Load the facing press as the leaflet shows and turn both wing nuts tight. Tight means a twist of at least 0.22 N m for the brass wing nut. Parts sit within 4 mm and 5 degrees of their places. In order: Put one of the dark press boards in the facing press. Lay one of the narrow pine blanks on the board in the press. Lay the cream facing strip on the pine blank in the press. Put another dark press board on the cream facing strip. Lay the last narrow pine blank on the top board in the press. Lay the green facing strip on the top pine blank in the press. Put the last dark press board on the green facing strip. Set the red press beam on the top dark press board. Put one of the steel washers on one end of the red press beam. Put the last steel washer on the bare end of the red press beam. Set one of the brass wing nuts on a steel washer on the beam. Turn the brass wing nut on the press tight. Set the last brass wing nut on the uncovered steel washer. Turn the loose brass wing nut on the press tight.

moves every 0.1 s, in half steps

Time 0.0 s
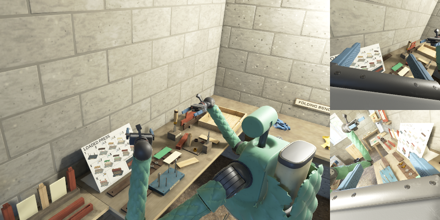C526 R546708666425513435439525576110e663800706 L470681557484507599599508515110e479798474

R504498499 L504496499
R504494499 L504494499
R502486501e496492499 L504486499e501494502
R502478501e497482497 L502478499e503484503
R504468499e497474497 L504468499e503474503
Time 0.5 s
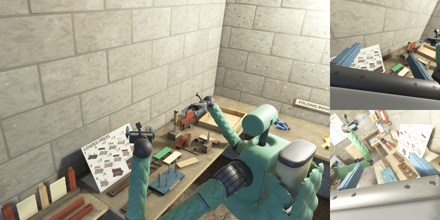C526 R546705666425513435439525576110e662798706 L469678557484507599599508515110e478795474

R504462499e497466497 L504460499e501468502
R504452499e494458500 L504450501e498456499
R504444499e491452503 L504444501e495450496
R502450499e493458502 L504450499e498456499
R502456501e496462499 L502456499e501464502
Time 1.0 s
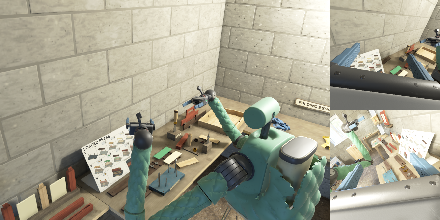C526 R546692666425514435439525576110e662786707 L470665557484507599599508515110e477783473

R504458501e497464497 L502458499e503466503
R504458499e497462497 L504456499e501464502
R504460499e497464497 L504458499e503466503
R504456499e497462497 L504456499e501464502
R502454499e494460498 L504454499e501462502
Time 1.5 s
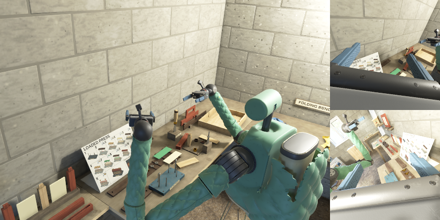C526 R546681666425513435439525576110e662775707 L470654557484507599599508515110e478772473

R502456499e497460497 L504456501e501462502
R504458501e497462497 L504456501e501464502
R504456501e494462498 L504456499e501462502
R504456499e494462498 L504456499e501464502
R504458499e497464497 L504458499e501464502
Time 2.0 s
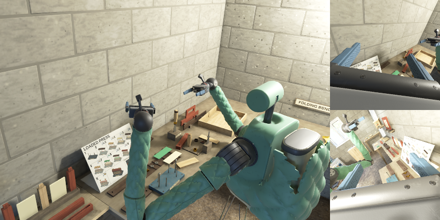C526 R546670666425514435439525576110e662764707 L470642557484507599599508515110e477760473

R504458499e496462499 L504456499e501462502
R504458499e496462499 L504456499e501464502
R504458501e495464496 L504458499e501464502
R502458501e494462498 L504456499e501464502
R502458499e496462499 L504458499e501464502
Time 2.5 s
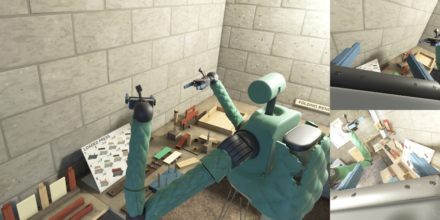C526 R545659666425514435439525576110e662753707 L470631557484507599599508515110e477749473

R504458499e497464497 L502460499e503466503
R504460499e495464496 L504458499e503466503
R504460499e497464497 L504458499e503466503
R504464499e500466494 L504464499e507470504
R504474499e500476494 L504474499e508482507
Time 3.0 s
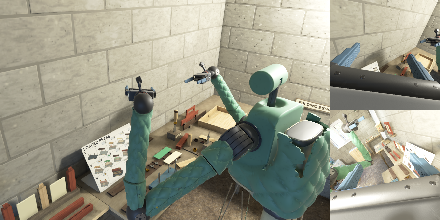C526 R546649666425514435439525576110e662742707 L469622557484507599599508515110e478739473

R504486501 L504484501
hold
hold
hold
hold
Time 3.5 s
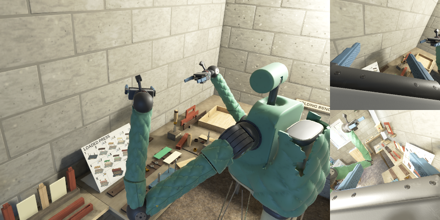C526 R545648666425514435439525576110e663741706 L469621557484507599599508515110e478738474

hold
B502500504
R504496499 B507501517
B515502534
B521503548
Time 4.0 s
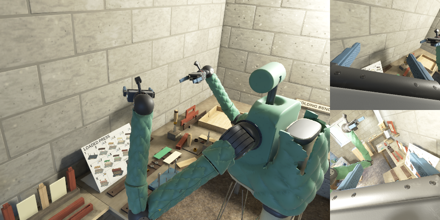C526 R534648661430513430434524571110e651741709 L466620547477507597597508522110e480738467

B523503553
L501498498 B521503548
B516502534
B508501517
hold
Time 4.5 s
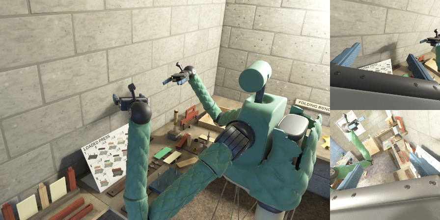C526 R512648651439514422426525562110e620741715 L459621530465507594594508534110e484738450

hold
hold
hold
hold
hold
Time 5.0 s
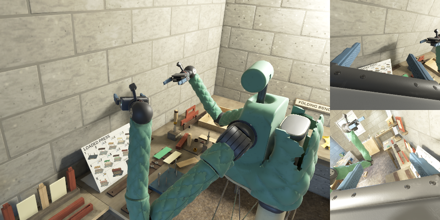C526 R512648651439514422426525562110e619741714 L459621530465507593594508534110e485738450

hold
hold
hold
hold
R501498498
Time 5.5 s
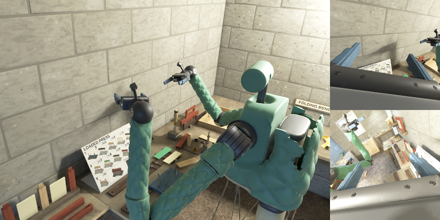C526 R513648651439513422426525562110e619741714 L460621530465507593594508534110e485738450

R496498493500498500500
R492496485
R488496478501496498500
R485494468501494498500e468486496
R477494458501494496500e463480499
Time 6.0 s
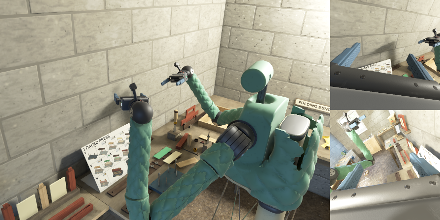C526 R508648645442515420424526559110e614739714 L459621530465507593594508534110e485738450

R473496450501492496500e457478497
R469494443503490497500e450476493
R466496433504490495500e444470491
R465498423504490493500e438466490
R465500416506490493500e435462489
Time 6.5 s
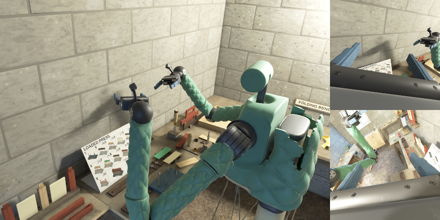C526 R498648626451520415420528553110e601730713 L459621530465507593594508534110e485738450

R463500407508488494500e431456487
R463504401509488492500e427450484
R465510395509488492500e430446483
R468514390511488493500e429438481
R470520386515488492500e427434478
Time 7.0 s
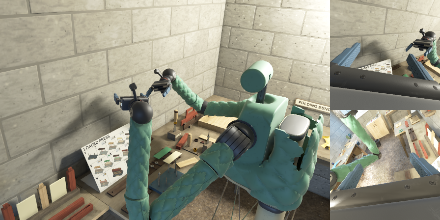C526 R487651597464532412416530546110e582715709 L459621530465507593594508534110e484737450

R471528387517488491500e425432471
R475536384517490491500e426428467
R479542389519492491500e433426467
R482550394523492492500e434422463
R484556401523494492500e437420460
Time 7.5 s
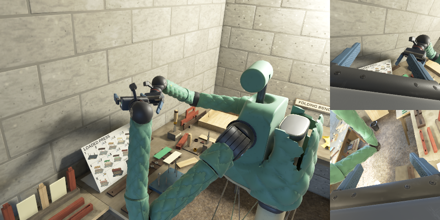C526 R479664566475551418415529543110e563694702 L459621530465507593594508534110e484737450

R485562410523496492500e443422460
R487568419525496493500e448418459
R489572432527498494500e453418456
R488574442529498494500e452420450
R489574453528500496500e457428449
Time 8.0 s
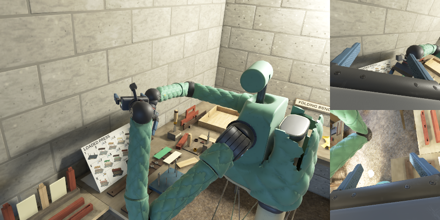C526 R474685546482571432415523547110e550670691 L459621530465507593594508534110e484737450

R488576465526502497500e464432452
R488568478525502499500e470426453
R489572488525502499500e473436452
R486562498523502499500e475446453
R484556504523502501500e477452453 L504496501
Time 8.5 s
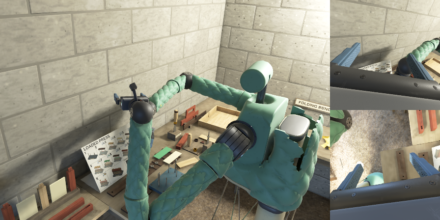C526 R470704542482585451416513553110e543651680 L459621530465507593594508534110e484737449

R487550509522504503500e482454457
R488546513520504502500e483462459
R489538515516504501500e486468464
R492528514514502502500e487476467
R492524514512502502500e490482472
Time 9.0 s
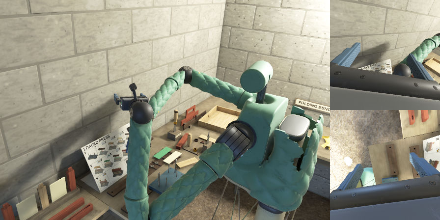C526 R466716545480592466418503557110e540638671 L459621530465507593594508534110e484737450

R494518513510502501500e489488474
R497508510e491498483
R500504506504500501500
hold
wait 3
R504496499
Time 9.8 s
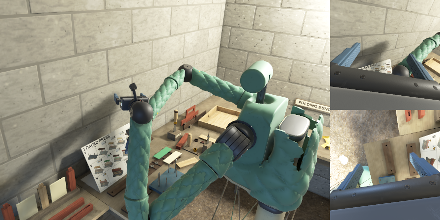C526 R465719547479593470418500557110e540634668 L459621530465507593594508534110e484737450

R506494500
hold
hold
R504522501500500500493
R502550501500502500482
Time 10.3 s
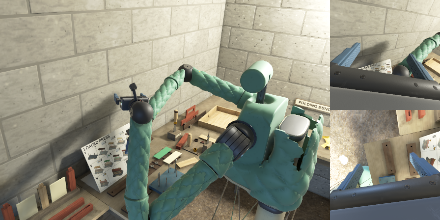C526 R465720547479593470418500557109e540635668 L459621530465507593594508534110e484737450

R502580501
R502596501500500500487
R504606499e478570483
R504608499500500500494e479566479
R504604501
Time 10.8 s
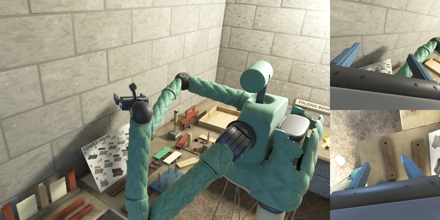C526 R465747547480593470418500557073e535649665 L459621530465507593594508534110e484737449

R504608501
R504606499
R504604501
R504598501e488570478 Le504510507
R504590499
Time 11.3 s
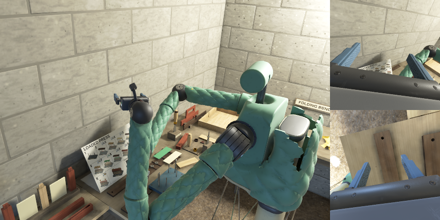C526 R465777547480593470418501558073e532667661 L459621530465507593594508534110e484737450

R502566499
R504542501
R504518501
hold
hold
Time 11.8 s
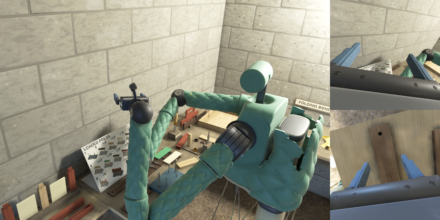C526 R465788547479593470418500558073e531675659 L459621530465507593594508534110e484737450

hold
R502518501499500502496
R502538501499500502493
R502542501
R502532501e501550490
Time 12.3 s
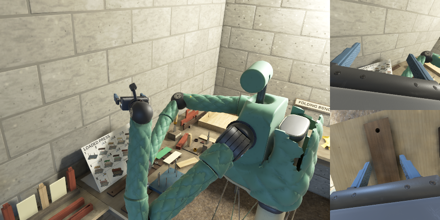C526 R465796547479593470418500558066e531680658 L459621530465507593594508534110e484737450

R504518499e504544495
hold
hold
R502498499500500500480
hold
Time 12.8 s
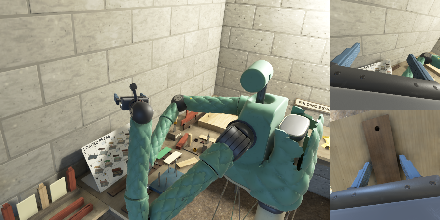C526 R465798547479593470418500558063e532684659 L459621530465507593594508534110e484737450

hold
R504496501
R504492501
R504470501
R502444501
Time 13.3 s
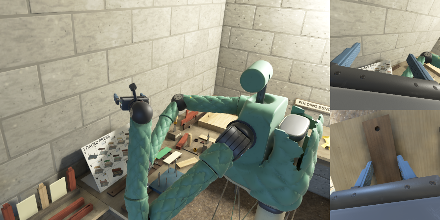C526 R465794547479593470418500558055e532682659 L459621530465507593594508534110e484737450

R502418501
R504400501e499446510
R508392502e501438511 Le504510501
R511392505e506442516 Le510510503
R520398518
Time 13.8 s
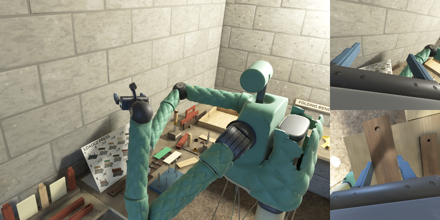C526 R466767548479593470418500558055e533664664 L459621530465507593594508534110e484736449

R533422529
R536440532
R536464532
R541478537
R547478544e526482539
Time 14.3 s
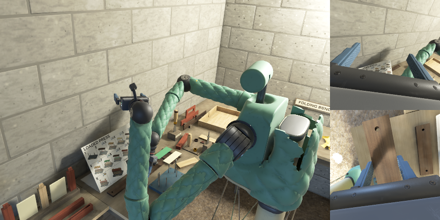C526 R476755558479593470418500558055e540655676 L459621530465507593594508534110e484737449

R562480558500502500500e535480550
R575486569e545486564
R582494575500502500500e553490568
R581504577e555498567
R578516574e554508564
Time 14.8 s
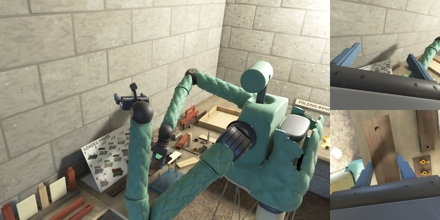C526 R496754577478593470419500559055e555649695 L460621530465507593594508534110e484737449

R575522571501502498500e553510560
R568524560e548514550
R558524551e542518542
R536524532e522518523
R520524517
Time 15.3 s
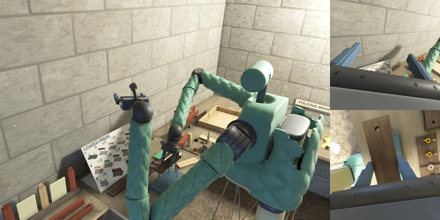C526 R510761590478593470420500560055e567651708 L459621530465507593594508534110e485737449

R509514505
hold
hold
hold
R502502501
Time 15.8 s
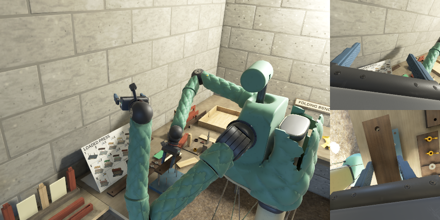C526 R510763590478593471420500560055e568653709 L459621530465507594594508534110e485737449

R501506502
R502506501502500501500
R502506501
R502504499
R504504501
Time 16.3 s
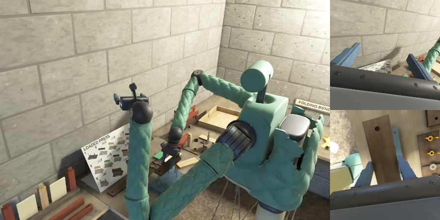C526 R510765590478593471420500560055e567655708 L459621530465507593594508534110e485737449

R504500501
hold
hold
hold
R502520501
R502544501e488538492
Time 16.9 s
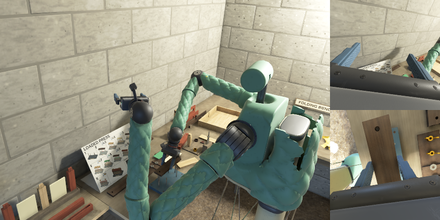C526 R510767590478593471420500559055e567657708 L459621530465507593594508534110e485737449

R504558501e488548492
R504564501e486552490
R504570499e488558490
R504568499e488554490
R504556499e491550489
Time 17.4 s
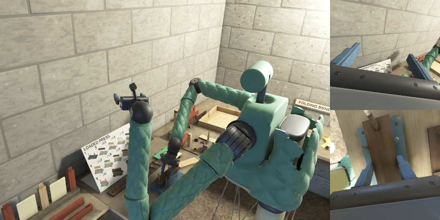C526 R510786590478593471420500559055e565671707 L459621530465507593594508534110e485737449

R502538501e494536492
R502520501e493516494
R502510501500500500513e493508494
Re493502494
R504498499
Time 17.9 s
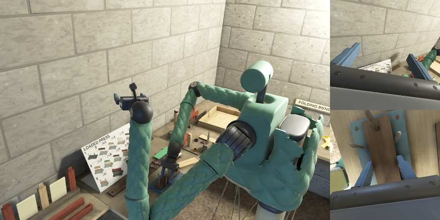C526 R510792590478593471420500559055e564676706 L459621530465507593594508534110e485737449

hold
hold
hold
R504474501
R505448504e501458504
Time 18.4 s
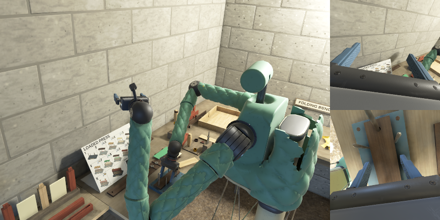C526 R510789591479593471420500560068e564675706 L459621530465507593594508534110e485737449

R508422509e507438511
R516412517e518430516
R526420533500504500500e534436527
R533438543500510500500e541452529
R532462541501510498500
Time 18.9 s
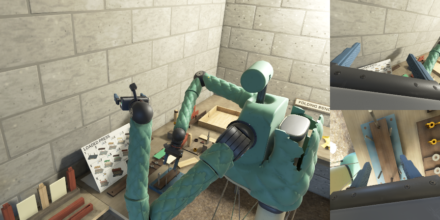C526 R516769598477593472423500563068e573658713 L459621530465507594594508534110e485737449

R530482538501510498500
R534492546501512498500
R543496559502514499503e555494538
R553504574503516497500e567494541
R561514583503520497500e578506545
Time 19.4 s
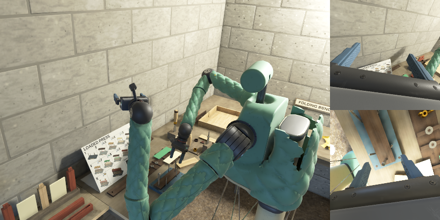C526 R527769615476594477432500573071e589656724 L459621530465507594594508534110e485737449

R561522581503520497500e581516543
R561532583503518497500
R558538578502518499500e605558546
R554542577502518499500e605562540
R549542567501516496500e588552527
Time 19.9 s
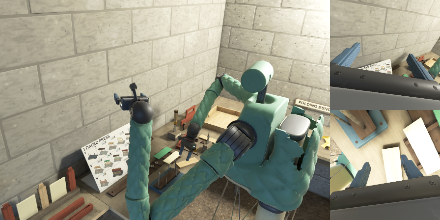C526 R542779636474595483446500584071e617667736 L460621530465507593594508534110e485738449

R540540554503512497500e582560520
R528538533502508499500
R514534517
R503520503
hold
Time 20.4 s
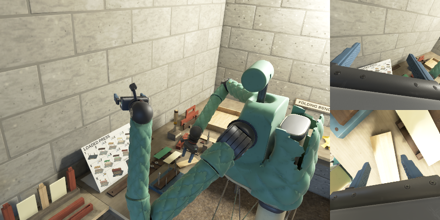C526 R547788643475596486450500587071e629678739 L459621530465507593594508534110e485738450

hold
R504496501
R504500501
R504512501
R502524499500500500496
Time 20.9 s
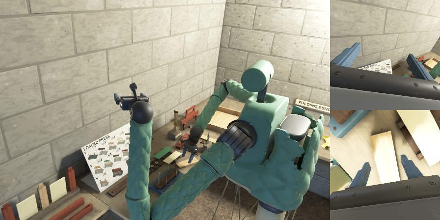C526 R547790643475596486450500587071e630679739 L459621530465507593594508534110e485738450

R502532499
R502534501499500502496e487522494
R502528501
R502518501
R502508501500500500500
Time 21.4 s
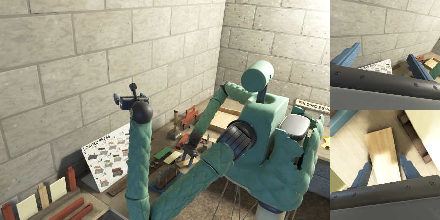C526 R547798643474596485450500586066e628684738 L459621530465507593594508534110e485738450

hold
hold
R502498501500500500480
hold
hold
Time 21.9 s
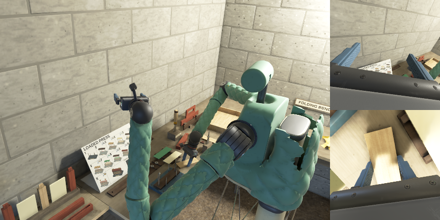C526 R547798643475596485450500586055e628684738 L459621530465507593594508534110e485738450

hold
R504492501
R502472499
R502448499e499466504
R499422496e500448506
R497406491e497442503
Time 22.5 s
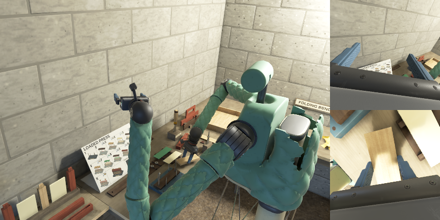C526 R546787643474596485450500587055e630678739 L459621530465507593594508534110e485738450

R493402483e485438500
R484402476e474440496
R477410466500494500500e461442492
R473422456500486500500e446448486
R475442459500486500500e446462484
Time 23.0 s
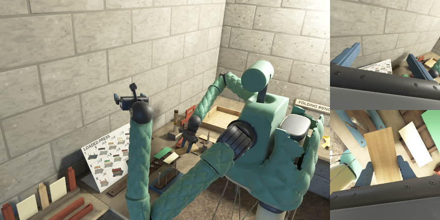C526 R541763634475596484445500584055e622662738 L459621530465507593594508534110e485738450

R476460461500490500500e448474484
R473468456500488500500e439482480
R468470448500488500500e430482477
R457472435498486501500e413484463
R448476422499482502500e399488455
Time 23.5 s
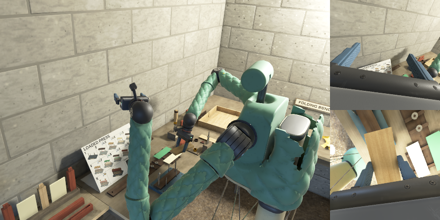C526 R532754621478596481436500577055e604655731 L459621530465507593594508534110e485738450

R442486414500480500500e389496446
R442494414500480500500e394502443
R448500422499480502500e408508445
R456504432499482502500e421512449
R471504451499488502500e443514460
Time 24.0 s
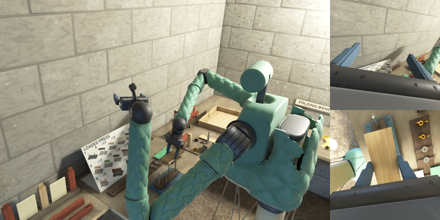C526 R516753599482596478423500564055e578655717 L459621530465507593594508534110e485737449

R481506467499492502500e461514471
R481518471499494502500e463520472
R483530472500496500500
R489536482
R498532493
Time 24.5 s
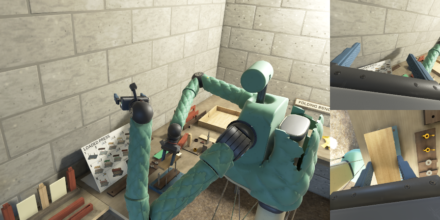C526 R510760591483596477420500559055e568660710 L459621530465507593594508534110e485737449

R502518499
hold
hold
hold
R502518501
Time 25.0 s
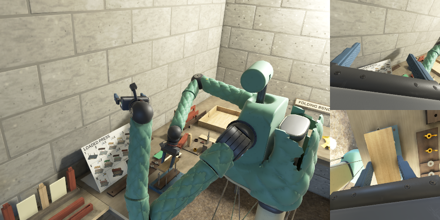C526 R510763590482596477420500560055e568662710 L459621530465507593594508534110e485737449

R502542501
R502560501e488542490
R502566501e488544490
R504570501e491556489
R504564501e493552489
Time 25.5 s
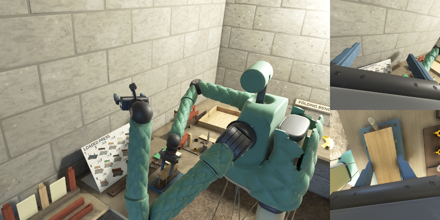C526 R510779590483596477420500560055e566674708 L459621530465507593594508534110e484737449

R504554501e493542489
R504538499e494530492
R504520501
R502508501500500500513
R502502501
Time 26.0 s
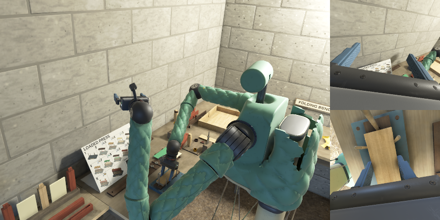C526 R510789591482596477420500560061e566681707 L459621530465507593594508534110e485737449

hold
hold
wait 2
R504472501
R503444503
R505418512e510440516
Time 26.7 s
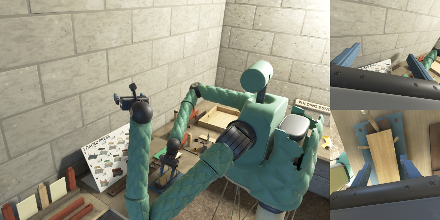C526 R510783591482596477420500560068e566677708 L459621530465507593594508534110e485737449

R508406523e520430523
R509410538e533432529
R512428550e542444534
R512450550
R510468549498500501500
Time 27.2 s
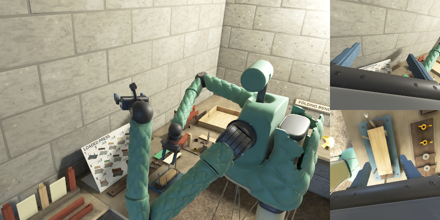C526 R512763601482596477420500560068e577660716 L459621530465507593594508534110e485737450

R512476558
R513472575500500500503e562476537
R519476589500500500500e577476544
R522482601e587488545
R520492606e587492543
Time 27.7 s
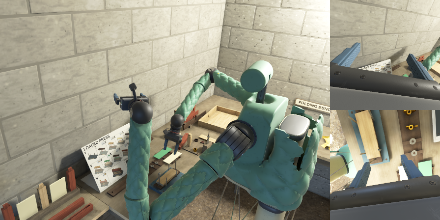C526 R516757623482595476420500560071e597655728 L459621530465507594594508534110e485737449

R519504602498500501500e581502535
R515508582
R511514566
R511520553
R512530552
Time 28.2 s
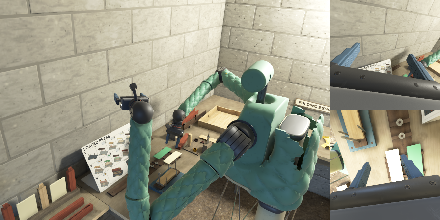C526 R519761644481595474420500559071e615656736 L459621530465507593594508534110e485738449

R512554552e519530508
R511576547e507542504
R508588536e498552501 Le501502502
R507586519e486552498 Le504502501
R504564507e481540494
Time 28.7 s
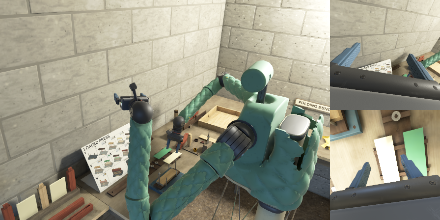C526 R521781655481595474420500559071e619667737 L459621530465507593594508534110e485738449

R503544503e485530495
R502518499
R502504499
hold
hold
hold
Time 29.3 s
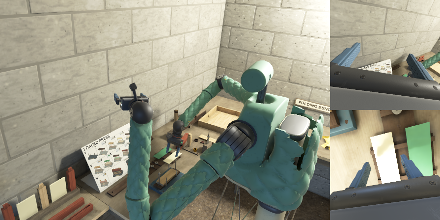C526 R521787656481595474420500560071e617671737 L459621530465507593594508534110e485738449

hold
R502498501
R500498500
hold
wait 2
R504516501500500500497
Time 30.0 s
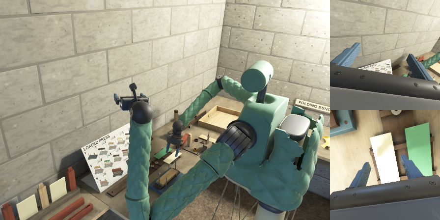C526 R521787656481595474420500560071e617671736 L459621530465507593594508534110e485738449

R502534501
R502538499
R502528499499500502497
R502514501
hold
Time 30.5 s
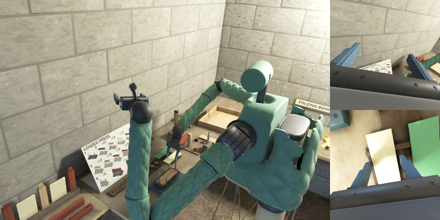C526 R521796656481595474420500560066e616676736 L459621530465507593594508534110e485738449

hold
R502496499500500500484
hold
R502498501500500500492
hold
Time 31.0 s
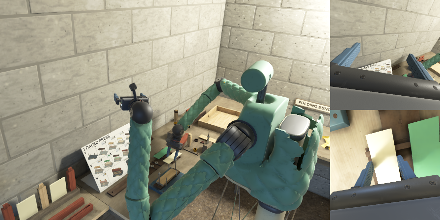C526 R521796656481595474420500560055e616676736 L459621530465507593594508534110e485738449

R504494501e489494497
R504474499
R501450496
R501428490
R499412481e499456502
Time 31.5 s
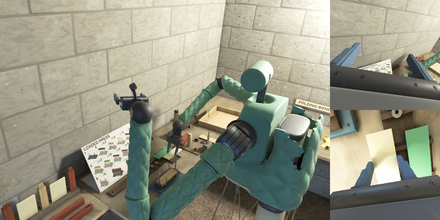C526 R520784654481595474420500560055e617670736 L459621530465507593594508534110e485738449

R499414468e487454496
R496420457e479458494
R495442455
R494462458
R495470455
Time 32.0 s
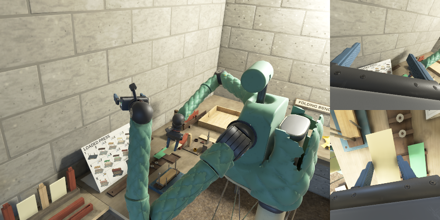C526 R518767643481595474420500560055e613660735 L459621530465507593594508534110e485738449

R495470446
R492468429e439488475
R489468413
R485474406
R486480400
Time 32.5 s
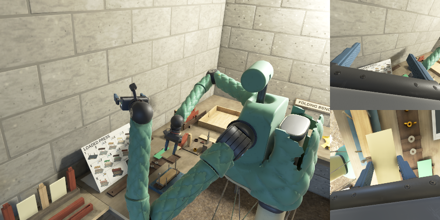C526 R515760621481595474420500560055e597658728 L459621530465507593594508534110e485738449

R489488398e412508453
R488494402e410508446
R488500409e416516445
R490504416e427522451
R494504438e448520464
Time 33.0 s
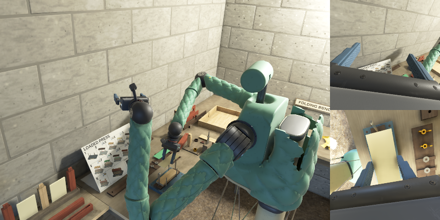C526 R511761596481595474420500560055e575660715 L459621530465507593594508534110e485737449

R496502457
R499510477
R502518488
hold
R502502499
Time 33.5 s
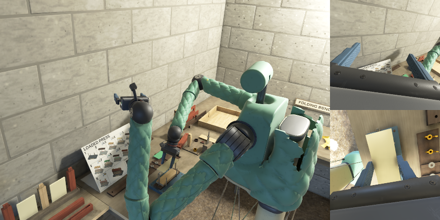C526 R510764591481595474420500560055e570664711 L459621530465507593594508534110e484737449

hold
hold
R504514501
R504534501
R502548501e488534490 Le505506504
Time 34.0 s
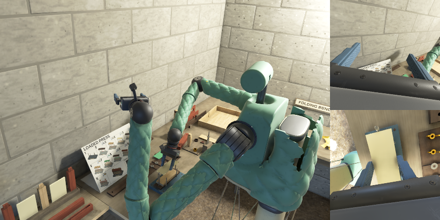C526 R510769591481595474420500560055e569667711 L459621530465507593594508534110e484737449

R502556501 Le503508511
R504560501
R504556499
R502544499
R502532501
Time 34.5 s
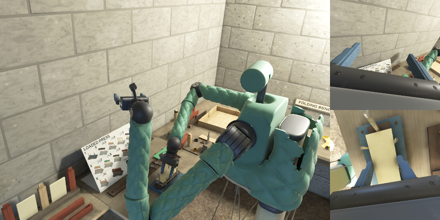C526 R510784591481595474420500560055e568678709 L459621530465507593594508534110e485737450

R504516501
R504506499502500501513
hold
R502500499
R502500501
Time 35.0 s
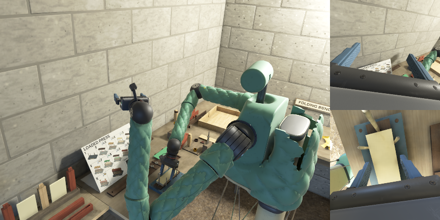C526 R510786590481595475420500560068e567681708 L459621530465507593594508534110e485737450

hold
hold
hold
R502474501e494478498
R500446500e496462501
R495420496e496448501
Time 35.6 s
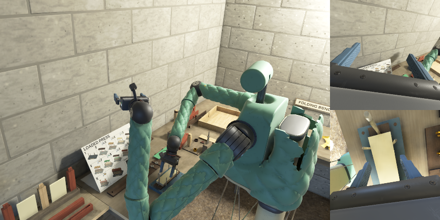C526 R510779591481595475420500560068e567676709 L459621530465507593594508534110e484737450

R487408496e496438501
R468410495e488440490 Le503504505
R452426492498500499500e480454482
R445450490498500501500
R447476490
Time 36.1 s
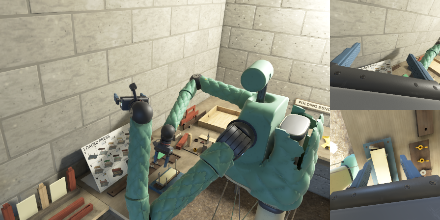C526 R498760588481595474420500560068e565662707 L459621530465507593594508534110e485737450

R447494490498500501500
R440500490498500501503
R426508488497500503500
R413516482e455530455
R407526482e454536451
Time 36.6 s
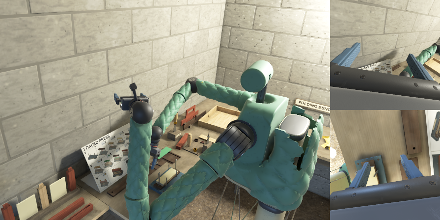C526 R477763585480594472420500559071e557666699 L459621530465507593594508534110e485737450

R405534482497500503500e452546444
R407540482e455554442
R410544485
R414548487499500504500
R416550487497500503503
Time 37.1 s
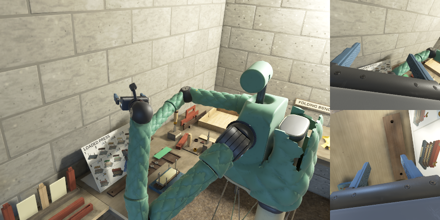C526 R451776580479593470419500559071e546678685 L459621530465507593594508534110e484737449

R424552488497502503500
R439546488
R462540493
R486532498
R500516500
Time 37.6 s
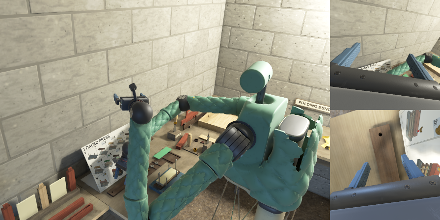C526 R439788578478593469420501560074e541690674 L459621530465507593594508534110e484737449

hold
hold
hold
R502518501500500500495
R502540501500500500492
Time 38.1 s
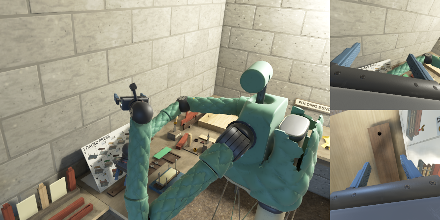C526 R439791578478592469420500560066e541692673 L459621530465507593594508534110e484737449

R504544501
R502532501
R504516499
R504502499
hold
R502496501499500502480
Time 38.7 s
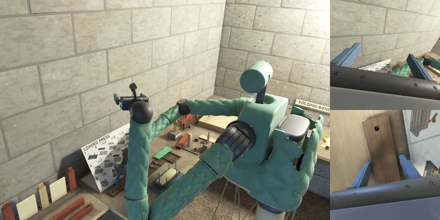C526 R439797578478592469420500560066e541697671 L459621530465507593594508534110e484737449

hold
hold
hold
hold
hold
R504492499
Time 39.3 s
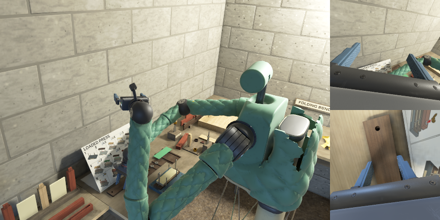C526 R439798578477592469420500560055e541697672 L459621530465507593594508534110e484737449

R504472499
R508450500e496476501
R525430506
R545420509
R563424513
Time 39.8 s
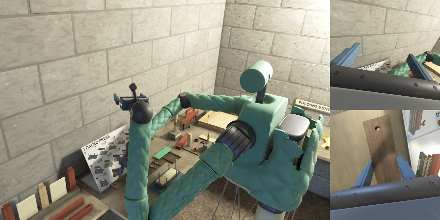C526 R446782579476592469420499560055e543687678 L459621530465507594594508534110e484737450

R578430513
R585438515
R585444515
R588446514e531462543
R592450515e530460538
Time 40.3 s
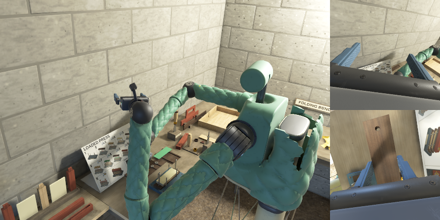C526 R468766583476592469420499560055e552672694 L459621530465507594594508534110e485737450

R593456516
R597460517
R597466517
R599470517
R592478515501498498500e538484534
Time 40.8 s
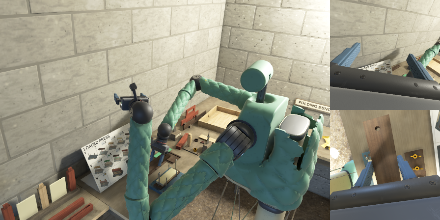C526 R494757588476592469420500560055e565664707 L459621530465507594594508534110e485737450

R579484514e530484526
R560488510
R544494507
R540512506
R536522507
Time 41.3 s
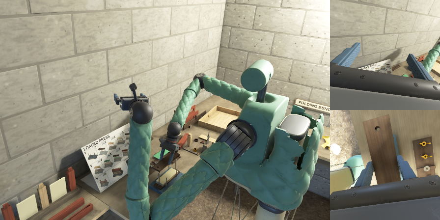C526 R508757590477592469419500559055e572662713 L459621530465507593594508534110e485738450

R524528505
R512528502
R506516500
hold
hold
hold
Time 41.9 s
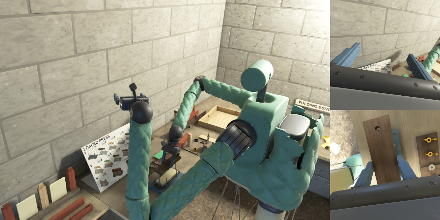C526 R510762590477592469419500559055e573667714 L459621530465507593594508534110e485738450

R502502501
R502506501
R502506501
R504506501
R504504499
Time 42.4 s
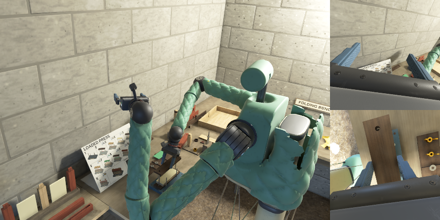C526 R510765591477592469419500559055e573668714 L459621530465507593594508534110e485738450

R502504499
hold
hold
R504496501
hold
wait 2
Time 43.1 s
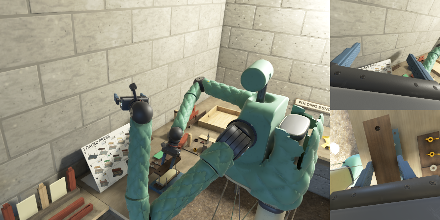C526 R510765590477592469419500559055e573669714 L459621530465507593594508534110e485738450

R502520501
R502544501e490530491
R504560501
R504564501
R504558499
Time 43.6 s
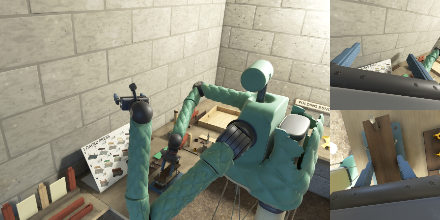C526 R510780591478592469419500559056e572678713 L459621530465507593594508534110e485738450

R502542499e489530486
R502520501e491514489
R504508501500500500513
R504502499
hold
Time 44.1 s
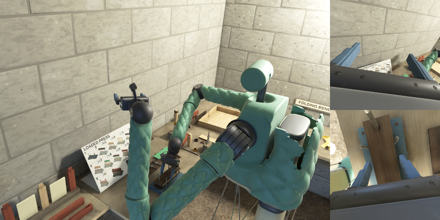C526 R510785590477592469419500559068e572683712 L459621530465507593594508534110e485738450

R502498501
hold
hold
hold
R504472501
R507446504
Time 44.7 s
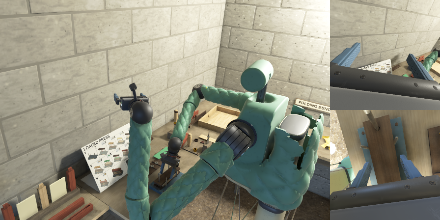C526 R510783591477592469419500559068e572682712 L459621530465507593594508534110e485738450

R516426517e512446514
R524418532e529436528
R529438542500506500500e539452531
R532462547500512500500
R530476547500516500500
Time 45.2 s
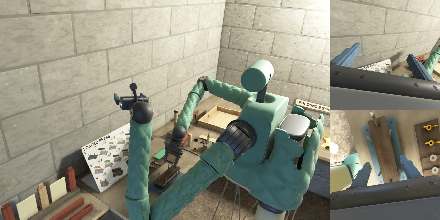C526 R516766599476592470422500563068e582669720 L459621530465507594594508534110e485737450

R530484547501516498500
R538482562501522498500e562490536
R548480575501526498500e583488544
R557478588502530499500e597486546
R560480591502530499500e606488544
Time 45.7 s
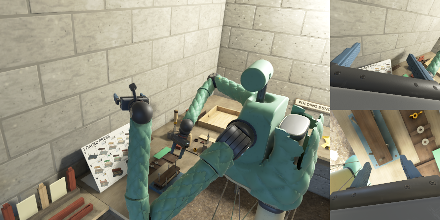C526 R527761618471593477438500579068e604666732 L459621530465507594594508534110e485738450

R559482589501530498500e609492539
R556482590501532498500e611490534
R556482590501532498500e617492529
R558484593502532499503e622496524
R560486591502530499500e619494515
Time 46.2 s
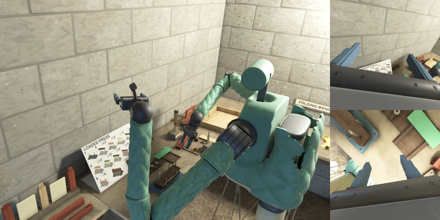C526 R542757643467593487464500593068e637664741 L459621530465507593594508534110e485738451

R561488596501530498500e625494508
R560488593501530498500e622494503
R558490591501530498500e616500495
R560492593501530498500e622504491
R562494594501530498500e620506484
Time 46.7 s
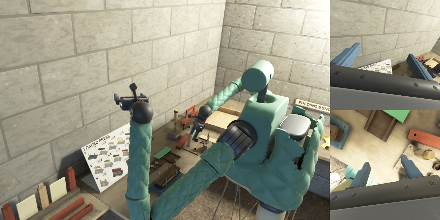C526 R558754669466594497492501600071e675664741 L459621530465507594594508534110e485738450

R558492591501530498500e608500480
R560496591501530498500e606502475
R560496593501530498500
R560498591501530498500
R560498591501530498500
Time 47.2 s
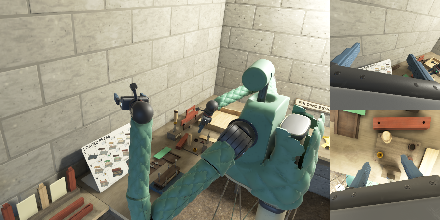C526 R575754695468594506521501598071e706665733 L459621530465507594594508534110e486738451

R559498589501528498500
R558500591500528500500
R560502591500528500500
R559502589501528498500
R553502581501526498500
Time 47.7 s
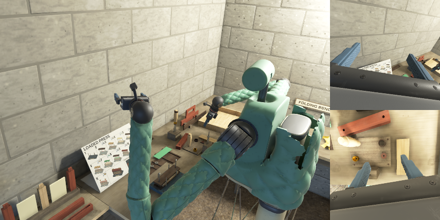C526 R591754719471595514546501589071e728668722 L460621530465507593594508534110e486738451

R540502560501520498500
R526500537502514499500
R519498527502510499500
R515498519500506500500
R509498511500504500500
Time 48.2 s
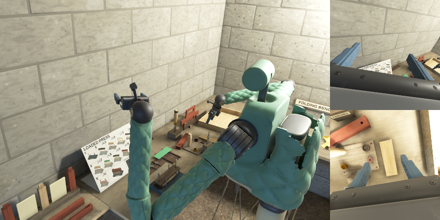C526 R598755731474595518557500582071e734669717 L459621531465507593594508534110e485738451

hold
hold
hold
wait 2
R499496496
hold
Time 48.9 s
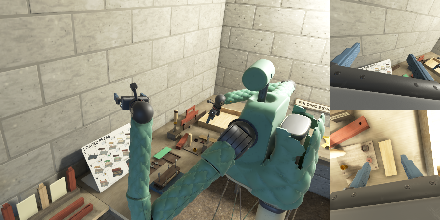C526 R598755732474595518558500581071e734669717 L460621531465507593594508534110e485738451

hold
hold
R501512498
R501530496
R501550498
R501564498
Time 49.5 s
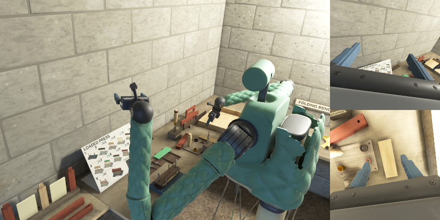C526 R598762731475595518558500581071e732669719 L460621530465507593594508534110e486738451

R502576499
R502584499
R501578498
R502564499
R503548497
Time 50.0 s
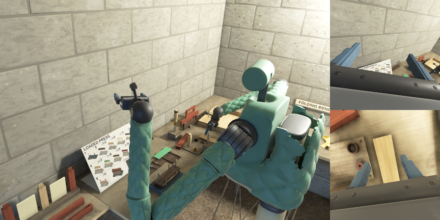C526 R598783732475595518558500581071e724671724 L459621531465507593594508534110e485738451

R501530496
R501512498
hold
hold
hold
hold
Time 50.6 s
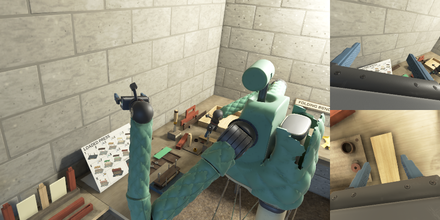C526 R598787731474595518558500581071e722672725 L460621530465507593594508534110e486738451

R501512498
R501526498500500500496e474502515
R502532499
R500530500500500500495
R501528498
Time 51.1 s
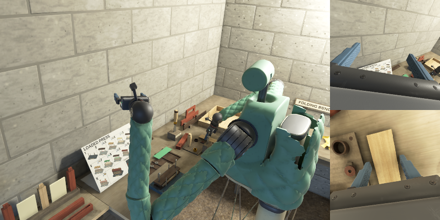C526 R598795731475595518558500581066e718673727 L459621531465507593594508534110e485738450

R501520498
R503508497
R501500498
hold
R501496498502500501480
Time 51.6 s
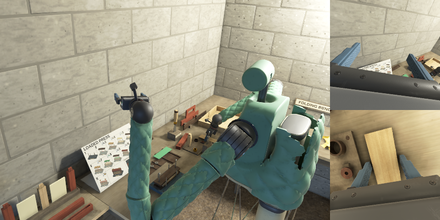C526 R598798731475595518558500581066e716674728 L460621530465507593594508534110e485738450

hold
hold
hold
R501494498
R501474498
R501448498
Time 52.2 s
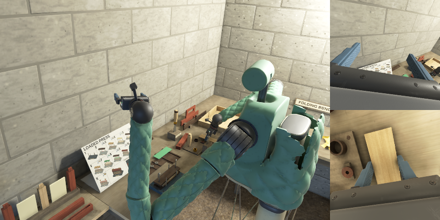C526 R598795731474595519558500581055e718673727 L459621531465507593594508534110e485738450

R502422499
R503404497
R497392495
R493394488
R484398476
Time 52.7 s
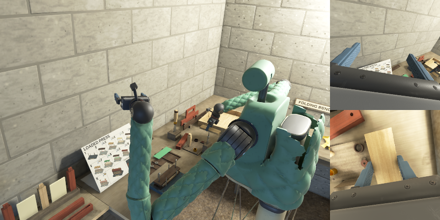C526 R598770730474595519558500581055e729670721 L460621530465507593594508534110e485738450

R477404464498498499500
R469418451500490500500
R462428440500482500500
R462448440500480500500
R467468444500480500500
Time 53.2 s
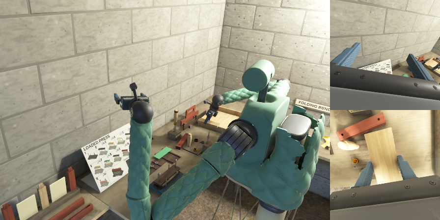C526 R589750717473595516549500587055e726669723 L459621530465507593594508534110e485738451

R465476442500478500500
R463478437500478500500e447488530 Le499500504
R454476425499476502500
R446476415500472500500
R444480408498468499500
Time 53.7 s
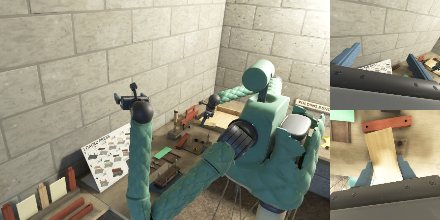C526 R577744698470595509528499596055e711666730 L460621530465507593594508534110e485738451

R445482406498468499500e399486538
R447486407500470500500e390482538
R444488408499470502500e384488532
R444492408499470502500e381492529
R447496407500470500500e374492524
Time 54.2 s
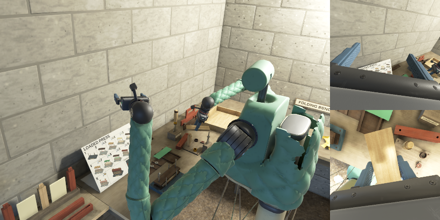C526 R561741673469595500498500600055e682663740 L459621530465507593594508534110e485738451

R446498410500470500500e368490516
R444502408500470500500e363498511
R446504409500470500500e369500506
R446508409498470501500e368504496
R447510411498472501500e370506488
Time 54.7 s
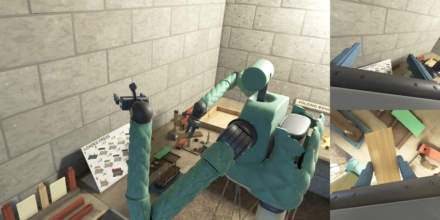C526 R545743648470595491471500596055e646662742 L459621530465507593594508534110e485738451

R448512409499472502500e366506480
R449514412500472500500e372510476
R450518410500472500500e373514470
R449520414499472502500e381514464
R451522414499472502500e385518459
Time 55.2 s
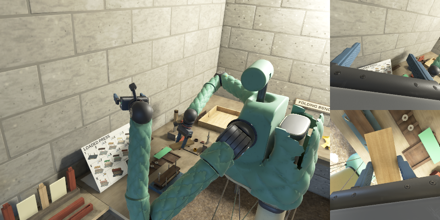C526 R530748623474595484446500584055e611664734 L459621530465507593594508534110e485738451

R451526414500472500500e387520453
R450524416500472500500e394524449
R451528414499472502500e398526444
R452528417499472502500e405526442
R459526427500476500500e418520446
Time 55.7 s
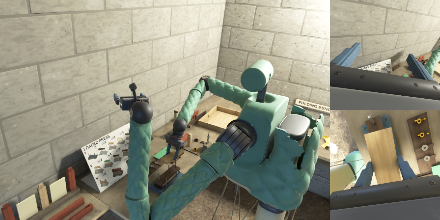C526 R515756599479595477425500567055e582670720 L459621530465507593594508534110e485738451

R468524440498480499500e435518453
R481522465e461520469
R493520483499496502500
R499510496
hold
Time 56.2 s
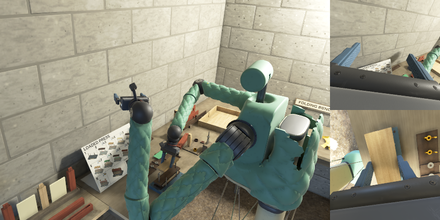C526 R510763590481595475419500559055e572674713 L459621530465507593594508534110e485737450

hold
hold
R502496501
hold
R505496504
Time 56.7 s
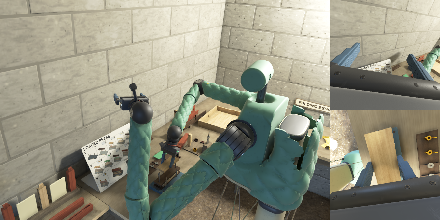C526 R510763590481595475419500559055e572674713 L459621530465507593594508534110e485738450

hold
hold
R504498501
hold
hold
R502518501
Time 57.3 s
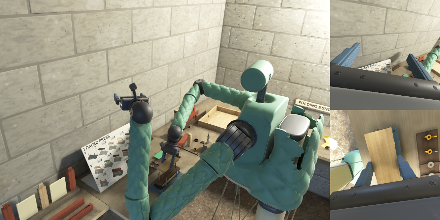C526 R510763591481595475419500559055e572674713 L459621530465507593594508534110e485738450

R502542501
R504560501
R504564501e495542490
R504556499
R504540499
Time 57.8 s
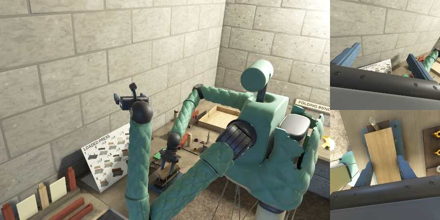C526 R510778591482595475419500559056e572684712 L459621530465507593594508534110e485738451

R502524501
R502508501500500500513
R502500499
R502498499
hold
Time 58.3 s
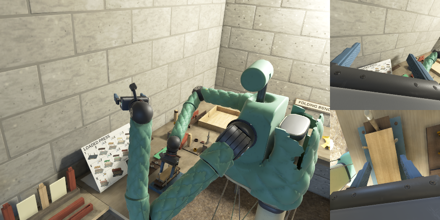C526 R510781591482595475419500559068e572686711 L459621530465507593594508534110e485738451

hold
hold
R504474501
R502452507
R502442521e510456516
R502448536
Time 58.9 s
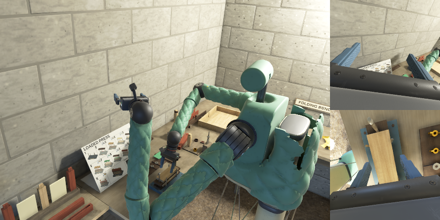C526 R510772594481595475419500559068e574681713 L459621530465507594594508534110e485738451

R501464540
R499482539
R498490549
R495492563
R494494584499500502500e552484535
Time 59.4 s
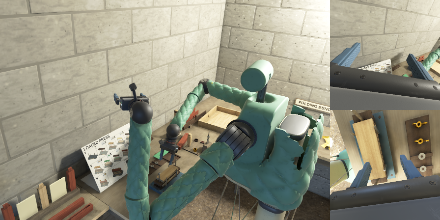C526 R508768608481595475419500559068e583675721 L459621530465507593594508534110e485738451

R494498594498500501503e560486537
R494502603e562492536
R495510599e556500529
R493514600e553500526
R493518598499502502500e550510521
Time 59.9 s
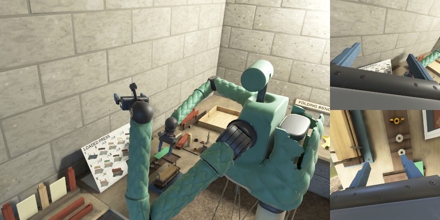C526 R506771636481595474419500559071e601672730 L459621530465507593594508534110e485738450

R492522596e543512517
R494528596e536514513
R494532594e536516513
R495534593
R495534580499500502500
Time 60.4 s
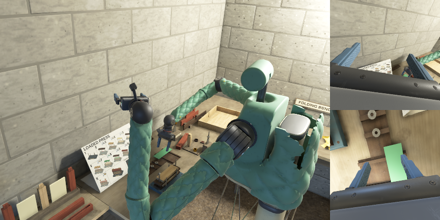C526 R504780662480594473420500560071e613675735 L459621530465507593594508534110e485738451

R497534566
R499532539
R499526516
R501516502
hold
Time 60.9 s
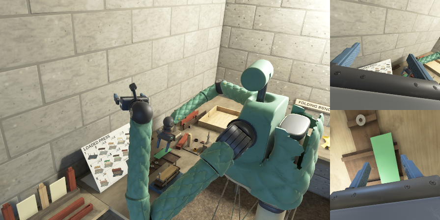C526 R503787669480594473420500560071e616680735 L459621530465507593594508534110e485738451

hold
hold
R502516501500500500497
R502534501500500500495e481518492
R502538501
R500526500
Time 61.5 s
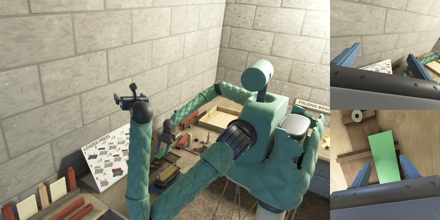C526 R503793669480594473420500560066e614682735 L459621530465507593594508534110e485738451

R502514501
hold
hold
R502498499500500500484
R502498499
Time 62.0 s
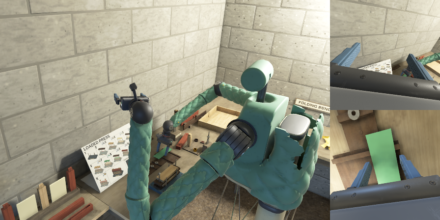C526 R503795669480594473420500560066e614684734 L459621530465507593594508534110e485738451

hold
hold
R502494501500500500492
R503474497
R504452487
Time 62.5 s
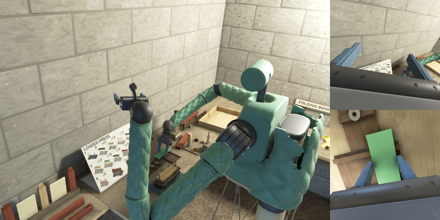C526 R503794669480594473420500560055e614683734 L459621530465507593594508534110e485738451

R507442464
R509442442
R510440424e471472493
R510440417
R510440411
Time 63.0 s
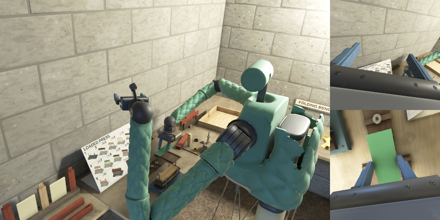C526 R504778652480594473420500560055e610675734 L459621530465507593594508534110e485738451

R510446411
R511446407
R512450405e444480477
R512456405
R512460403
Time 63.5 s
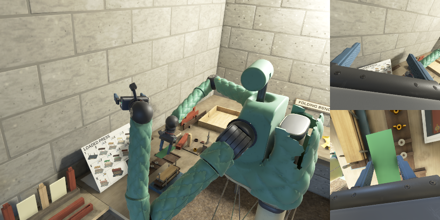C526 R507764627480594473420500560055e598669729 L459621530465507593594508534110e485738451

R513466402
R511468403e432496463
R511474407e431498458
R512482418e439502461
R511486436
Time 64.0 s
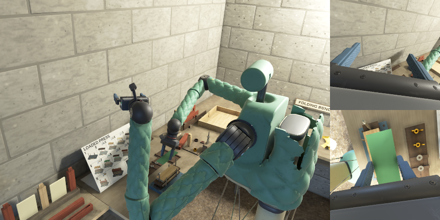C526 R509757601480594473420500560055e581668719 L459621530465507593594508534110e485738451

R507494456
R507506464
R506518466
R505528476
R503530490
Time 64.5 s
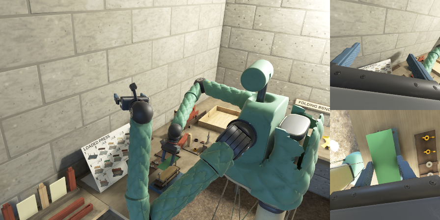C526 R510761591480594473420500560055e574672714 L459621530465507593594508534110e485738451

R504518499
R504504501
hold
hold
R502514499
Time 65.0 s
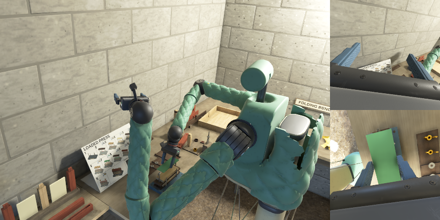C526 R510763591480594473420500560055e573674714 L459621530465507593594508534110e485738451

R502534501e493520494
R504548501
R504550499
R504544501
R504530501
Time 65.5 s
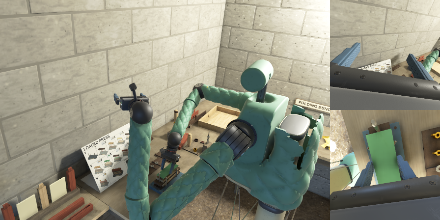C526 R510776591480594473420500560055e573682713 L459621530465507593594508534110e485738451

R504516499
R502506501500500500513
R502500501
hold
hold
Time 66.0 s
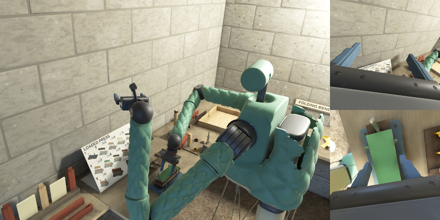C526 R510778591480594473420500560068e573684712 L459621530465507593594508534110e485738451

R502498501
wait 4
R504498499
hold
hold
hold
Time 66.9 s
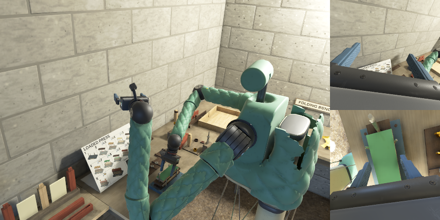C526 R510778591480594473420500560068e573685712 L459621530465507593594508534110e485738451

R501478502
R500460508e499470504
R494464519e502464507
R491478529e508476509
R489488536500498500500e515488513
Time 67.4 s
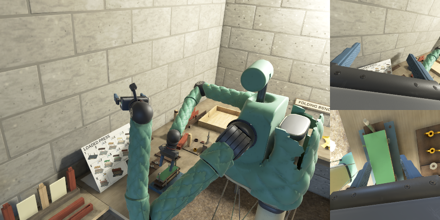C526 R508772595480594473420500560068e575678714 L459621530465507593594508534110e485738451

R485490543
R475492561502498501500
R467492580502498499500
R464494592e531482522
R463494595502498501500e530484519
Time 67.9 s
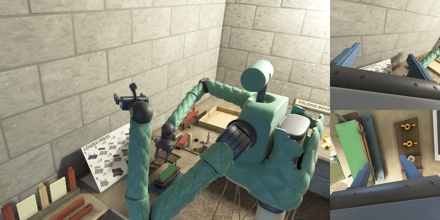C526 R500771616481595474419500558068e583673721 L459621530465507593594508534110e485738450

R462496597502496501500e530488519
R462498597
R462502597502498499500
R463502595502498499503
R462506597
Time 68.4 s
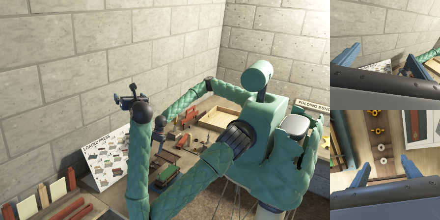C526 R488771643483595474417500556071e592672726 L459621530465507593594508534110e485738450

R463508595502498501500e506514502
R463510595502496501500e502510501
R463512595
R463514593502498499500
R461514595502498499500
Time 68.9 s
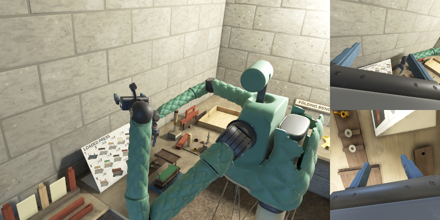C526 R477775669484596475415500553071e595675728 L459621530465507593594508534110e485738450

R464518592
R463520593502498501500
R464520592
R465522590502498501500e471528479
R470524579502498499500
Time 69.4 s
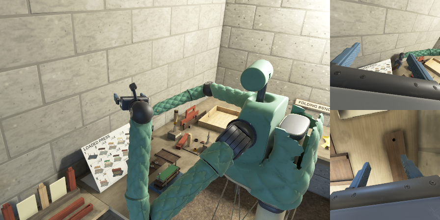C526 R467782695486596475414500552071e593682725 L459621530465507593594508534110e485738451

R477522564
R487526538502500501500
R495524515
R501514504
hold
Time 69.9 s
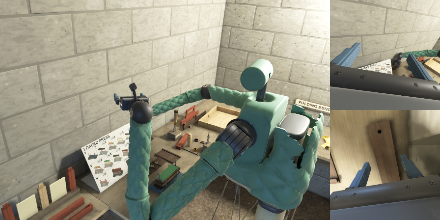C526 R463788702486596476414500551071e589686723 L459621530465507593594508534110e485738451

hold
R502498499
hold
hold
R502518501500500500497
R502538501500498500495
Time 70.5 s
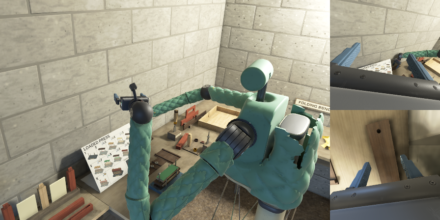C526 R463791702486596476414500551066e589687722 L459621530465507593594508534110e485738451

R502544499
R502532501
R504518499
hold
hold
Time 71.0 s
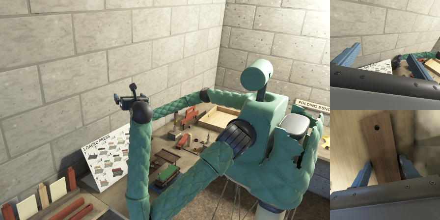C526 R463798702486596476414500551066e587692720 L459621530465507593594508534110e485738451

R502496501500500500480
R502496501
hold
hold
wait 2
R504492501
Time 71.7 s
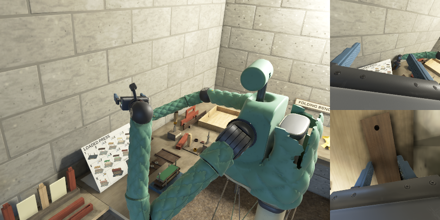C526 R463798702486596476414500551055e587692720 L459621530465507593594508534110e485738451

R504472499
R505448497
R514424489
R523412478e514452517
R536418463
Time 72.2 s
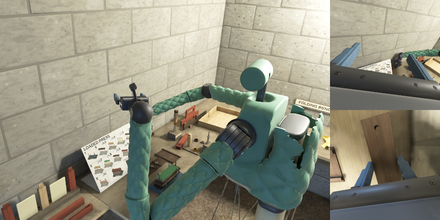C526 R466783699486596476414500551055e592683725 L459621530465507593594508534110e485738451

R545438455500502500500
R545462455
R541480460
R544486453498502499500
R551484440e515490507
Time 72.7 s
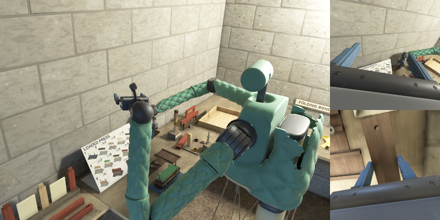C526 R477774687486596477415500552055e600675730 L459621530465507593594508534110e485738450

R560482426500502500500e513482506 Le504504501
R562478419500502500500e509484505
R561480414e507488504
R556476410500502500500
R550478411500504500500
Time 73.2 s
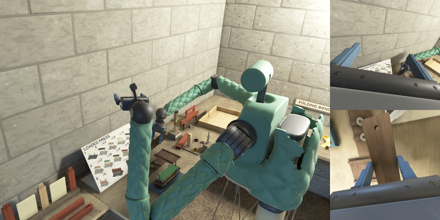C526 R493769664485596477416499554055e605669732 L459621530465507594594508534110e485738450

R544478409
R543480404498502499500e471490487
R540478403
R536476400500502500500
R533480399
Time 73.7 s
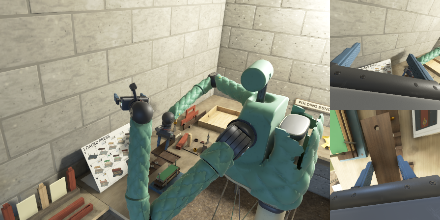C526 R503764638484596478417499556055e599665730 L459621530465507593594508534110e485738450

R526478399498502499500
R524478401498504499500e442496470
R520480399
R517480401500502500500
R516482407
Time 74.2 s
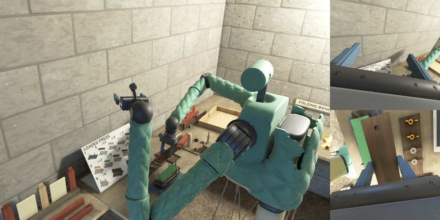C526 R509759610484596478419500558055e584664721 L459621530465507593594508534110e485738450

R509482423500502500500
R507486442
R506492458e466504475
R505504462e466508475
R505516464e466516473
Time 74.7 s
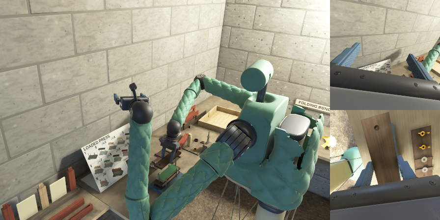C526 R510757594484596478419500559055e573665713 L459621530465507593594508534110e485737450

R504526474
R503528489
R503516497
R504504501
hold
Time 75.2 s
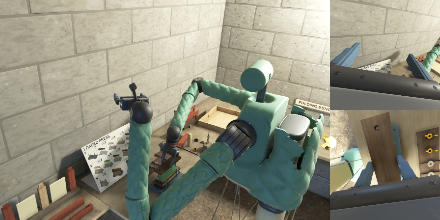C526 R510763590484596478419500559055e569669711 L459621530465507593594508534110e485737450

hold
R502500499
R502504499
R502506501
R504504501
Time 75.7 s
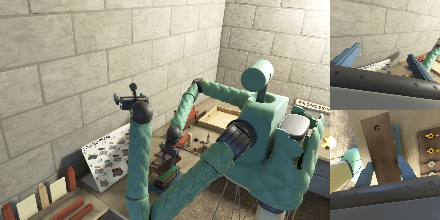C526 R510764590484596478419500559055e569670711 L459621530465507593594508534110e485738450

R504504501
R504504501
hold
hold
hold
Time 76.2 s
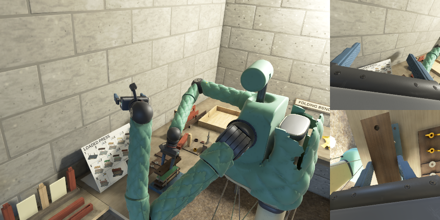C526 R510765590484596478419500559055e569671711 L459621530465507593594508534110e485737450

R502520501
R502544501
R502552501e491534489
R502542501
R504524499
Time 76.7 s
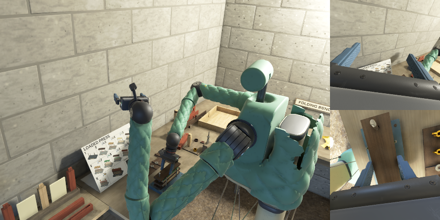C526 R510776590484596478419500559056e568677709 L459621530465507593594508534110e485737450

R504510499500500500513
hold
R502498501
hold
hold
hold
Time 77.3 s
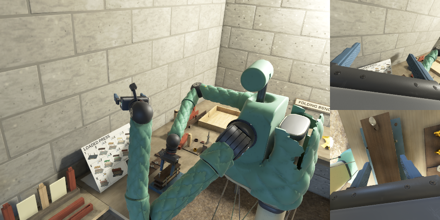C526 R510777590484596478419500559069e568679709 L459621530465507593594508534110e485738450

R504472501
R506446508
R510436524
R514440538e531458528
R514454542499498502500e532460526
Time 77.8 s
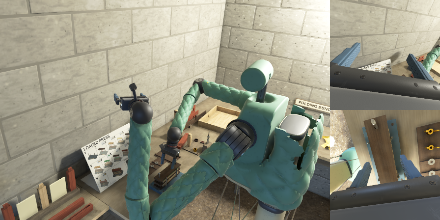C526 R511765595484596478419500559069e573671714 L459621530465507594594508534110e485737450

R514470542499498502497e532472524
R517476549500498500500e543484532
R520472565500496500500e557478538
R528472581498494499500e577476548
R530466595e589472550
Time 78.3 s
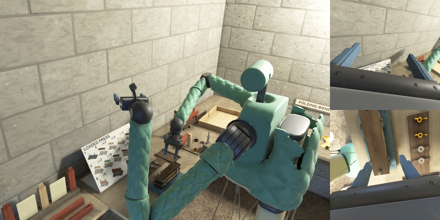C526 R516758611484596476417500556066e589663724 L459621530465507594594508534110e485738450

R531464599499496502500
R531468597499494502500
R530470601498494499497
R528472600498494499500e595484531
R529474599500494500500e591484525
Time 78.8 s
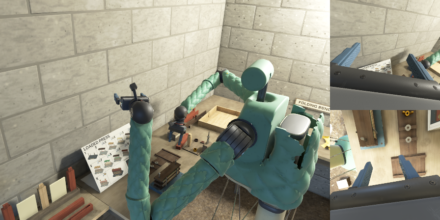C526 R524750639485595474415500552063e618657736 L459621530465507593594508534110e485738450

R530474601500494500500e592494521
R531476604500496500500e596498521
R533480604499496502500e592500515
R531482604499494502500e584500511
R530486601500494500497e572504505
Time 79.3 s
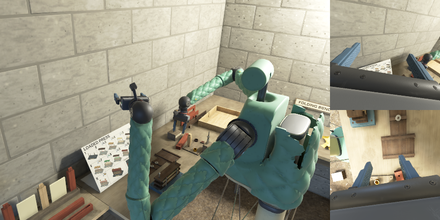C526 R532744667485595473412499547063e646655741 L460621530465507593594508534110e486738451

R530488601498496499500e566508501
R530488603498496499496e568510502
R531488604500494500500e556508500
R533494604500494500500e551510499
R530496595499496502500e540508498
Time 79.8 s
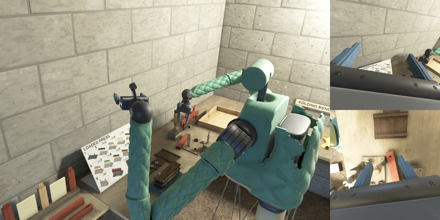C526 R540742696486595471410500543059e666656741 L459621530465507593594508534110e486738451

R526498581500496500500
R516494557
R511500526
R507498517500500500500
R506496514
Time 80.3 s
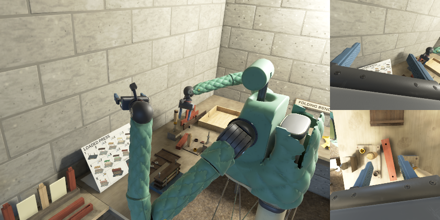C526 R544742710487594470409500541059e673658741 L459621530465507593594508534110e486738451

R503496509
hold
hold
R502498499
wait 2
R501498498
hold
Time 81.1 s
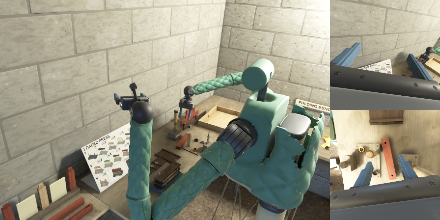C526 R544742711487594470409500541059e674658741 L459621530465507593594508534110e486738451

hold
hold
R502520499
R502546499
R502572499
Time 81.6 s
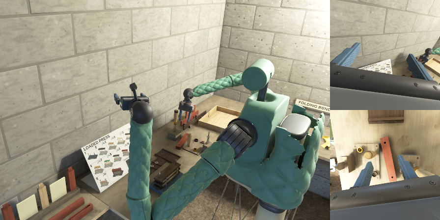C526 R544748711487594470409500541059e673660741 L459621530465507593594508534110e486738451

R502590501e469532505
R504600501e465530504
R502600499
R502596499
R502584499
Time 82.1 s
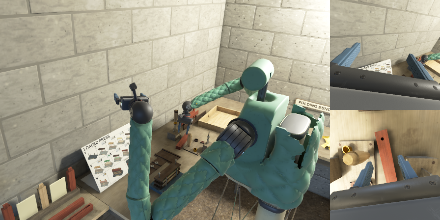C526 R544776711487594470409501541059e666669742 L459621530465507593594508534110e486738451

R502562499
R502540499e475514501
R502518501
R502504499
hold
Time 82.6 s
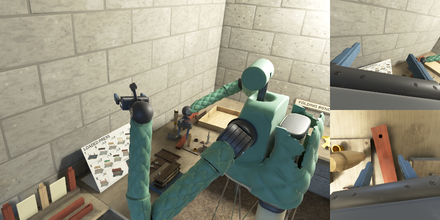C526 R544784711487594470409500541059e663673742 L459621530465507593594508534110e486738451

hold
R502514501500498500496
R502530501500498500493
R502540499
R502538501
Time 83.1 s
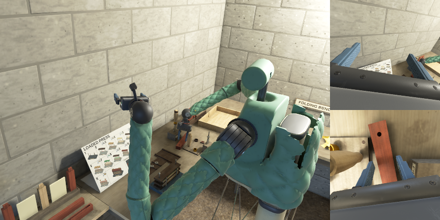C526 R544791711487594470408501540052e661676742 L459621530465507593594508534110e486738451

R502534499
R502524499
R502512501
hold
hold
R502496499499500502479
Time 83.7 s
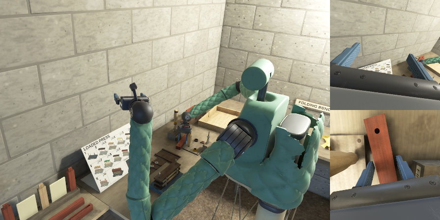C526 R544796711487594470409500540052e659678741 L459621530465507593594508534110e486738451

hold
R502498499
hold
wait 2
R502494501
R502472501
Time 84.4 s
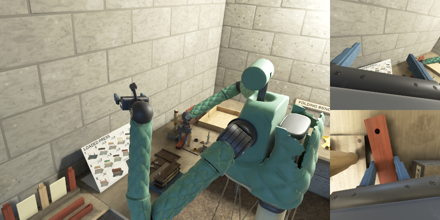C526 R544796711486594469408500540040e660679741 L459621530465507593594508534110e486738451

R502444499e499476502
R503418497
R500398494
R496392484
R492392470e498462501
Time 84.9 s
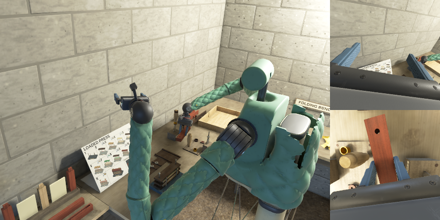C526 R544774709486594470409500541040e666670742 L460621530465507593594508534110e486738451

R488404450501502498500
R484422437
R480442433500502500500
R482464436
R486478435500504500500e456490501
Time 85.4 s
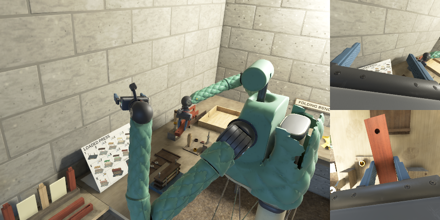C526 R539756693486594470409500542040e662663742 L459621530465507593594508534110e486738450

R482482428500506500500e448488501
R478484414499504502500e439492500
R475486403499504502500e428502497
R471484395500506500500e414494495
R473490396500506500500e411500492
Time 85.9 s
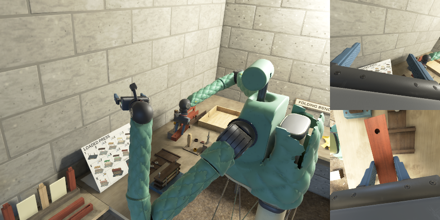C526 R532752669485595471412500547040e646660742 L459621530465507593594508534110e486738451

R474492394500506500500e405502488
R475496394498506499500e404502486
R473496396498506501500e401504481
R472498398499506502500e397504475
R473502396
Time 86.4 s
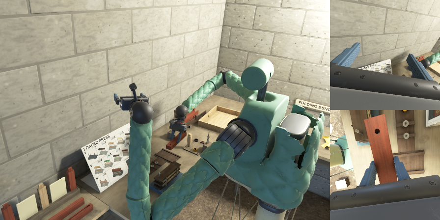C526 R523752640483594472415500552040e620660737 L459621530465507593594508534110e486738451

R472502398500504500500
R474508394500506500500e391520459
R474508394499506502500e391516452
R474508398499506502500
R476510401500504500500
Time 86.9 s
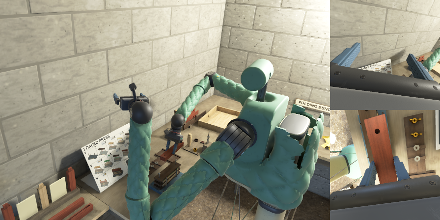C526 R515754611481594473417500556040e592664726 L459621530465507593594508534110e486738451

R478514406500504500500e407530443
R478510414499504502500e417524444
R484506435499504502500e439522454
R492506458e461520469
R498510479e475518478
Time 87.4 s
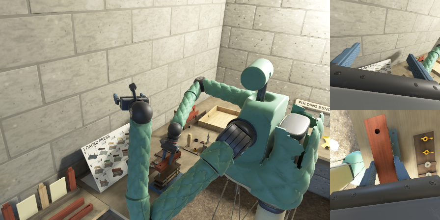C526 R509758590480594473419500559040e573669714 L459621530465507594594508534110e486737451

R499516489500500500500e482516484
R501510496
hold
R504498499
hold
hold
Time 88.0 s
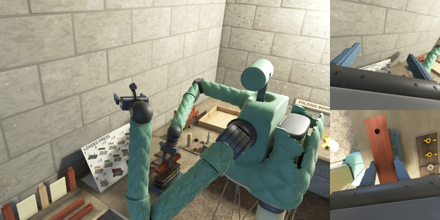C526 R509761589480594473419500559040e571671712 L459621530465507593594508534110e486738451

hold
R504496501
R503496503
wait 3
R504500499
R504504499
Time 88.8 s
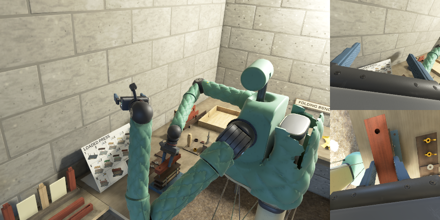C526 R509761589480594473419500559040e571672712 L459621530465507593594508534110e486738451

R504504499
R502504501
R502504501
R504502501
R504500501
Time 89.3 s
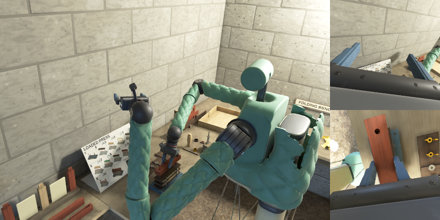C526 R509763589480594473419500559040e571673712 L459621530465507593594508534110e486738451

hold
hold
hold
R502514501
R502530501
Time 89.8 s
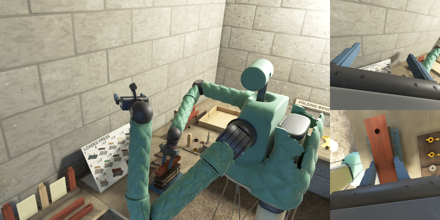C526 R509766589480594473419500559040e571674712 L459621530465507593594508534110e486738451

R504534499
R504530499
R502518501e493510494
R502506501500500500512
R504500499
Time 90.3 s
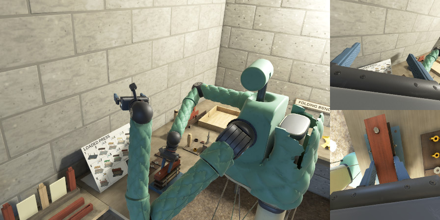C526 R509772589480594473419500559043e571679711 L459621530465507593594508534110e486738451

hold
R504498501
hold
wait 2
R501476504
R497456510
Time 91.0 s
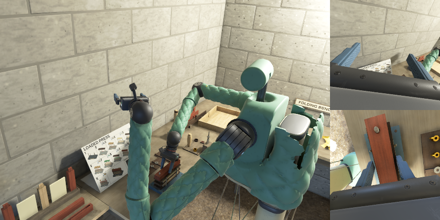C526 R509771589481594473419500559052e571678712 L459621530465507593594508534110e486738451

R493460517502500499500
R487476528505500497497
R478484544508500494500e496466499
R469488560513500491496
R460490578516500488500
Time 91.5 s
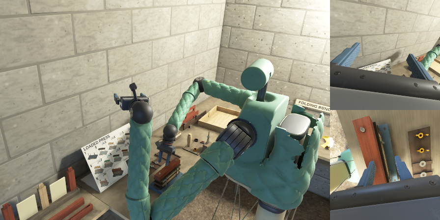C526 R503764599485597479419500559046e572668713 L459621530465507593594508534110e486738451

R453494592519500487497
R456500589519500487500
R462506576516500490500e485484487
R473512556512500493500
R478514546511500493497
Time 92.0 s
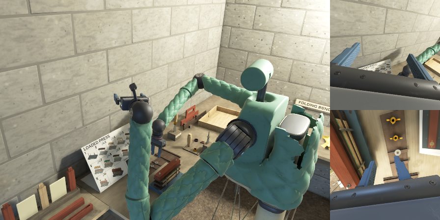C526 R492766621496600494419500559043e571662712 L459621530465507593594508534110e485738450

R481530542511500493500
R481552542510500495500
R485572535
R492578520
R499566510e486544485
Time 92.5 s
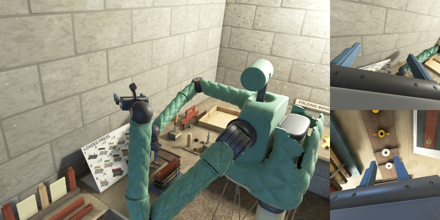C526 R487782630500600500419500559040e568670710 L459621530465507593594508534110e485738450

R501542502
R501516498
R502506499
hold
hold
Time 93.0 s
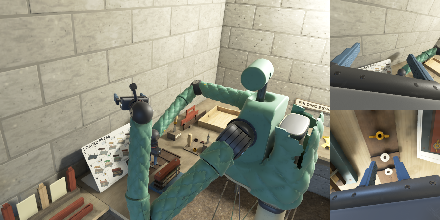C526 R487788630500600500419500559040e567673708 L459621530465507593594508534110e486738451

R503514503500500500497
R504532501500500500495
R504534499
R502526499
R502514501
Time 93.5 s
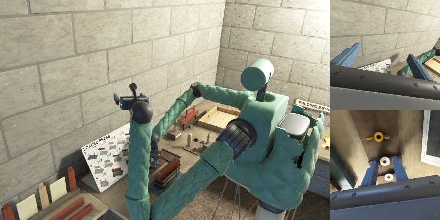C526 R487795630500600500419500559035e566678707 L459621530465507593594508534110e486738451

hold
R504498501500500500480
hold
hold
hold
R502494501
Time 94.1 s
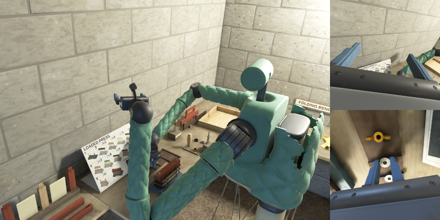C526 R487796630500600500419500559024e566678707 L459621530465507593594508534110e486738451

R502474501
R504448499
R509424497
R519412493e504448507
R531414488e508452509
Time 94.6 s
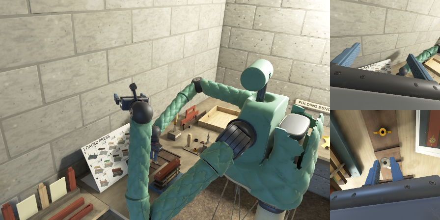C526 R489779629500600500419500559024e569669710 L459621530465507593594508534110e485738450

R539426482e510462509
R538444484
R538466484
R543474482
R551472476
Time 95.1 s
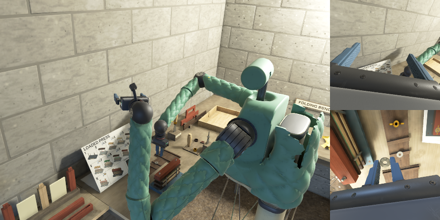C526 R500767624500600500419500559024e573660713 L459621530465507593594508534110e486738451

R570470469
R584472463e509486505
R589478460e507488504
R582484464e505496504
R562490473e500500500
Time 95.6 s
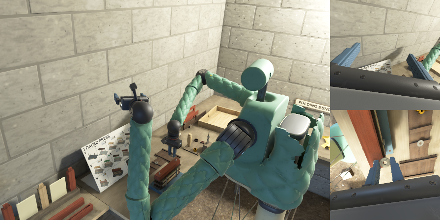C526 R521761615500600500419500559024e576656716 L459621530465507593594508534110e486737451

R548500481
R528508490
R514514494
R507510496
hold
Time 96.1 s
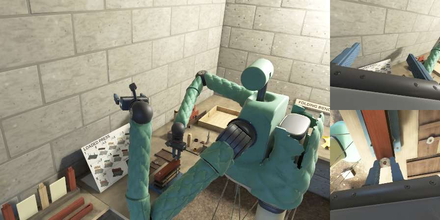C526 R526764612500600500419500559024e576658716 L459621530465507593594508534110e486738451

hold
hold
R502500501
R502504501
R502506501
R504506501
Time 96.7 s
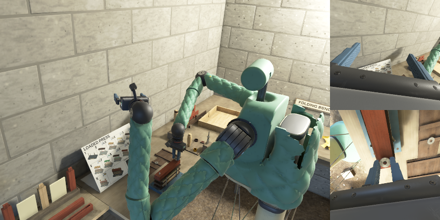C526 R526765612500600500419500559024e576658716 L459621530465507593594508534110e486738451

R504506501
R504506501
R502508501
R502510501
hold
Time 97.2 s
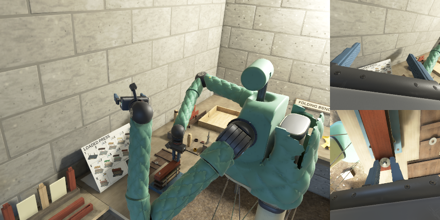C526 R526768612500600500419500559024e576660716 L459621530465507593594508534110e486738451

R504500499
hold
R502498501
R502498501
hold
R502498501500500500510
hold
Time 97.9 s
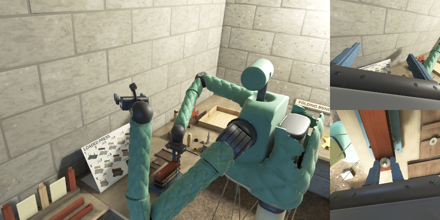C526 R526768612500600500419500559024e576661716 L459621530465507593594508534110e486738451

hold
hold
R502486501
R499468504
R493462508
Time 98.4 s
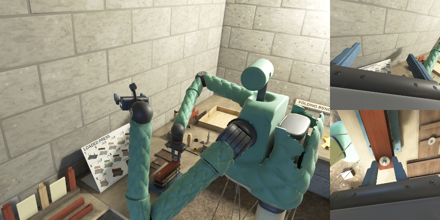C526 R526765613500600500419500559034e576659716 L459621530465507593594508534110e486738451

R487474515e504484501
R476488524e502488501
R462496535
R451502546500500500503
R439512557
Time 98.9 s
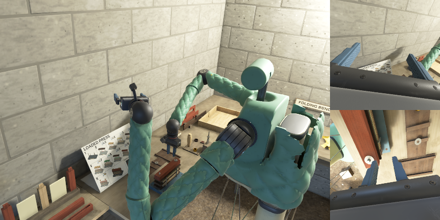C526 R517763621501600500419501559037e579656718 L459621530465507593594508534110e486738451

R433518561
R438524559e496518499
R450524548e491514495
R462520535
R471524527501500502503
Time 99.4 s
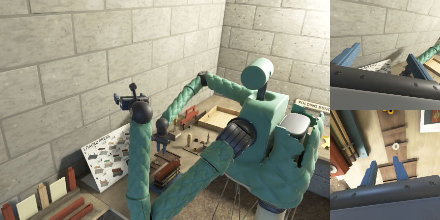C526 R501769635501600500419501559037e579659718 L459621530465507593594508534110e486738451

R474534525
R476548524
R480566519
R488566511
R496548505
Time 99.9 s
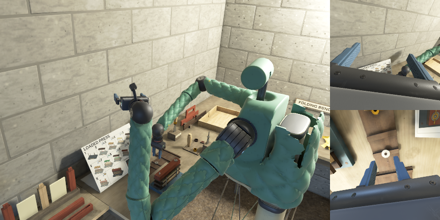C526 R494784640500600500419500559040e576670716 L459621530465507593594508534110e486738451

R501526502
R504508501
hold
hold
hold
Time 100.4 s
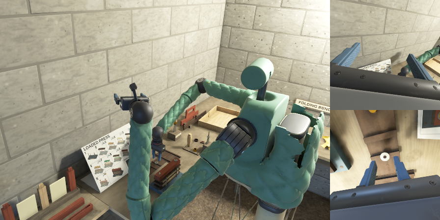C526 R494788641500600500419500559040e576672716 L459621530465507593594508534110e486738451

R502516501500500500497
R502532499500500500495
R504536499
R502526501
R504514501
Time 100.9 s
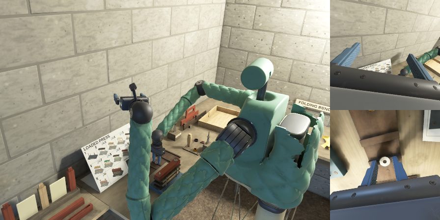C526 R494795641500600500419500559035e575677715 L459621530465507593594508534110e486738451

hold
hold
R502496499500500500480
hold
R502498501
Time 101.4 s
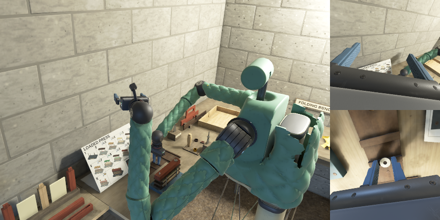C526 R494796640500600500419500559024e575677715 L459621530465507593594508534110e486738451

hold
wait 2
R502494501
R502472499
R504446495
R505422483e496458501
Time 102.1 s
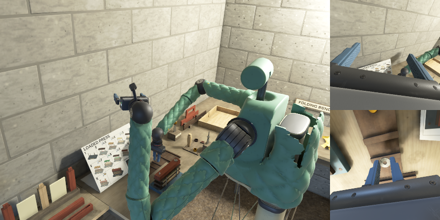C526 R494788640500600500419500559024e576674715 L459621530465507593594508534110e486738451

R505412470e492454498
R505424462e483466488
R506446458e479476485
R505462456
R504462451
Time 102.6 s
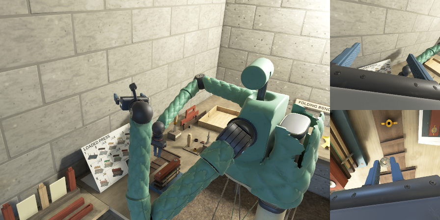C526 R495772628500600500419500559024e573664714 L459621530465507593594508534110e486738451

R510462434
R511458416
R511460403
R510466397
R512474397e442496443
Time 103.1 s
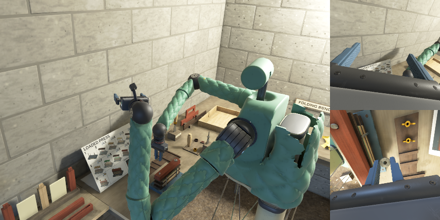C526 R497763603500600501419500559024e561660704 L459621530465507593594508534110e486738451

R512480397
R511488401
R512496405
R510498426
R507500450
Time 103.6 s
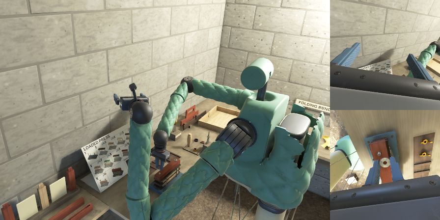C526 R499761579500600501419500559024e548661688 L459621530465507594594508534110e486737451

R505510470
R505516485
R504510495
hold
R502498501
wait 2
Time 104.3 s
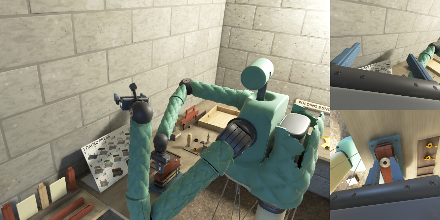C526 R499764576500600500419500559024e545664685 L459621530465507593594508534110e486737451

R502500501
R502504501
R504506499
R504506499
R504504501
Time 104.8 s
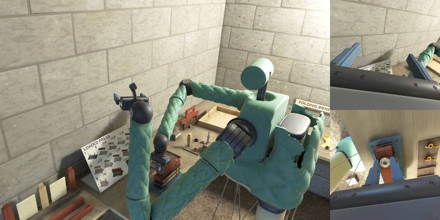C526 R499766576500600500419500559024e545665684 L459621530465507593594508534110e486737451

R502504501
R502508501
R504512499
hold
hold
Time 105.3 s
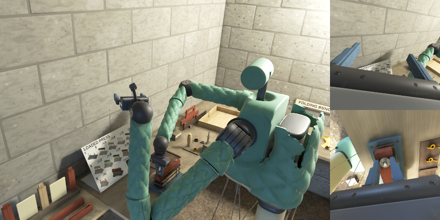C526 R499768576500600500419500559024e545667684 L459621530465507593594508534110e486737451

R502498501
hold
R502498501500500500510
hold
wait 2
R504494501
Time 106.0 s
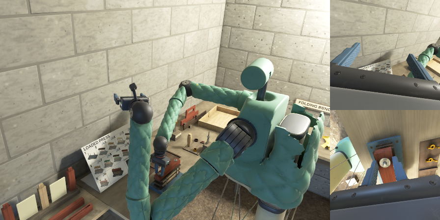C526 R499768576500600500419500559034e545667684 L459621530465507593594508534110e486737451

R501476502e498484499
R498460506
R492466514499502502503
R482480524499504502506
R471492535500506500500
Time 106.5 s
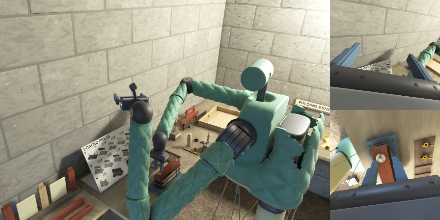C526 R497762579500600500420500560039e546662686 L459621530465507593594508534110e486737451

R461498545500506500508
R451506558500508500500
R442512568500510500505
R439520571500512500500
R447524564500512500503
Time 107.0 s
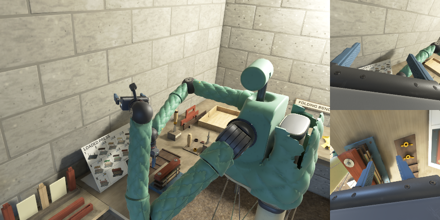C526 R482765595500600500425500567052e550665692 L459621530465507593594508534110e486737451

R460524549499508502500e499520498
R471520535501506502503e499516498
R476528530502506501500e497526495
R479542529500506500500e496540493
R480554525e493546488
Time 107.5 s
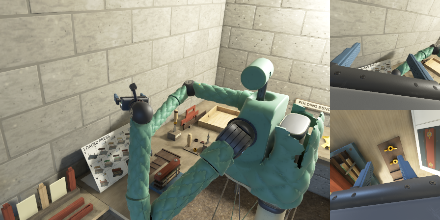C526 R473774606500600500430500572058e551670692 L459621530465507593594508534110e486737451

R486566519e491550483
R493556510
R499538504
R504518499
hold
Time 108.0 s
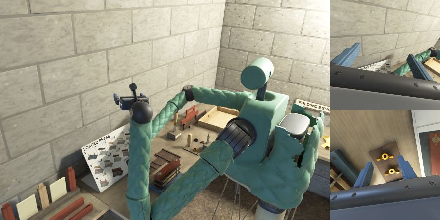C526 R471788608500600500430500572058e551678691 L459621530465507593594508534110e486738451

hold
hold
hold
hold
R502518501
R502538501500500500497
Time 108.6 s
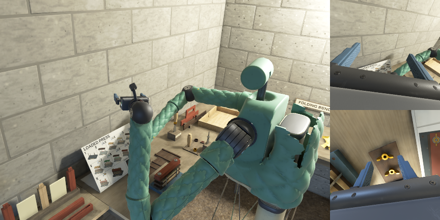C526 R470789608500600500430500572058e551679690 L459621530465507593594508534110e486738451

R502542501
R502532501
R502518501
R504504499500502500500
hold
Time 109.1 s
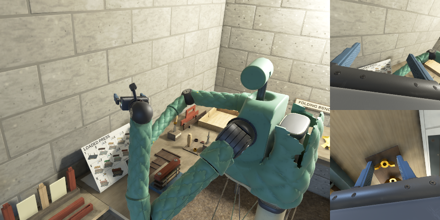C526 R470797608500600500431500572055e550684689 L459621530465507593594508534110e486737451

R502496501499500502481
R502498501
hold
hold
R504494501
R504474501
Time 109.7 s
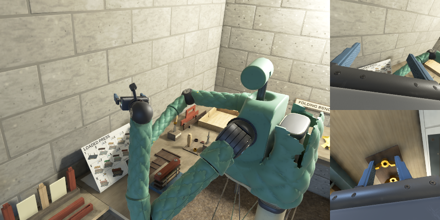C526 R470796608500600500431500572045e550684689 L459621530465507593594508534110e486738451

R502446499
R506422493
R512404489
R520400481e494444500
R527406473
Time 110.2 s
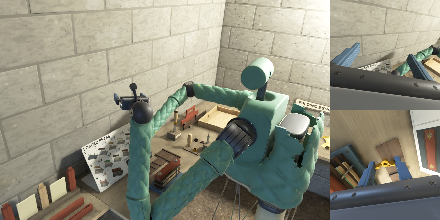C526 R473774605499600500431500572045e551671692 L459621530465507593594508534110e486738451

R530430469
R532454470
R533468468
R536474463
R547476449
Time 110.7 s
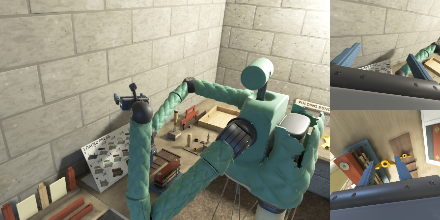C526 R482763595500600500431500572045e551663692 L459621530465507593594508534110e486738451

R560478434
R568484428
R566490432e476502468
R554494445e478504470
R536498463e483508474
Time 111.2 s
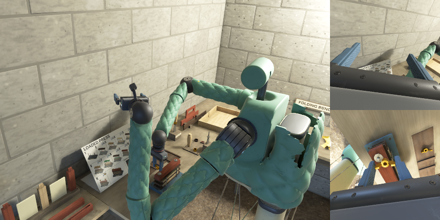C526 R497760578500600500431500572045e547661687 L459621530465507594594508534110e487737451

R523508478
R514516489
R505508497500500500500
R504502499
hold
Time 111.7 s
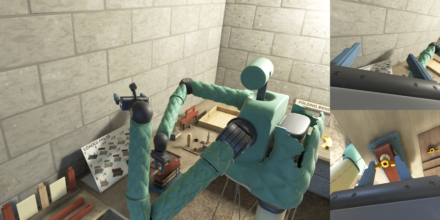C526 R499763576500600500431500572045e545663685 L459621530465507593594508534110e486737451

hold
R502500501
R502504501
R502508501
R502508501
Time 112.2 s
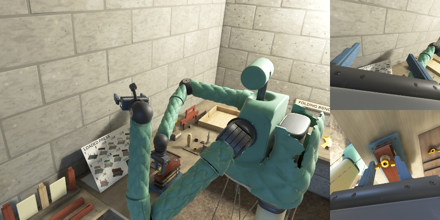C526 R499765576500600500431500572045e545664685 L459621530465507593594508534110e486737451

R502506499
R502506499
hold
hold
hold
R502500499500546500500
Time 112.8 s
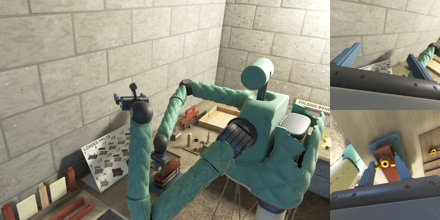C526 R499766576500600500431500572045e545665684 L459621530465507593594508534110e486738451

R502500499500590500500
R502500499500608500500e502530501
R502500499499610502500
R502500499499608502500e502528501
R504500499500602500511
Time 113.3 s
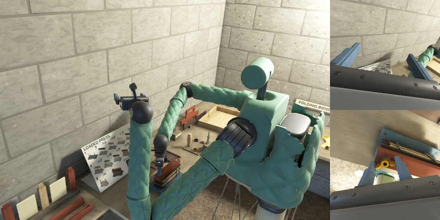C526 R499766576500600500518500598045e546670686 L459621530465507593594508534110e486738451

R502500499500564500500
hold
hold
R504498499500494500500
R504496501500456500500
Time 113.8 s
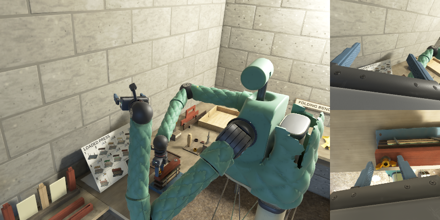C526 R499766576500600500542500591056e546672686 L459621530465507593594508534110e486737451

R504496501500414500500e493482494
R504496501500396500500
R503496497500400500500
R506486481500434500500
R510478467500470500500
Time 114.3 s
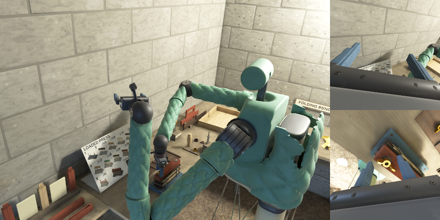C526 R500765574500600500464500593056e544667684 L459621530465507593594508534110e486737451

R518482482500486500500
R525492506500488500500
R537496509498488499500e507496511
R542498498498490499500
R534498479500490500500
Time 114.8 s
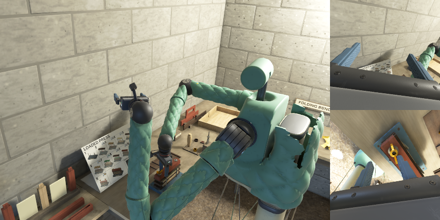C526 R507763572500600500453500588056e545664684 L459621530465507593594508534110e486737451

R520498462500488500500
R499496456500488500500
R481498461500488500500
R469498478500488500500
R463496499499490502500
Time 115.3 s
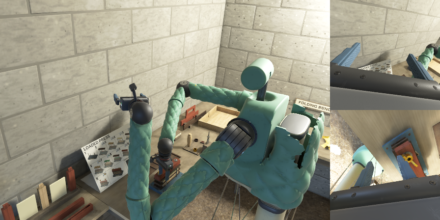C526 R505763563500600501443500582056e540665677 L459621530465507594594508534110e486738451

R466496521499490502500
R476498537500488500500
R495498544500488500500
R511498545499488502500
R530498538499488502500
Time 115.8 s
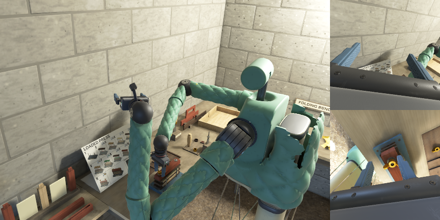C526 R500763572500600500435500576055e544664682 L459621530465507593594508534110e486737451

R544498526500488500500
R549498502500488500500
R544498484502490501500e491498489
R531498467502490499500e480500471
R517496457501488498500e475504465
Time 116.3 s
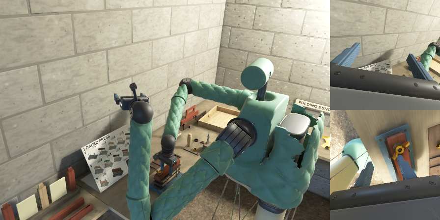C526 R510764572500600500427499568056e545663684 L459621530465507593594508534110e486738451

R498498460498488499500
R479498466500488500500
R467498484500488500500
R461496505500488500500
R465498525498488499500
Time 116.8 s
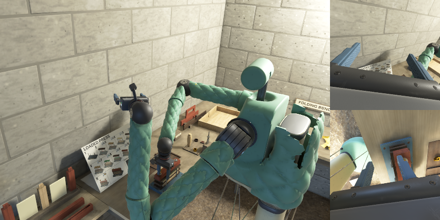C526 R504764566500600501420500559055e541663678 L459621530465507594594508534110e486737451

R478498539498488501500
R496498547499488502500
R514496544501488502500
R531496535502488501500
R546498520500490500500
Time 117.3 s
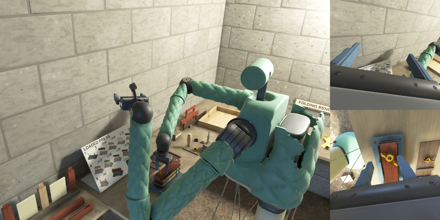C526 R504764576500600500413500550056e546662686 L459621530465507593594508534110e486737451

R548498500500490500500
R541498481500488500500
R529498465500488500500e481502473
R513498458500488500500
R491498462500488500500
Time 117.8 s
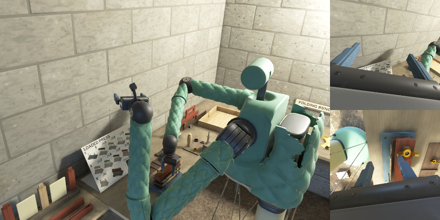C526 R512764572500600500408499540056e544661683 L459621530465507593594508534110e486738451

R474498469500488500500
R462498488498488499500
R460498507498488499500
R469498528500488500500
R479498542499488502500
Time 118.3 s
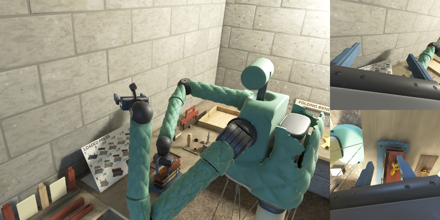C526 R503764570501600500404501530055e542662680 L459621530465507593594508534110e486737451

R500498548499488502500
R517498547502488501500
R524496530502488501500
R524496511500490500500
R518496501500494500500
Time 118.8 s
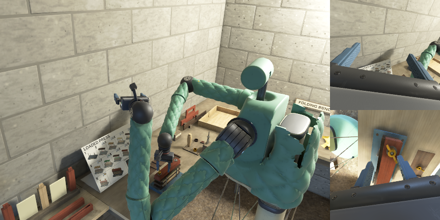C526 R506764579500600500402500519056e547660688 L459621530465507593594508534110e486737451

R509498498
hold
hold
R517496505500488500500
R531496507500476500500e505496506
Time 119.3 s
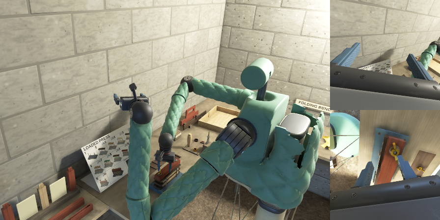C526 R507764579500600500401500514057e548660688 L459621530465507594594508534110e486737451

R537498496500474500500e497494495
R536500484500472500500
R521498473501472498500
R504498468501472498500
R486498471498472499500
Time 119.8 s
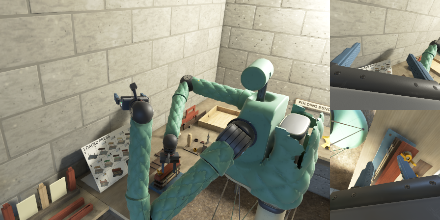C526 R513764575500600501401500489056e545658685 L459621530465507593594508534110e486737451

R471498479498472499500
R461498497500472500500
R461498505499472502500
R465498498498472501500
R476498489499472502500
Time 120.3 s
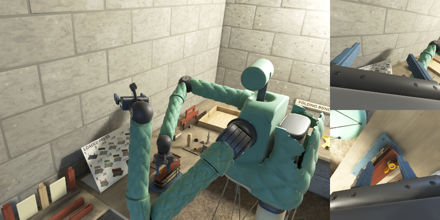C526 R503764573500600500407500463056e543658681 L459621530465507593594508534110e486737451

R482504505499472502500
R484508526500474500500
R490506526500486500500
R498500512e499500498
Re495498494
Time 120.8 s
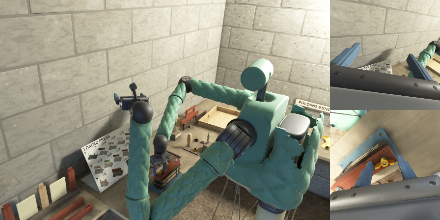C526 R499766576500600500415500448056e543658682 L459621530465507593594508534110e486737450

hold
hold
hold
hold
hold
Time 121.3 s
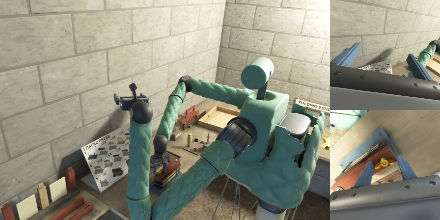C526 R499766576500600500415500448056e543658682 L459621530465507593594508534110e487738451

R502496501
hold
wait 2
R504500499500490500496
R504504499500482500479
R502502501500486500500
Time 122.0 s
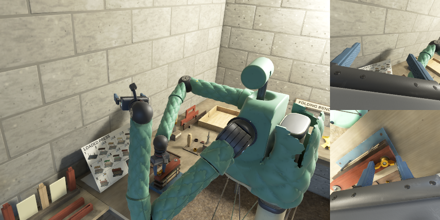C526 R500767576500600500418501442045e543658681 L459621530465507593594508534110e487738451

hold
hold
R500500500499506502500
R500500500499540502500
R500500500499576502500
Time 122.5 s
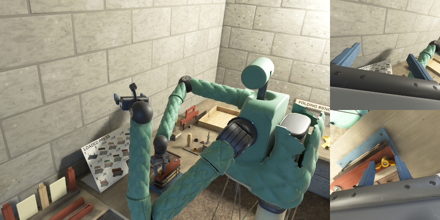C526 R500767576500600500413501450045e543658682 L459621530465507593594508534110e487738451

R500500500499594502500
R500500500499598502500e501520502
R500500500499596502500
R500500500499598502500
R500500500500596500500
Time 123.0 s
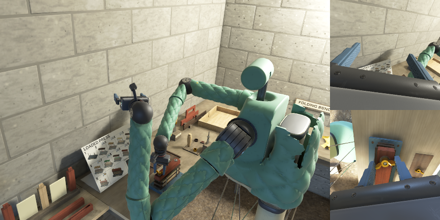C526 R499767576500600500407500536045e544663683 L459621530465507593594508534110e486737451

R502500501500594500500e500522500
R502500501499578502500
R502500501500562500500
R504498501500552500500
R504498501500550500500
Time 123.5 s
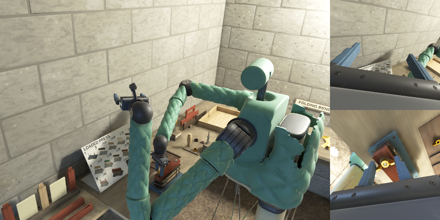C526 R499767576500600500450500587044e545666684 L459621530465507593594508534110e486737451

R502498499500530500500
R502498499500510500500
hold
hold
hold
hold
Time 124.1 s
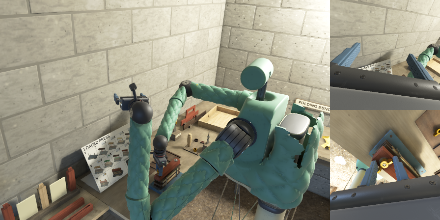C526 R499767576500600500463500593037e545667685 L459621530465507593594508534110e486737451

R504496501500500500500
hold
hold
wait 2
R504496499500498500520
hold
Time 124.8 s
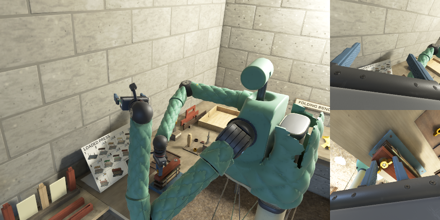C526 R499767576500600500464500593037e545667685 L459621530465507593594508534110e486737451

hold
hold
R502498501500498500500
R502498501500476500500
R502498501500448500500
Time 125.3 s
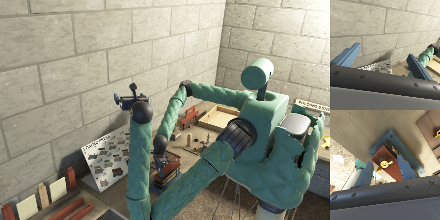C526 R499767576500600500456500590056e545667685 L459621530465507593594508534110e486737451

R502498501500434500500
R504498499500434500496
R507498498500454500500
R507498498
R507498498
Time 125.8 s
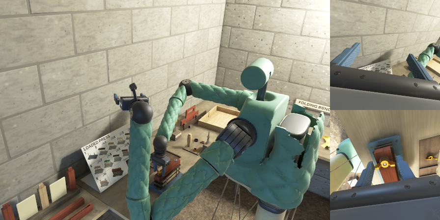C526 R499767576500600500421500562052e545665684 L459621530465507593594508534110e486737451

R504498499498500499483
hold
hold
hold
R504498499500502500500
R504498499500514500500
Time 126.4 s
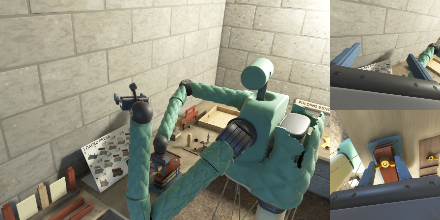C526 R499767576500600500422500563045e545665684 L459621530465507593594508534110e486737451

R504498499500530500500e497508495
R504498499500538500500 Le503508505
R504498499500538500500
R504498499500528500500
hold
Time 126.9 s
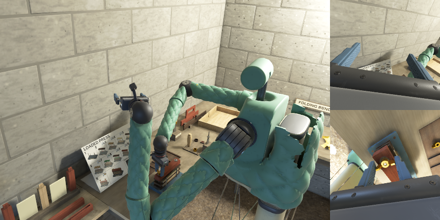C526 R499767576500600500442500582045e545667685 L459621530465507593594508534110e486737451

R504496499
hold
R504496499500500500512
hold
hold
hold
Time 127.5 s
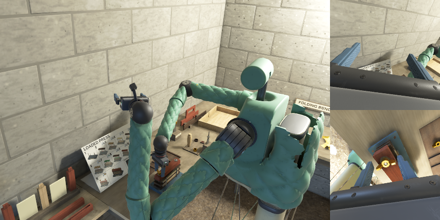C526 R500767576500600500443500582056e545667684 L459621530465507593594508534110e486737451

R502496501
R501478502e498486499
R501454504
R495446515
R489450530
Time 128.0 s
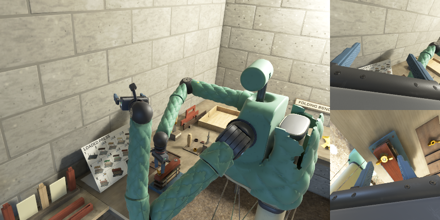C526 R499760577500600500443500582056e546661686 L459621530465507593594508534110e485737451

R487470538
R485488537
R479498550500498500500
R472504565
R466512579500496500500
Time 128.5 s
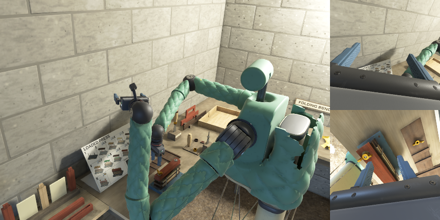C526 R492757590500600500442500581056e552659694 L459621530465507593594508534110e485737451

R461520587e523514528
R466522579499498502500
R472524565501498502500
R480528552502498501500
R482522538500498500500
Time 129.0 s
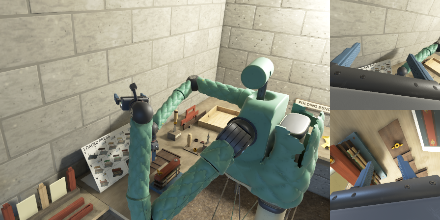C526 R483764610500600500440500580056e559663701 L459621530465507593594508534110e487738451

R485538537
R484558539499498502500
R488574534
R493580523e488552484
R499568510
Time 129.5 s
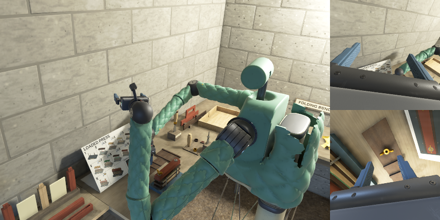C526 R479781619500600499439501579056e560673702 L459621530465507593594508534110e486738451

R501544502502500501500
R502520499
R502504499
hold
hold
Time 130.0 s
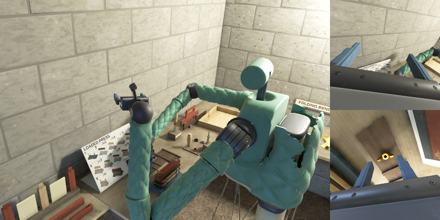C526 R479788619500600500439500579056e559677700 L459621530465507593594508534110e486738451

R501504502500488500500
R501512502500478500500
R502524501500484500500
R502532499
R502532499
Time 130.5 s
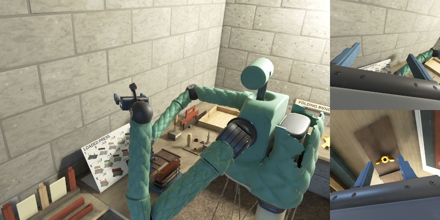C526 R479793619500600500430500572056e558680699 L459621530465507593594508534110e486738451

R502528501
R504514501
hold
R502496501
R502496501499500502479
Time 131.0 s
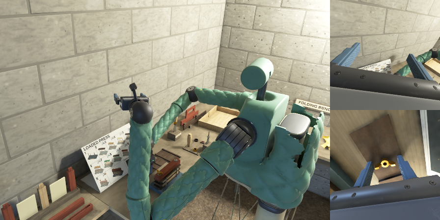C526 R479797619500600500431500572056e558683698 L459621530465507593594508534110e486738451

hold
hold
hold
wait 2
R502494501
R502472501
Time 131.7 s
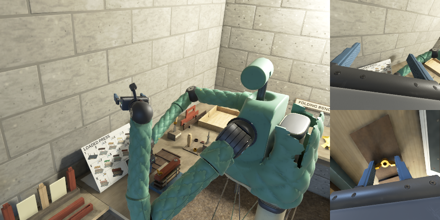C526 R479796619500600500431500572045e558683699 L459621530465507593594508534110e486738451

R504444499
R511416499
R520402498e505446512
R533398495e510442516
R545410495e517450520
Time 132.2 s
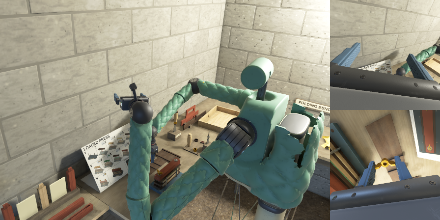C526 R484773618499600500431499572045e562669704 L459621530465507594594508534110e486738451

R550436494e514466515
R548458494
R550468492
R561474491
R579478488
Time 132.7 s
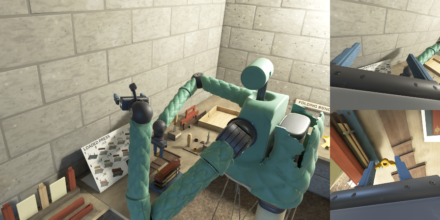C526 R498763616499600500431500572045e568660710 L459621530465507594594508534110e486738451

R598478486
R605484486e527492521
R598492486e521494515
R583496489
R556500494 L502498501
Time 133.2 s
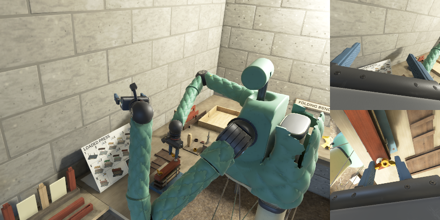C526 R523760613499600500431499572045e576657716 L459621530465507593594508534110e486738451

R535508496
R518516497
R509512498
hold
hold
hold
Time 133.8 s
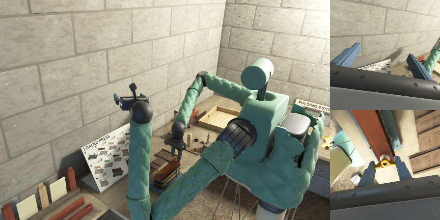C526 R526763612500600500431500572045e577659717 L459621530465507593594508534110e486738451

hold
hold
R504500501
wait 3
R502500499
R502502499
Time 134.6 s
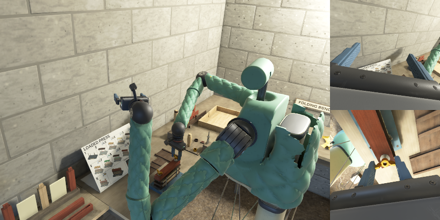C526 R526764612500600500431500572045e577660717 L459621530465507593594508534110e486738451

R502506499501502498500
R502508501
R502508501500500500500
R502506501
hold
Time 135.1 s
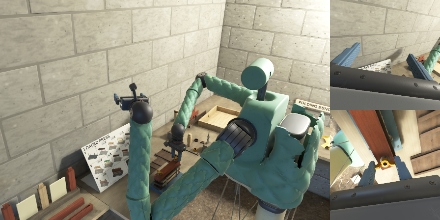C526 R526766612501600500431500572045e576662716 L459621530465507593594508534110e486738451

hold
hold
R502500501499546502500e501516502
R502500501499590502500
R502500501500604500500e507536504
R502500501500606500500
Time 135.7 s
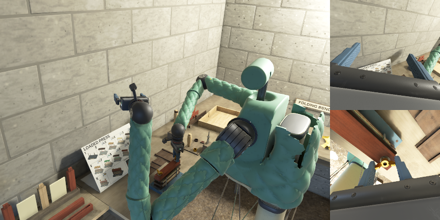C526 R526766612500600500477500597045e578666718 L459621530465507593594508534110e486738451

R502500499500610500500
R502500499500602500511e508538502
R502500499500562500500
R502500499500522500500
hold
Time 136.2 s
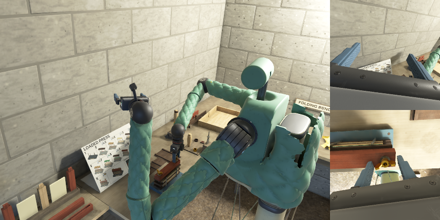C526 R526766612501600500544500590056e580673719 L459621530465507593594508534110e487738451

R502496501500492500500
R504496501500454500500
R504498501499414502500e485474489
R502498501499396502500
R503496497500400500500
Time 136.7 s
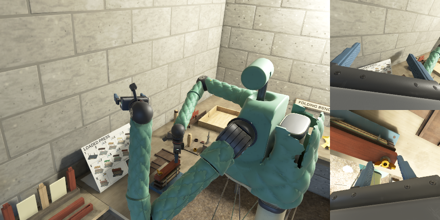C526 R526766612500600500492500600056e579668718 L459621530465507593594508534110e486738451

R506484481500432500500
R512478468500468500500e472480481
R517482484500482500500
R525492506500484500500
R539498510500484500500
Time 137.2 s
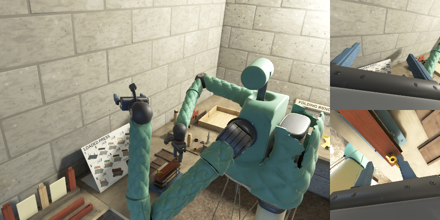C526 R529763609500600500454500589056e576662716 L459621530465507594594508534110e486738451

R546498499500486500500
R537498480500486500500
R521498465500484500500
R501498456500484500500
R482498461500484500500e459498469
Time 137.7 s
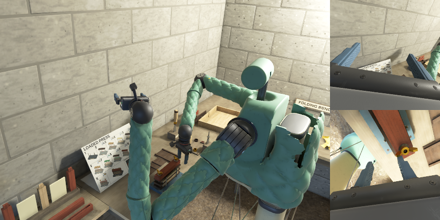C526 R535763603500600500442499581056e573663714 L459621530465507593594508534110e486738451

R468498480498484499500
R463498499498484499500
R468500522500484500500
R478498537500484500500
R493498544499484502500
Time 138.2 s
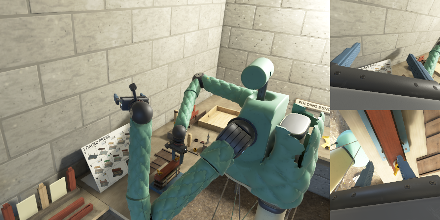C526 R527764604501600500430501571055e571661712 L459621530465507594594508534110e487738451

R509498545499484502500
R530498538500486500500
R544498526502486501500e527488521
R548498508502484501500
R546496487500484500500
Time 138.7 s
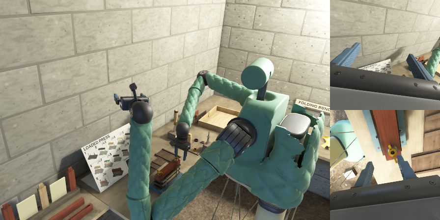C526 R534764612500600500420500560056e579658718 L459621530465507593594508534110e486738451

R531498472500486500500
R518498462500484500500
R499498460500484500500
R483498466500484500500
R468498482500484500500e470494476
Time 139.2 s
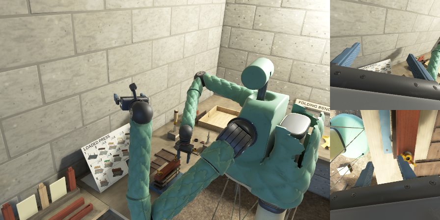C526 R536764604500600501412500548056e572659713 L459621530465507594594508534110e486738451

R460498501498484499500
R466498521498484499500
R476498539499484502500
R492498548499484502500
R510498549500484500500
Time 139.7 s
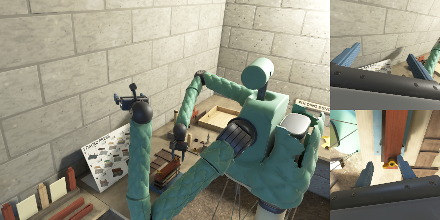C526 R529764610500600500406500533056e575656715 L459621530465507593594508534110e487738451

R530498540500484500500
R542498525502484501500e526490518
R547498504502484501500e510492507
R542498486500486500500e497500497
R532498470500484500500e481502488
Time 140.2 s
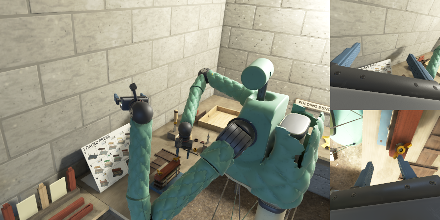C526 R538764614500600500402500519056e581654719 L459621530465507593594508534110e486738451

R515498463500484500500
R495498463500484500500
R476498468500484500500
R465498485500484500500
R459498504498484499500
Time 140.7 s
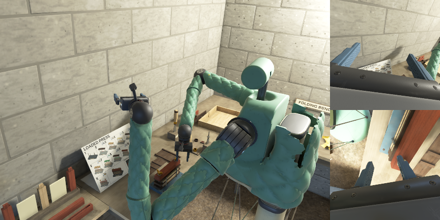C526 R535764606500600501400500504055e572654713 L459621530465507594594508534110e487738452

R465498525498484499500
R475498541499484502500e517490512
R494498548499484502500e528488519
R510498549500486500500e533490522
R528498538502486501500
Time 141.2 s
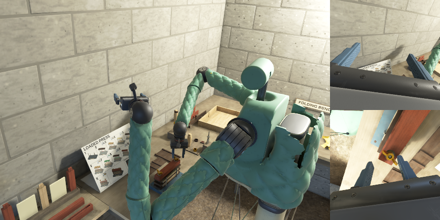C526 R530764616501600499401501488056e578650717 L459621530465507593594508534110e486738451

R541498523502484501500
R545496503500484500500
R544498486500484500500
R530498469500484500500
R512498460500484500500
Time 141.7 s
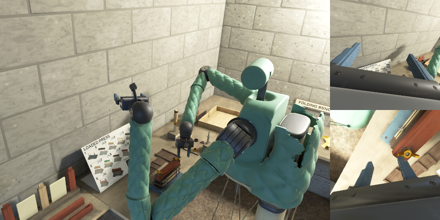C526 R539764616500600500403500474056e581650719 L459621530465507593594508534110e486738451

R491498460500484500500e455502468
R474498469500484500500e457494468
R462498487500484500500e471494479
R457498497498482499500
R465498492498482501500
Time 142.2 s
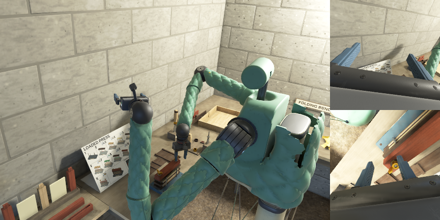C526 R532764610501600500409501459055e572649712 L459621530465507594594508534110e487738452

R476498484499484502500
R482504503500486500500
R484508526500486500500
R491506524499490502500
hold
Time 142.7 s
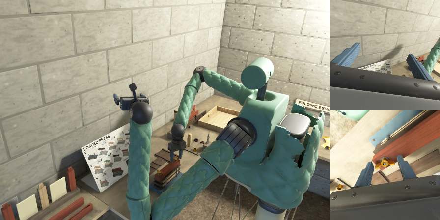C526 R526766612500600500415500448056e572649712 L459621530465507593594508534110e487738451

hold
R502498499
hold
hold
R504500501500494500496
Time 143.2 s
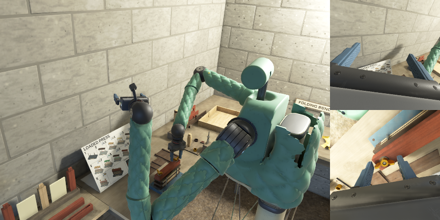C526 R526766612500600500415500447056e572649712 L459621530465507593594508534110e487738451

R504504501500490500479
R502502501500492500500
hold
hold
R500498500500508500500
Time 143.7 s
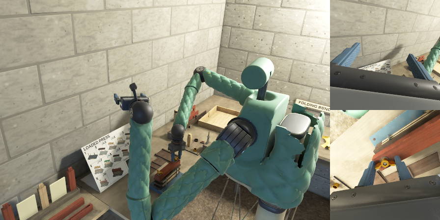C526 R526767612500600500418500443045e571649712 L459621530465507593594508534110e487738451

R500498500500540500500
R502498501499576502500e503524503
R502498499499594502500
R502498499500594500500
R501498498500596500500e509534511
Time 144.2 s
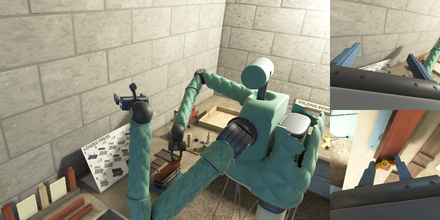C526 R526767612501600500400501505045e573655714 L459621530465507593594508534110e487738452

R501498498499594502500
R501498498499594502500e507530506
R502498501500594500500
R502498501500578500500
R502498501500560500500
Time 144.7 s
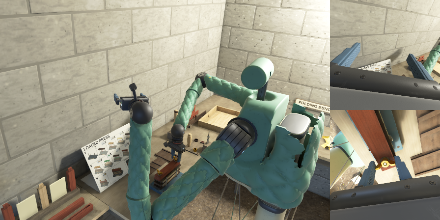C526 R526767612500600500436500577045e576662716 L459621530465507593594508534110e487738451

R502498501500554500500
R504498501500548500500e502518501
R504498501500528500500
hold
R502498499501502502490
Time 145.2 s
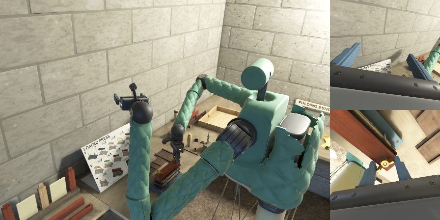C526 R526767612501600500465501594043e578665717 L459621530465507593594508534110e486738451

hold
R502498499500498500500
hold
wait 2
R502498499500498500514
hold
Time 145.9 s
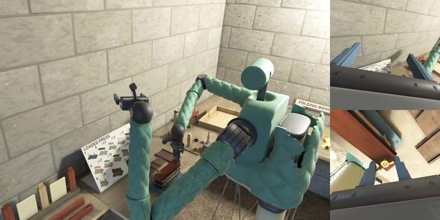C526 R526767612500600500465500594048e577665717 L459621530465507593594508534110e486738451

hold
R504498501
R504486501500500500503
R504466501
R503446503499500502505
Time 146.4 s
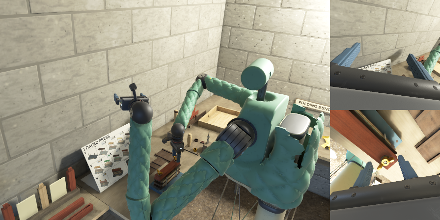C526 R526764612501600500465500594059e578663717 L459621530465507593594508534110e486738451

R507426506e514454508
R513418512500500508512e528448517
R516416524500500521500e550450528
R520424531500500527510e562458531
R519430533502500528500
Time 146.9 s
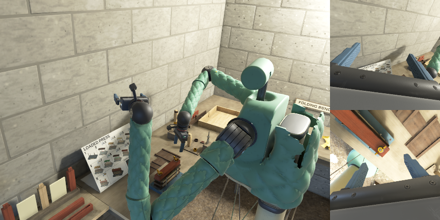C526 R529743617487599500465495594086e589649724 L459621530465507594594508534110e486738451

R517444526502500521504
R512462516500500515500
R505478510500500508500
hold
R502496501
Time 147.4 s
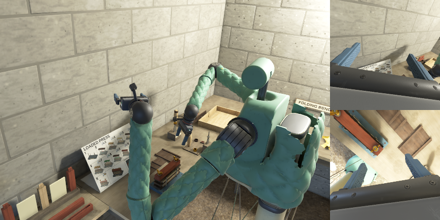C526 R531734621474597501466490594090e599646728 L459621530465507593594508534110e487738451

hold
hold
hold
R504498501
R504498501
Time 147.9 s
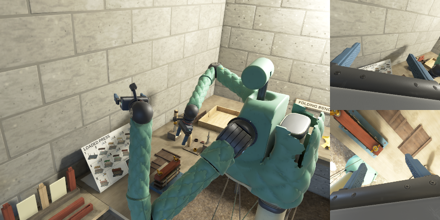C526 R531734621475597501466490594090e599646728 L459621530465507593594508534110e487738451

hold
hold
hold
hold
hold
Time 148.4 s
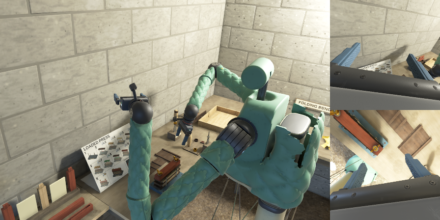C526 R531734621475597501466490594090e599646728 L459621530465507593594508534110e487738451

hold
hold
hold
hold
hold
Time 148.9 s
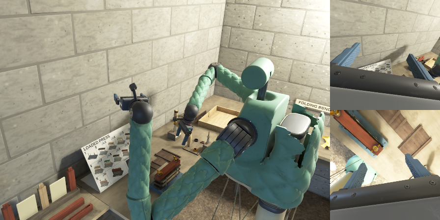C526 R531734621475597501466490594090e599646728 L459621530465507593594508534110e487738451

done
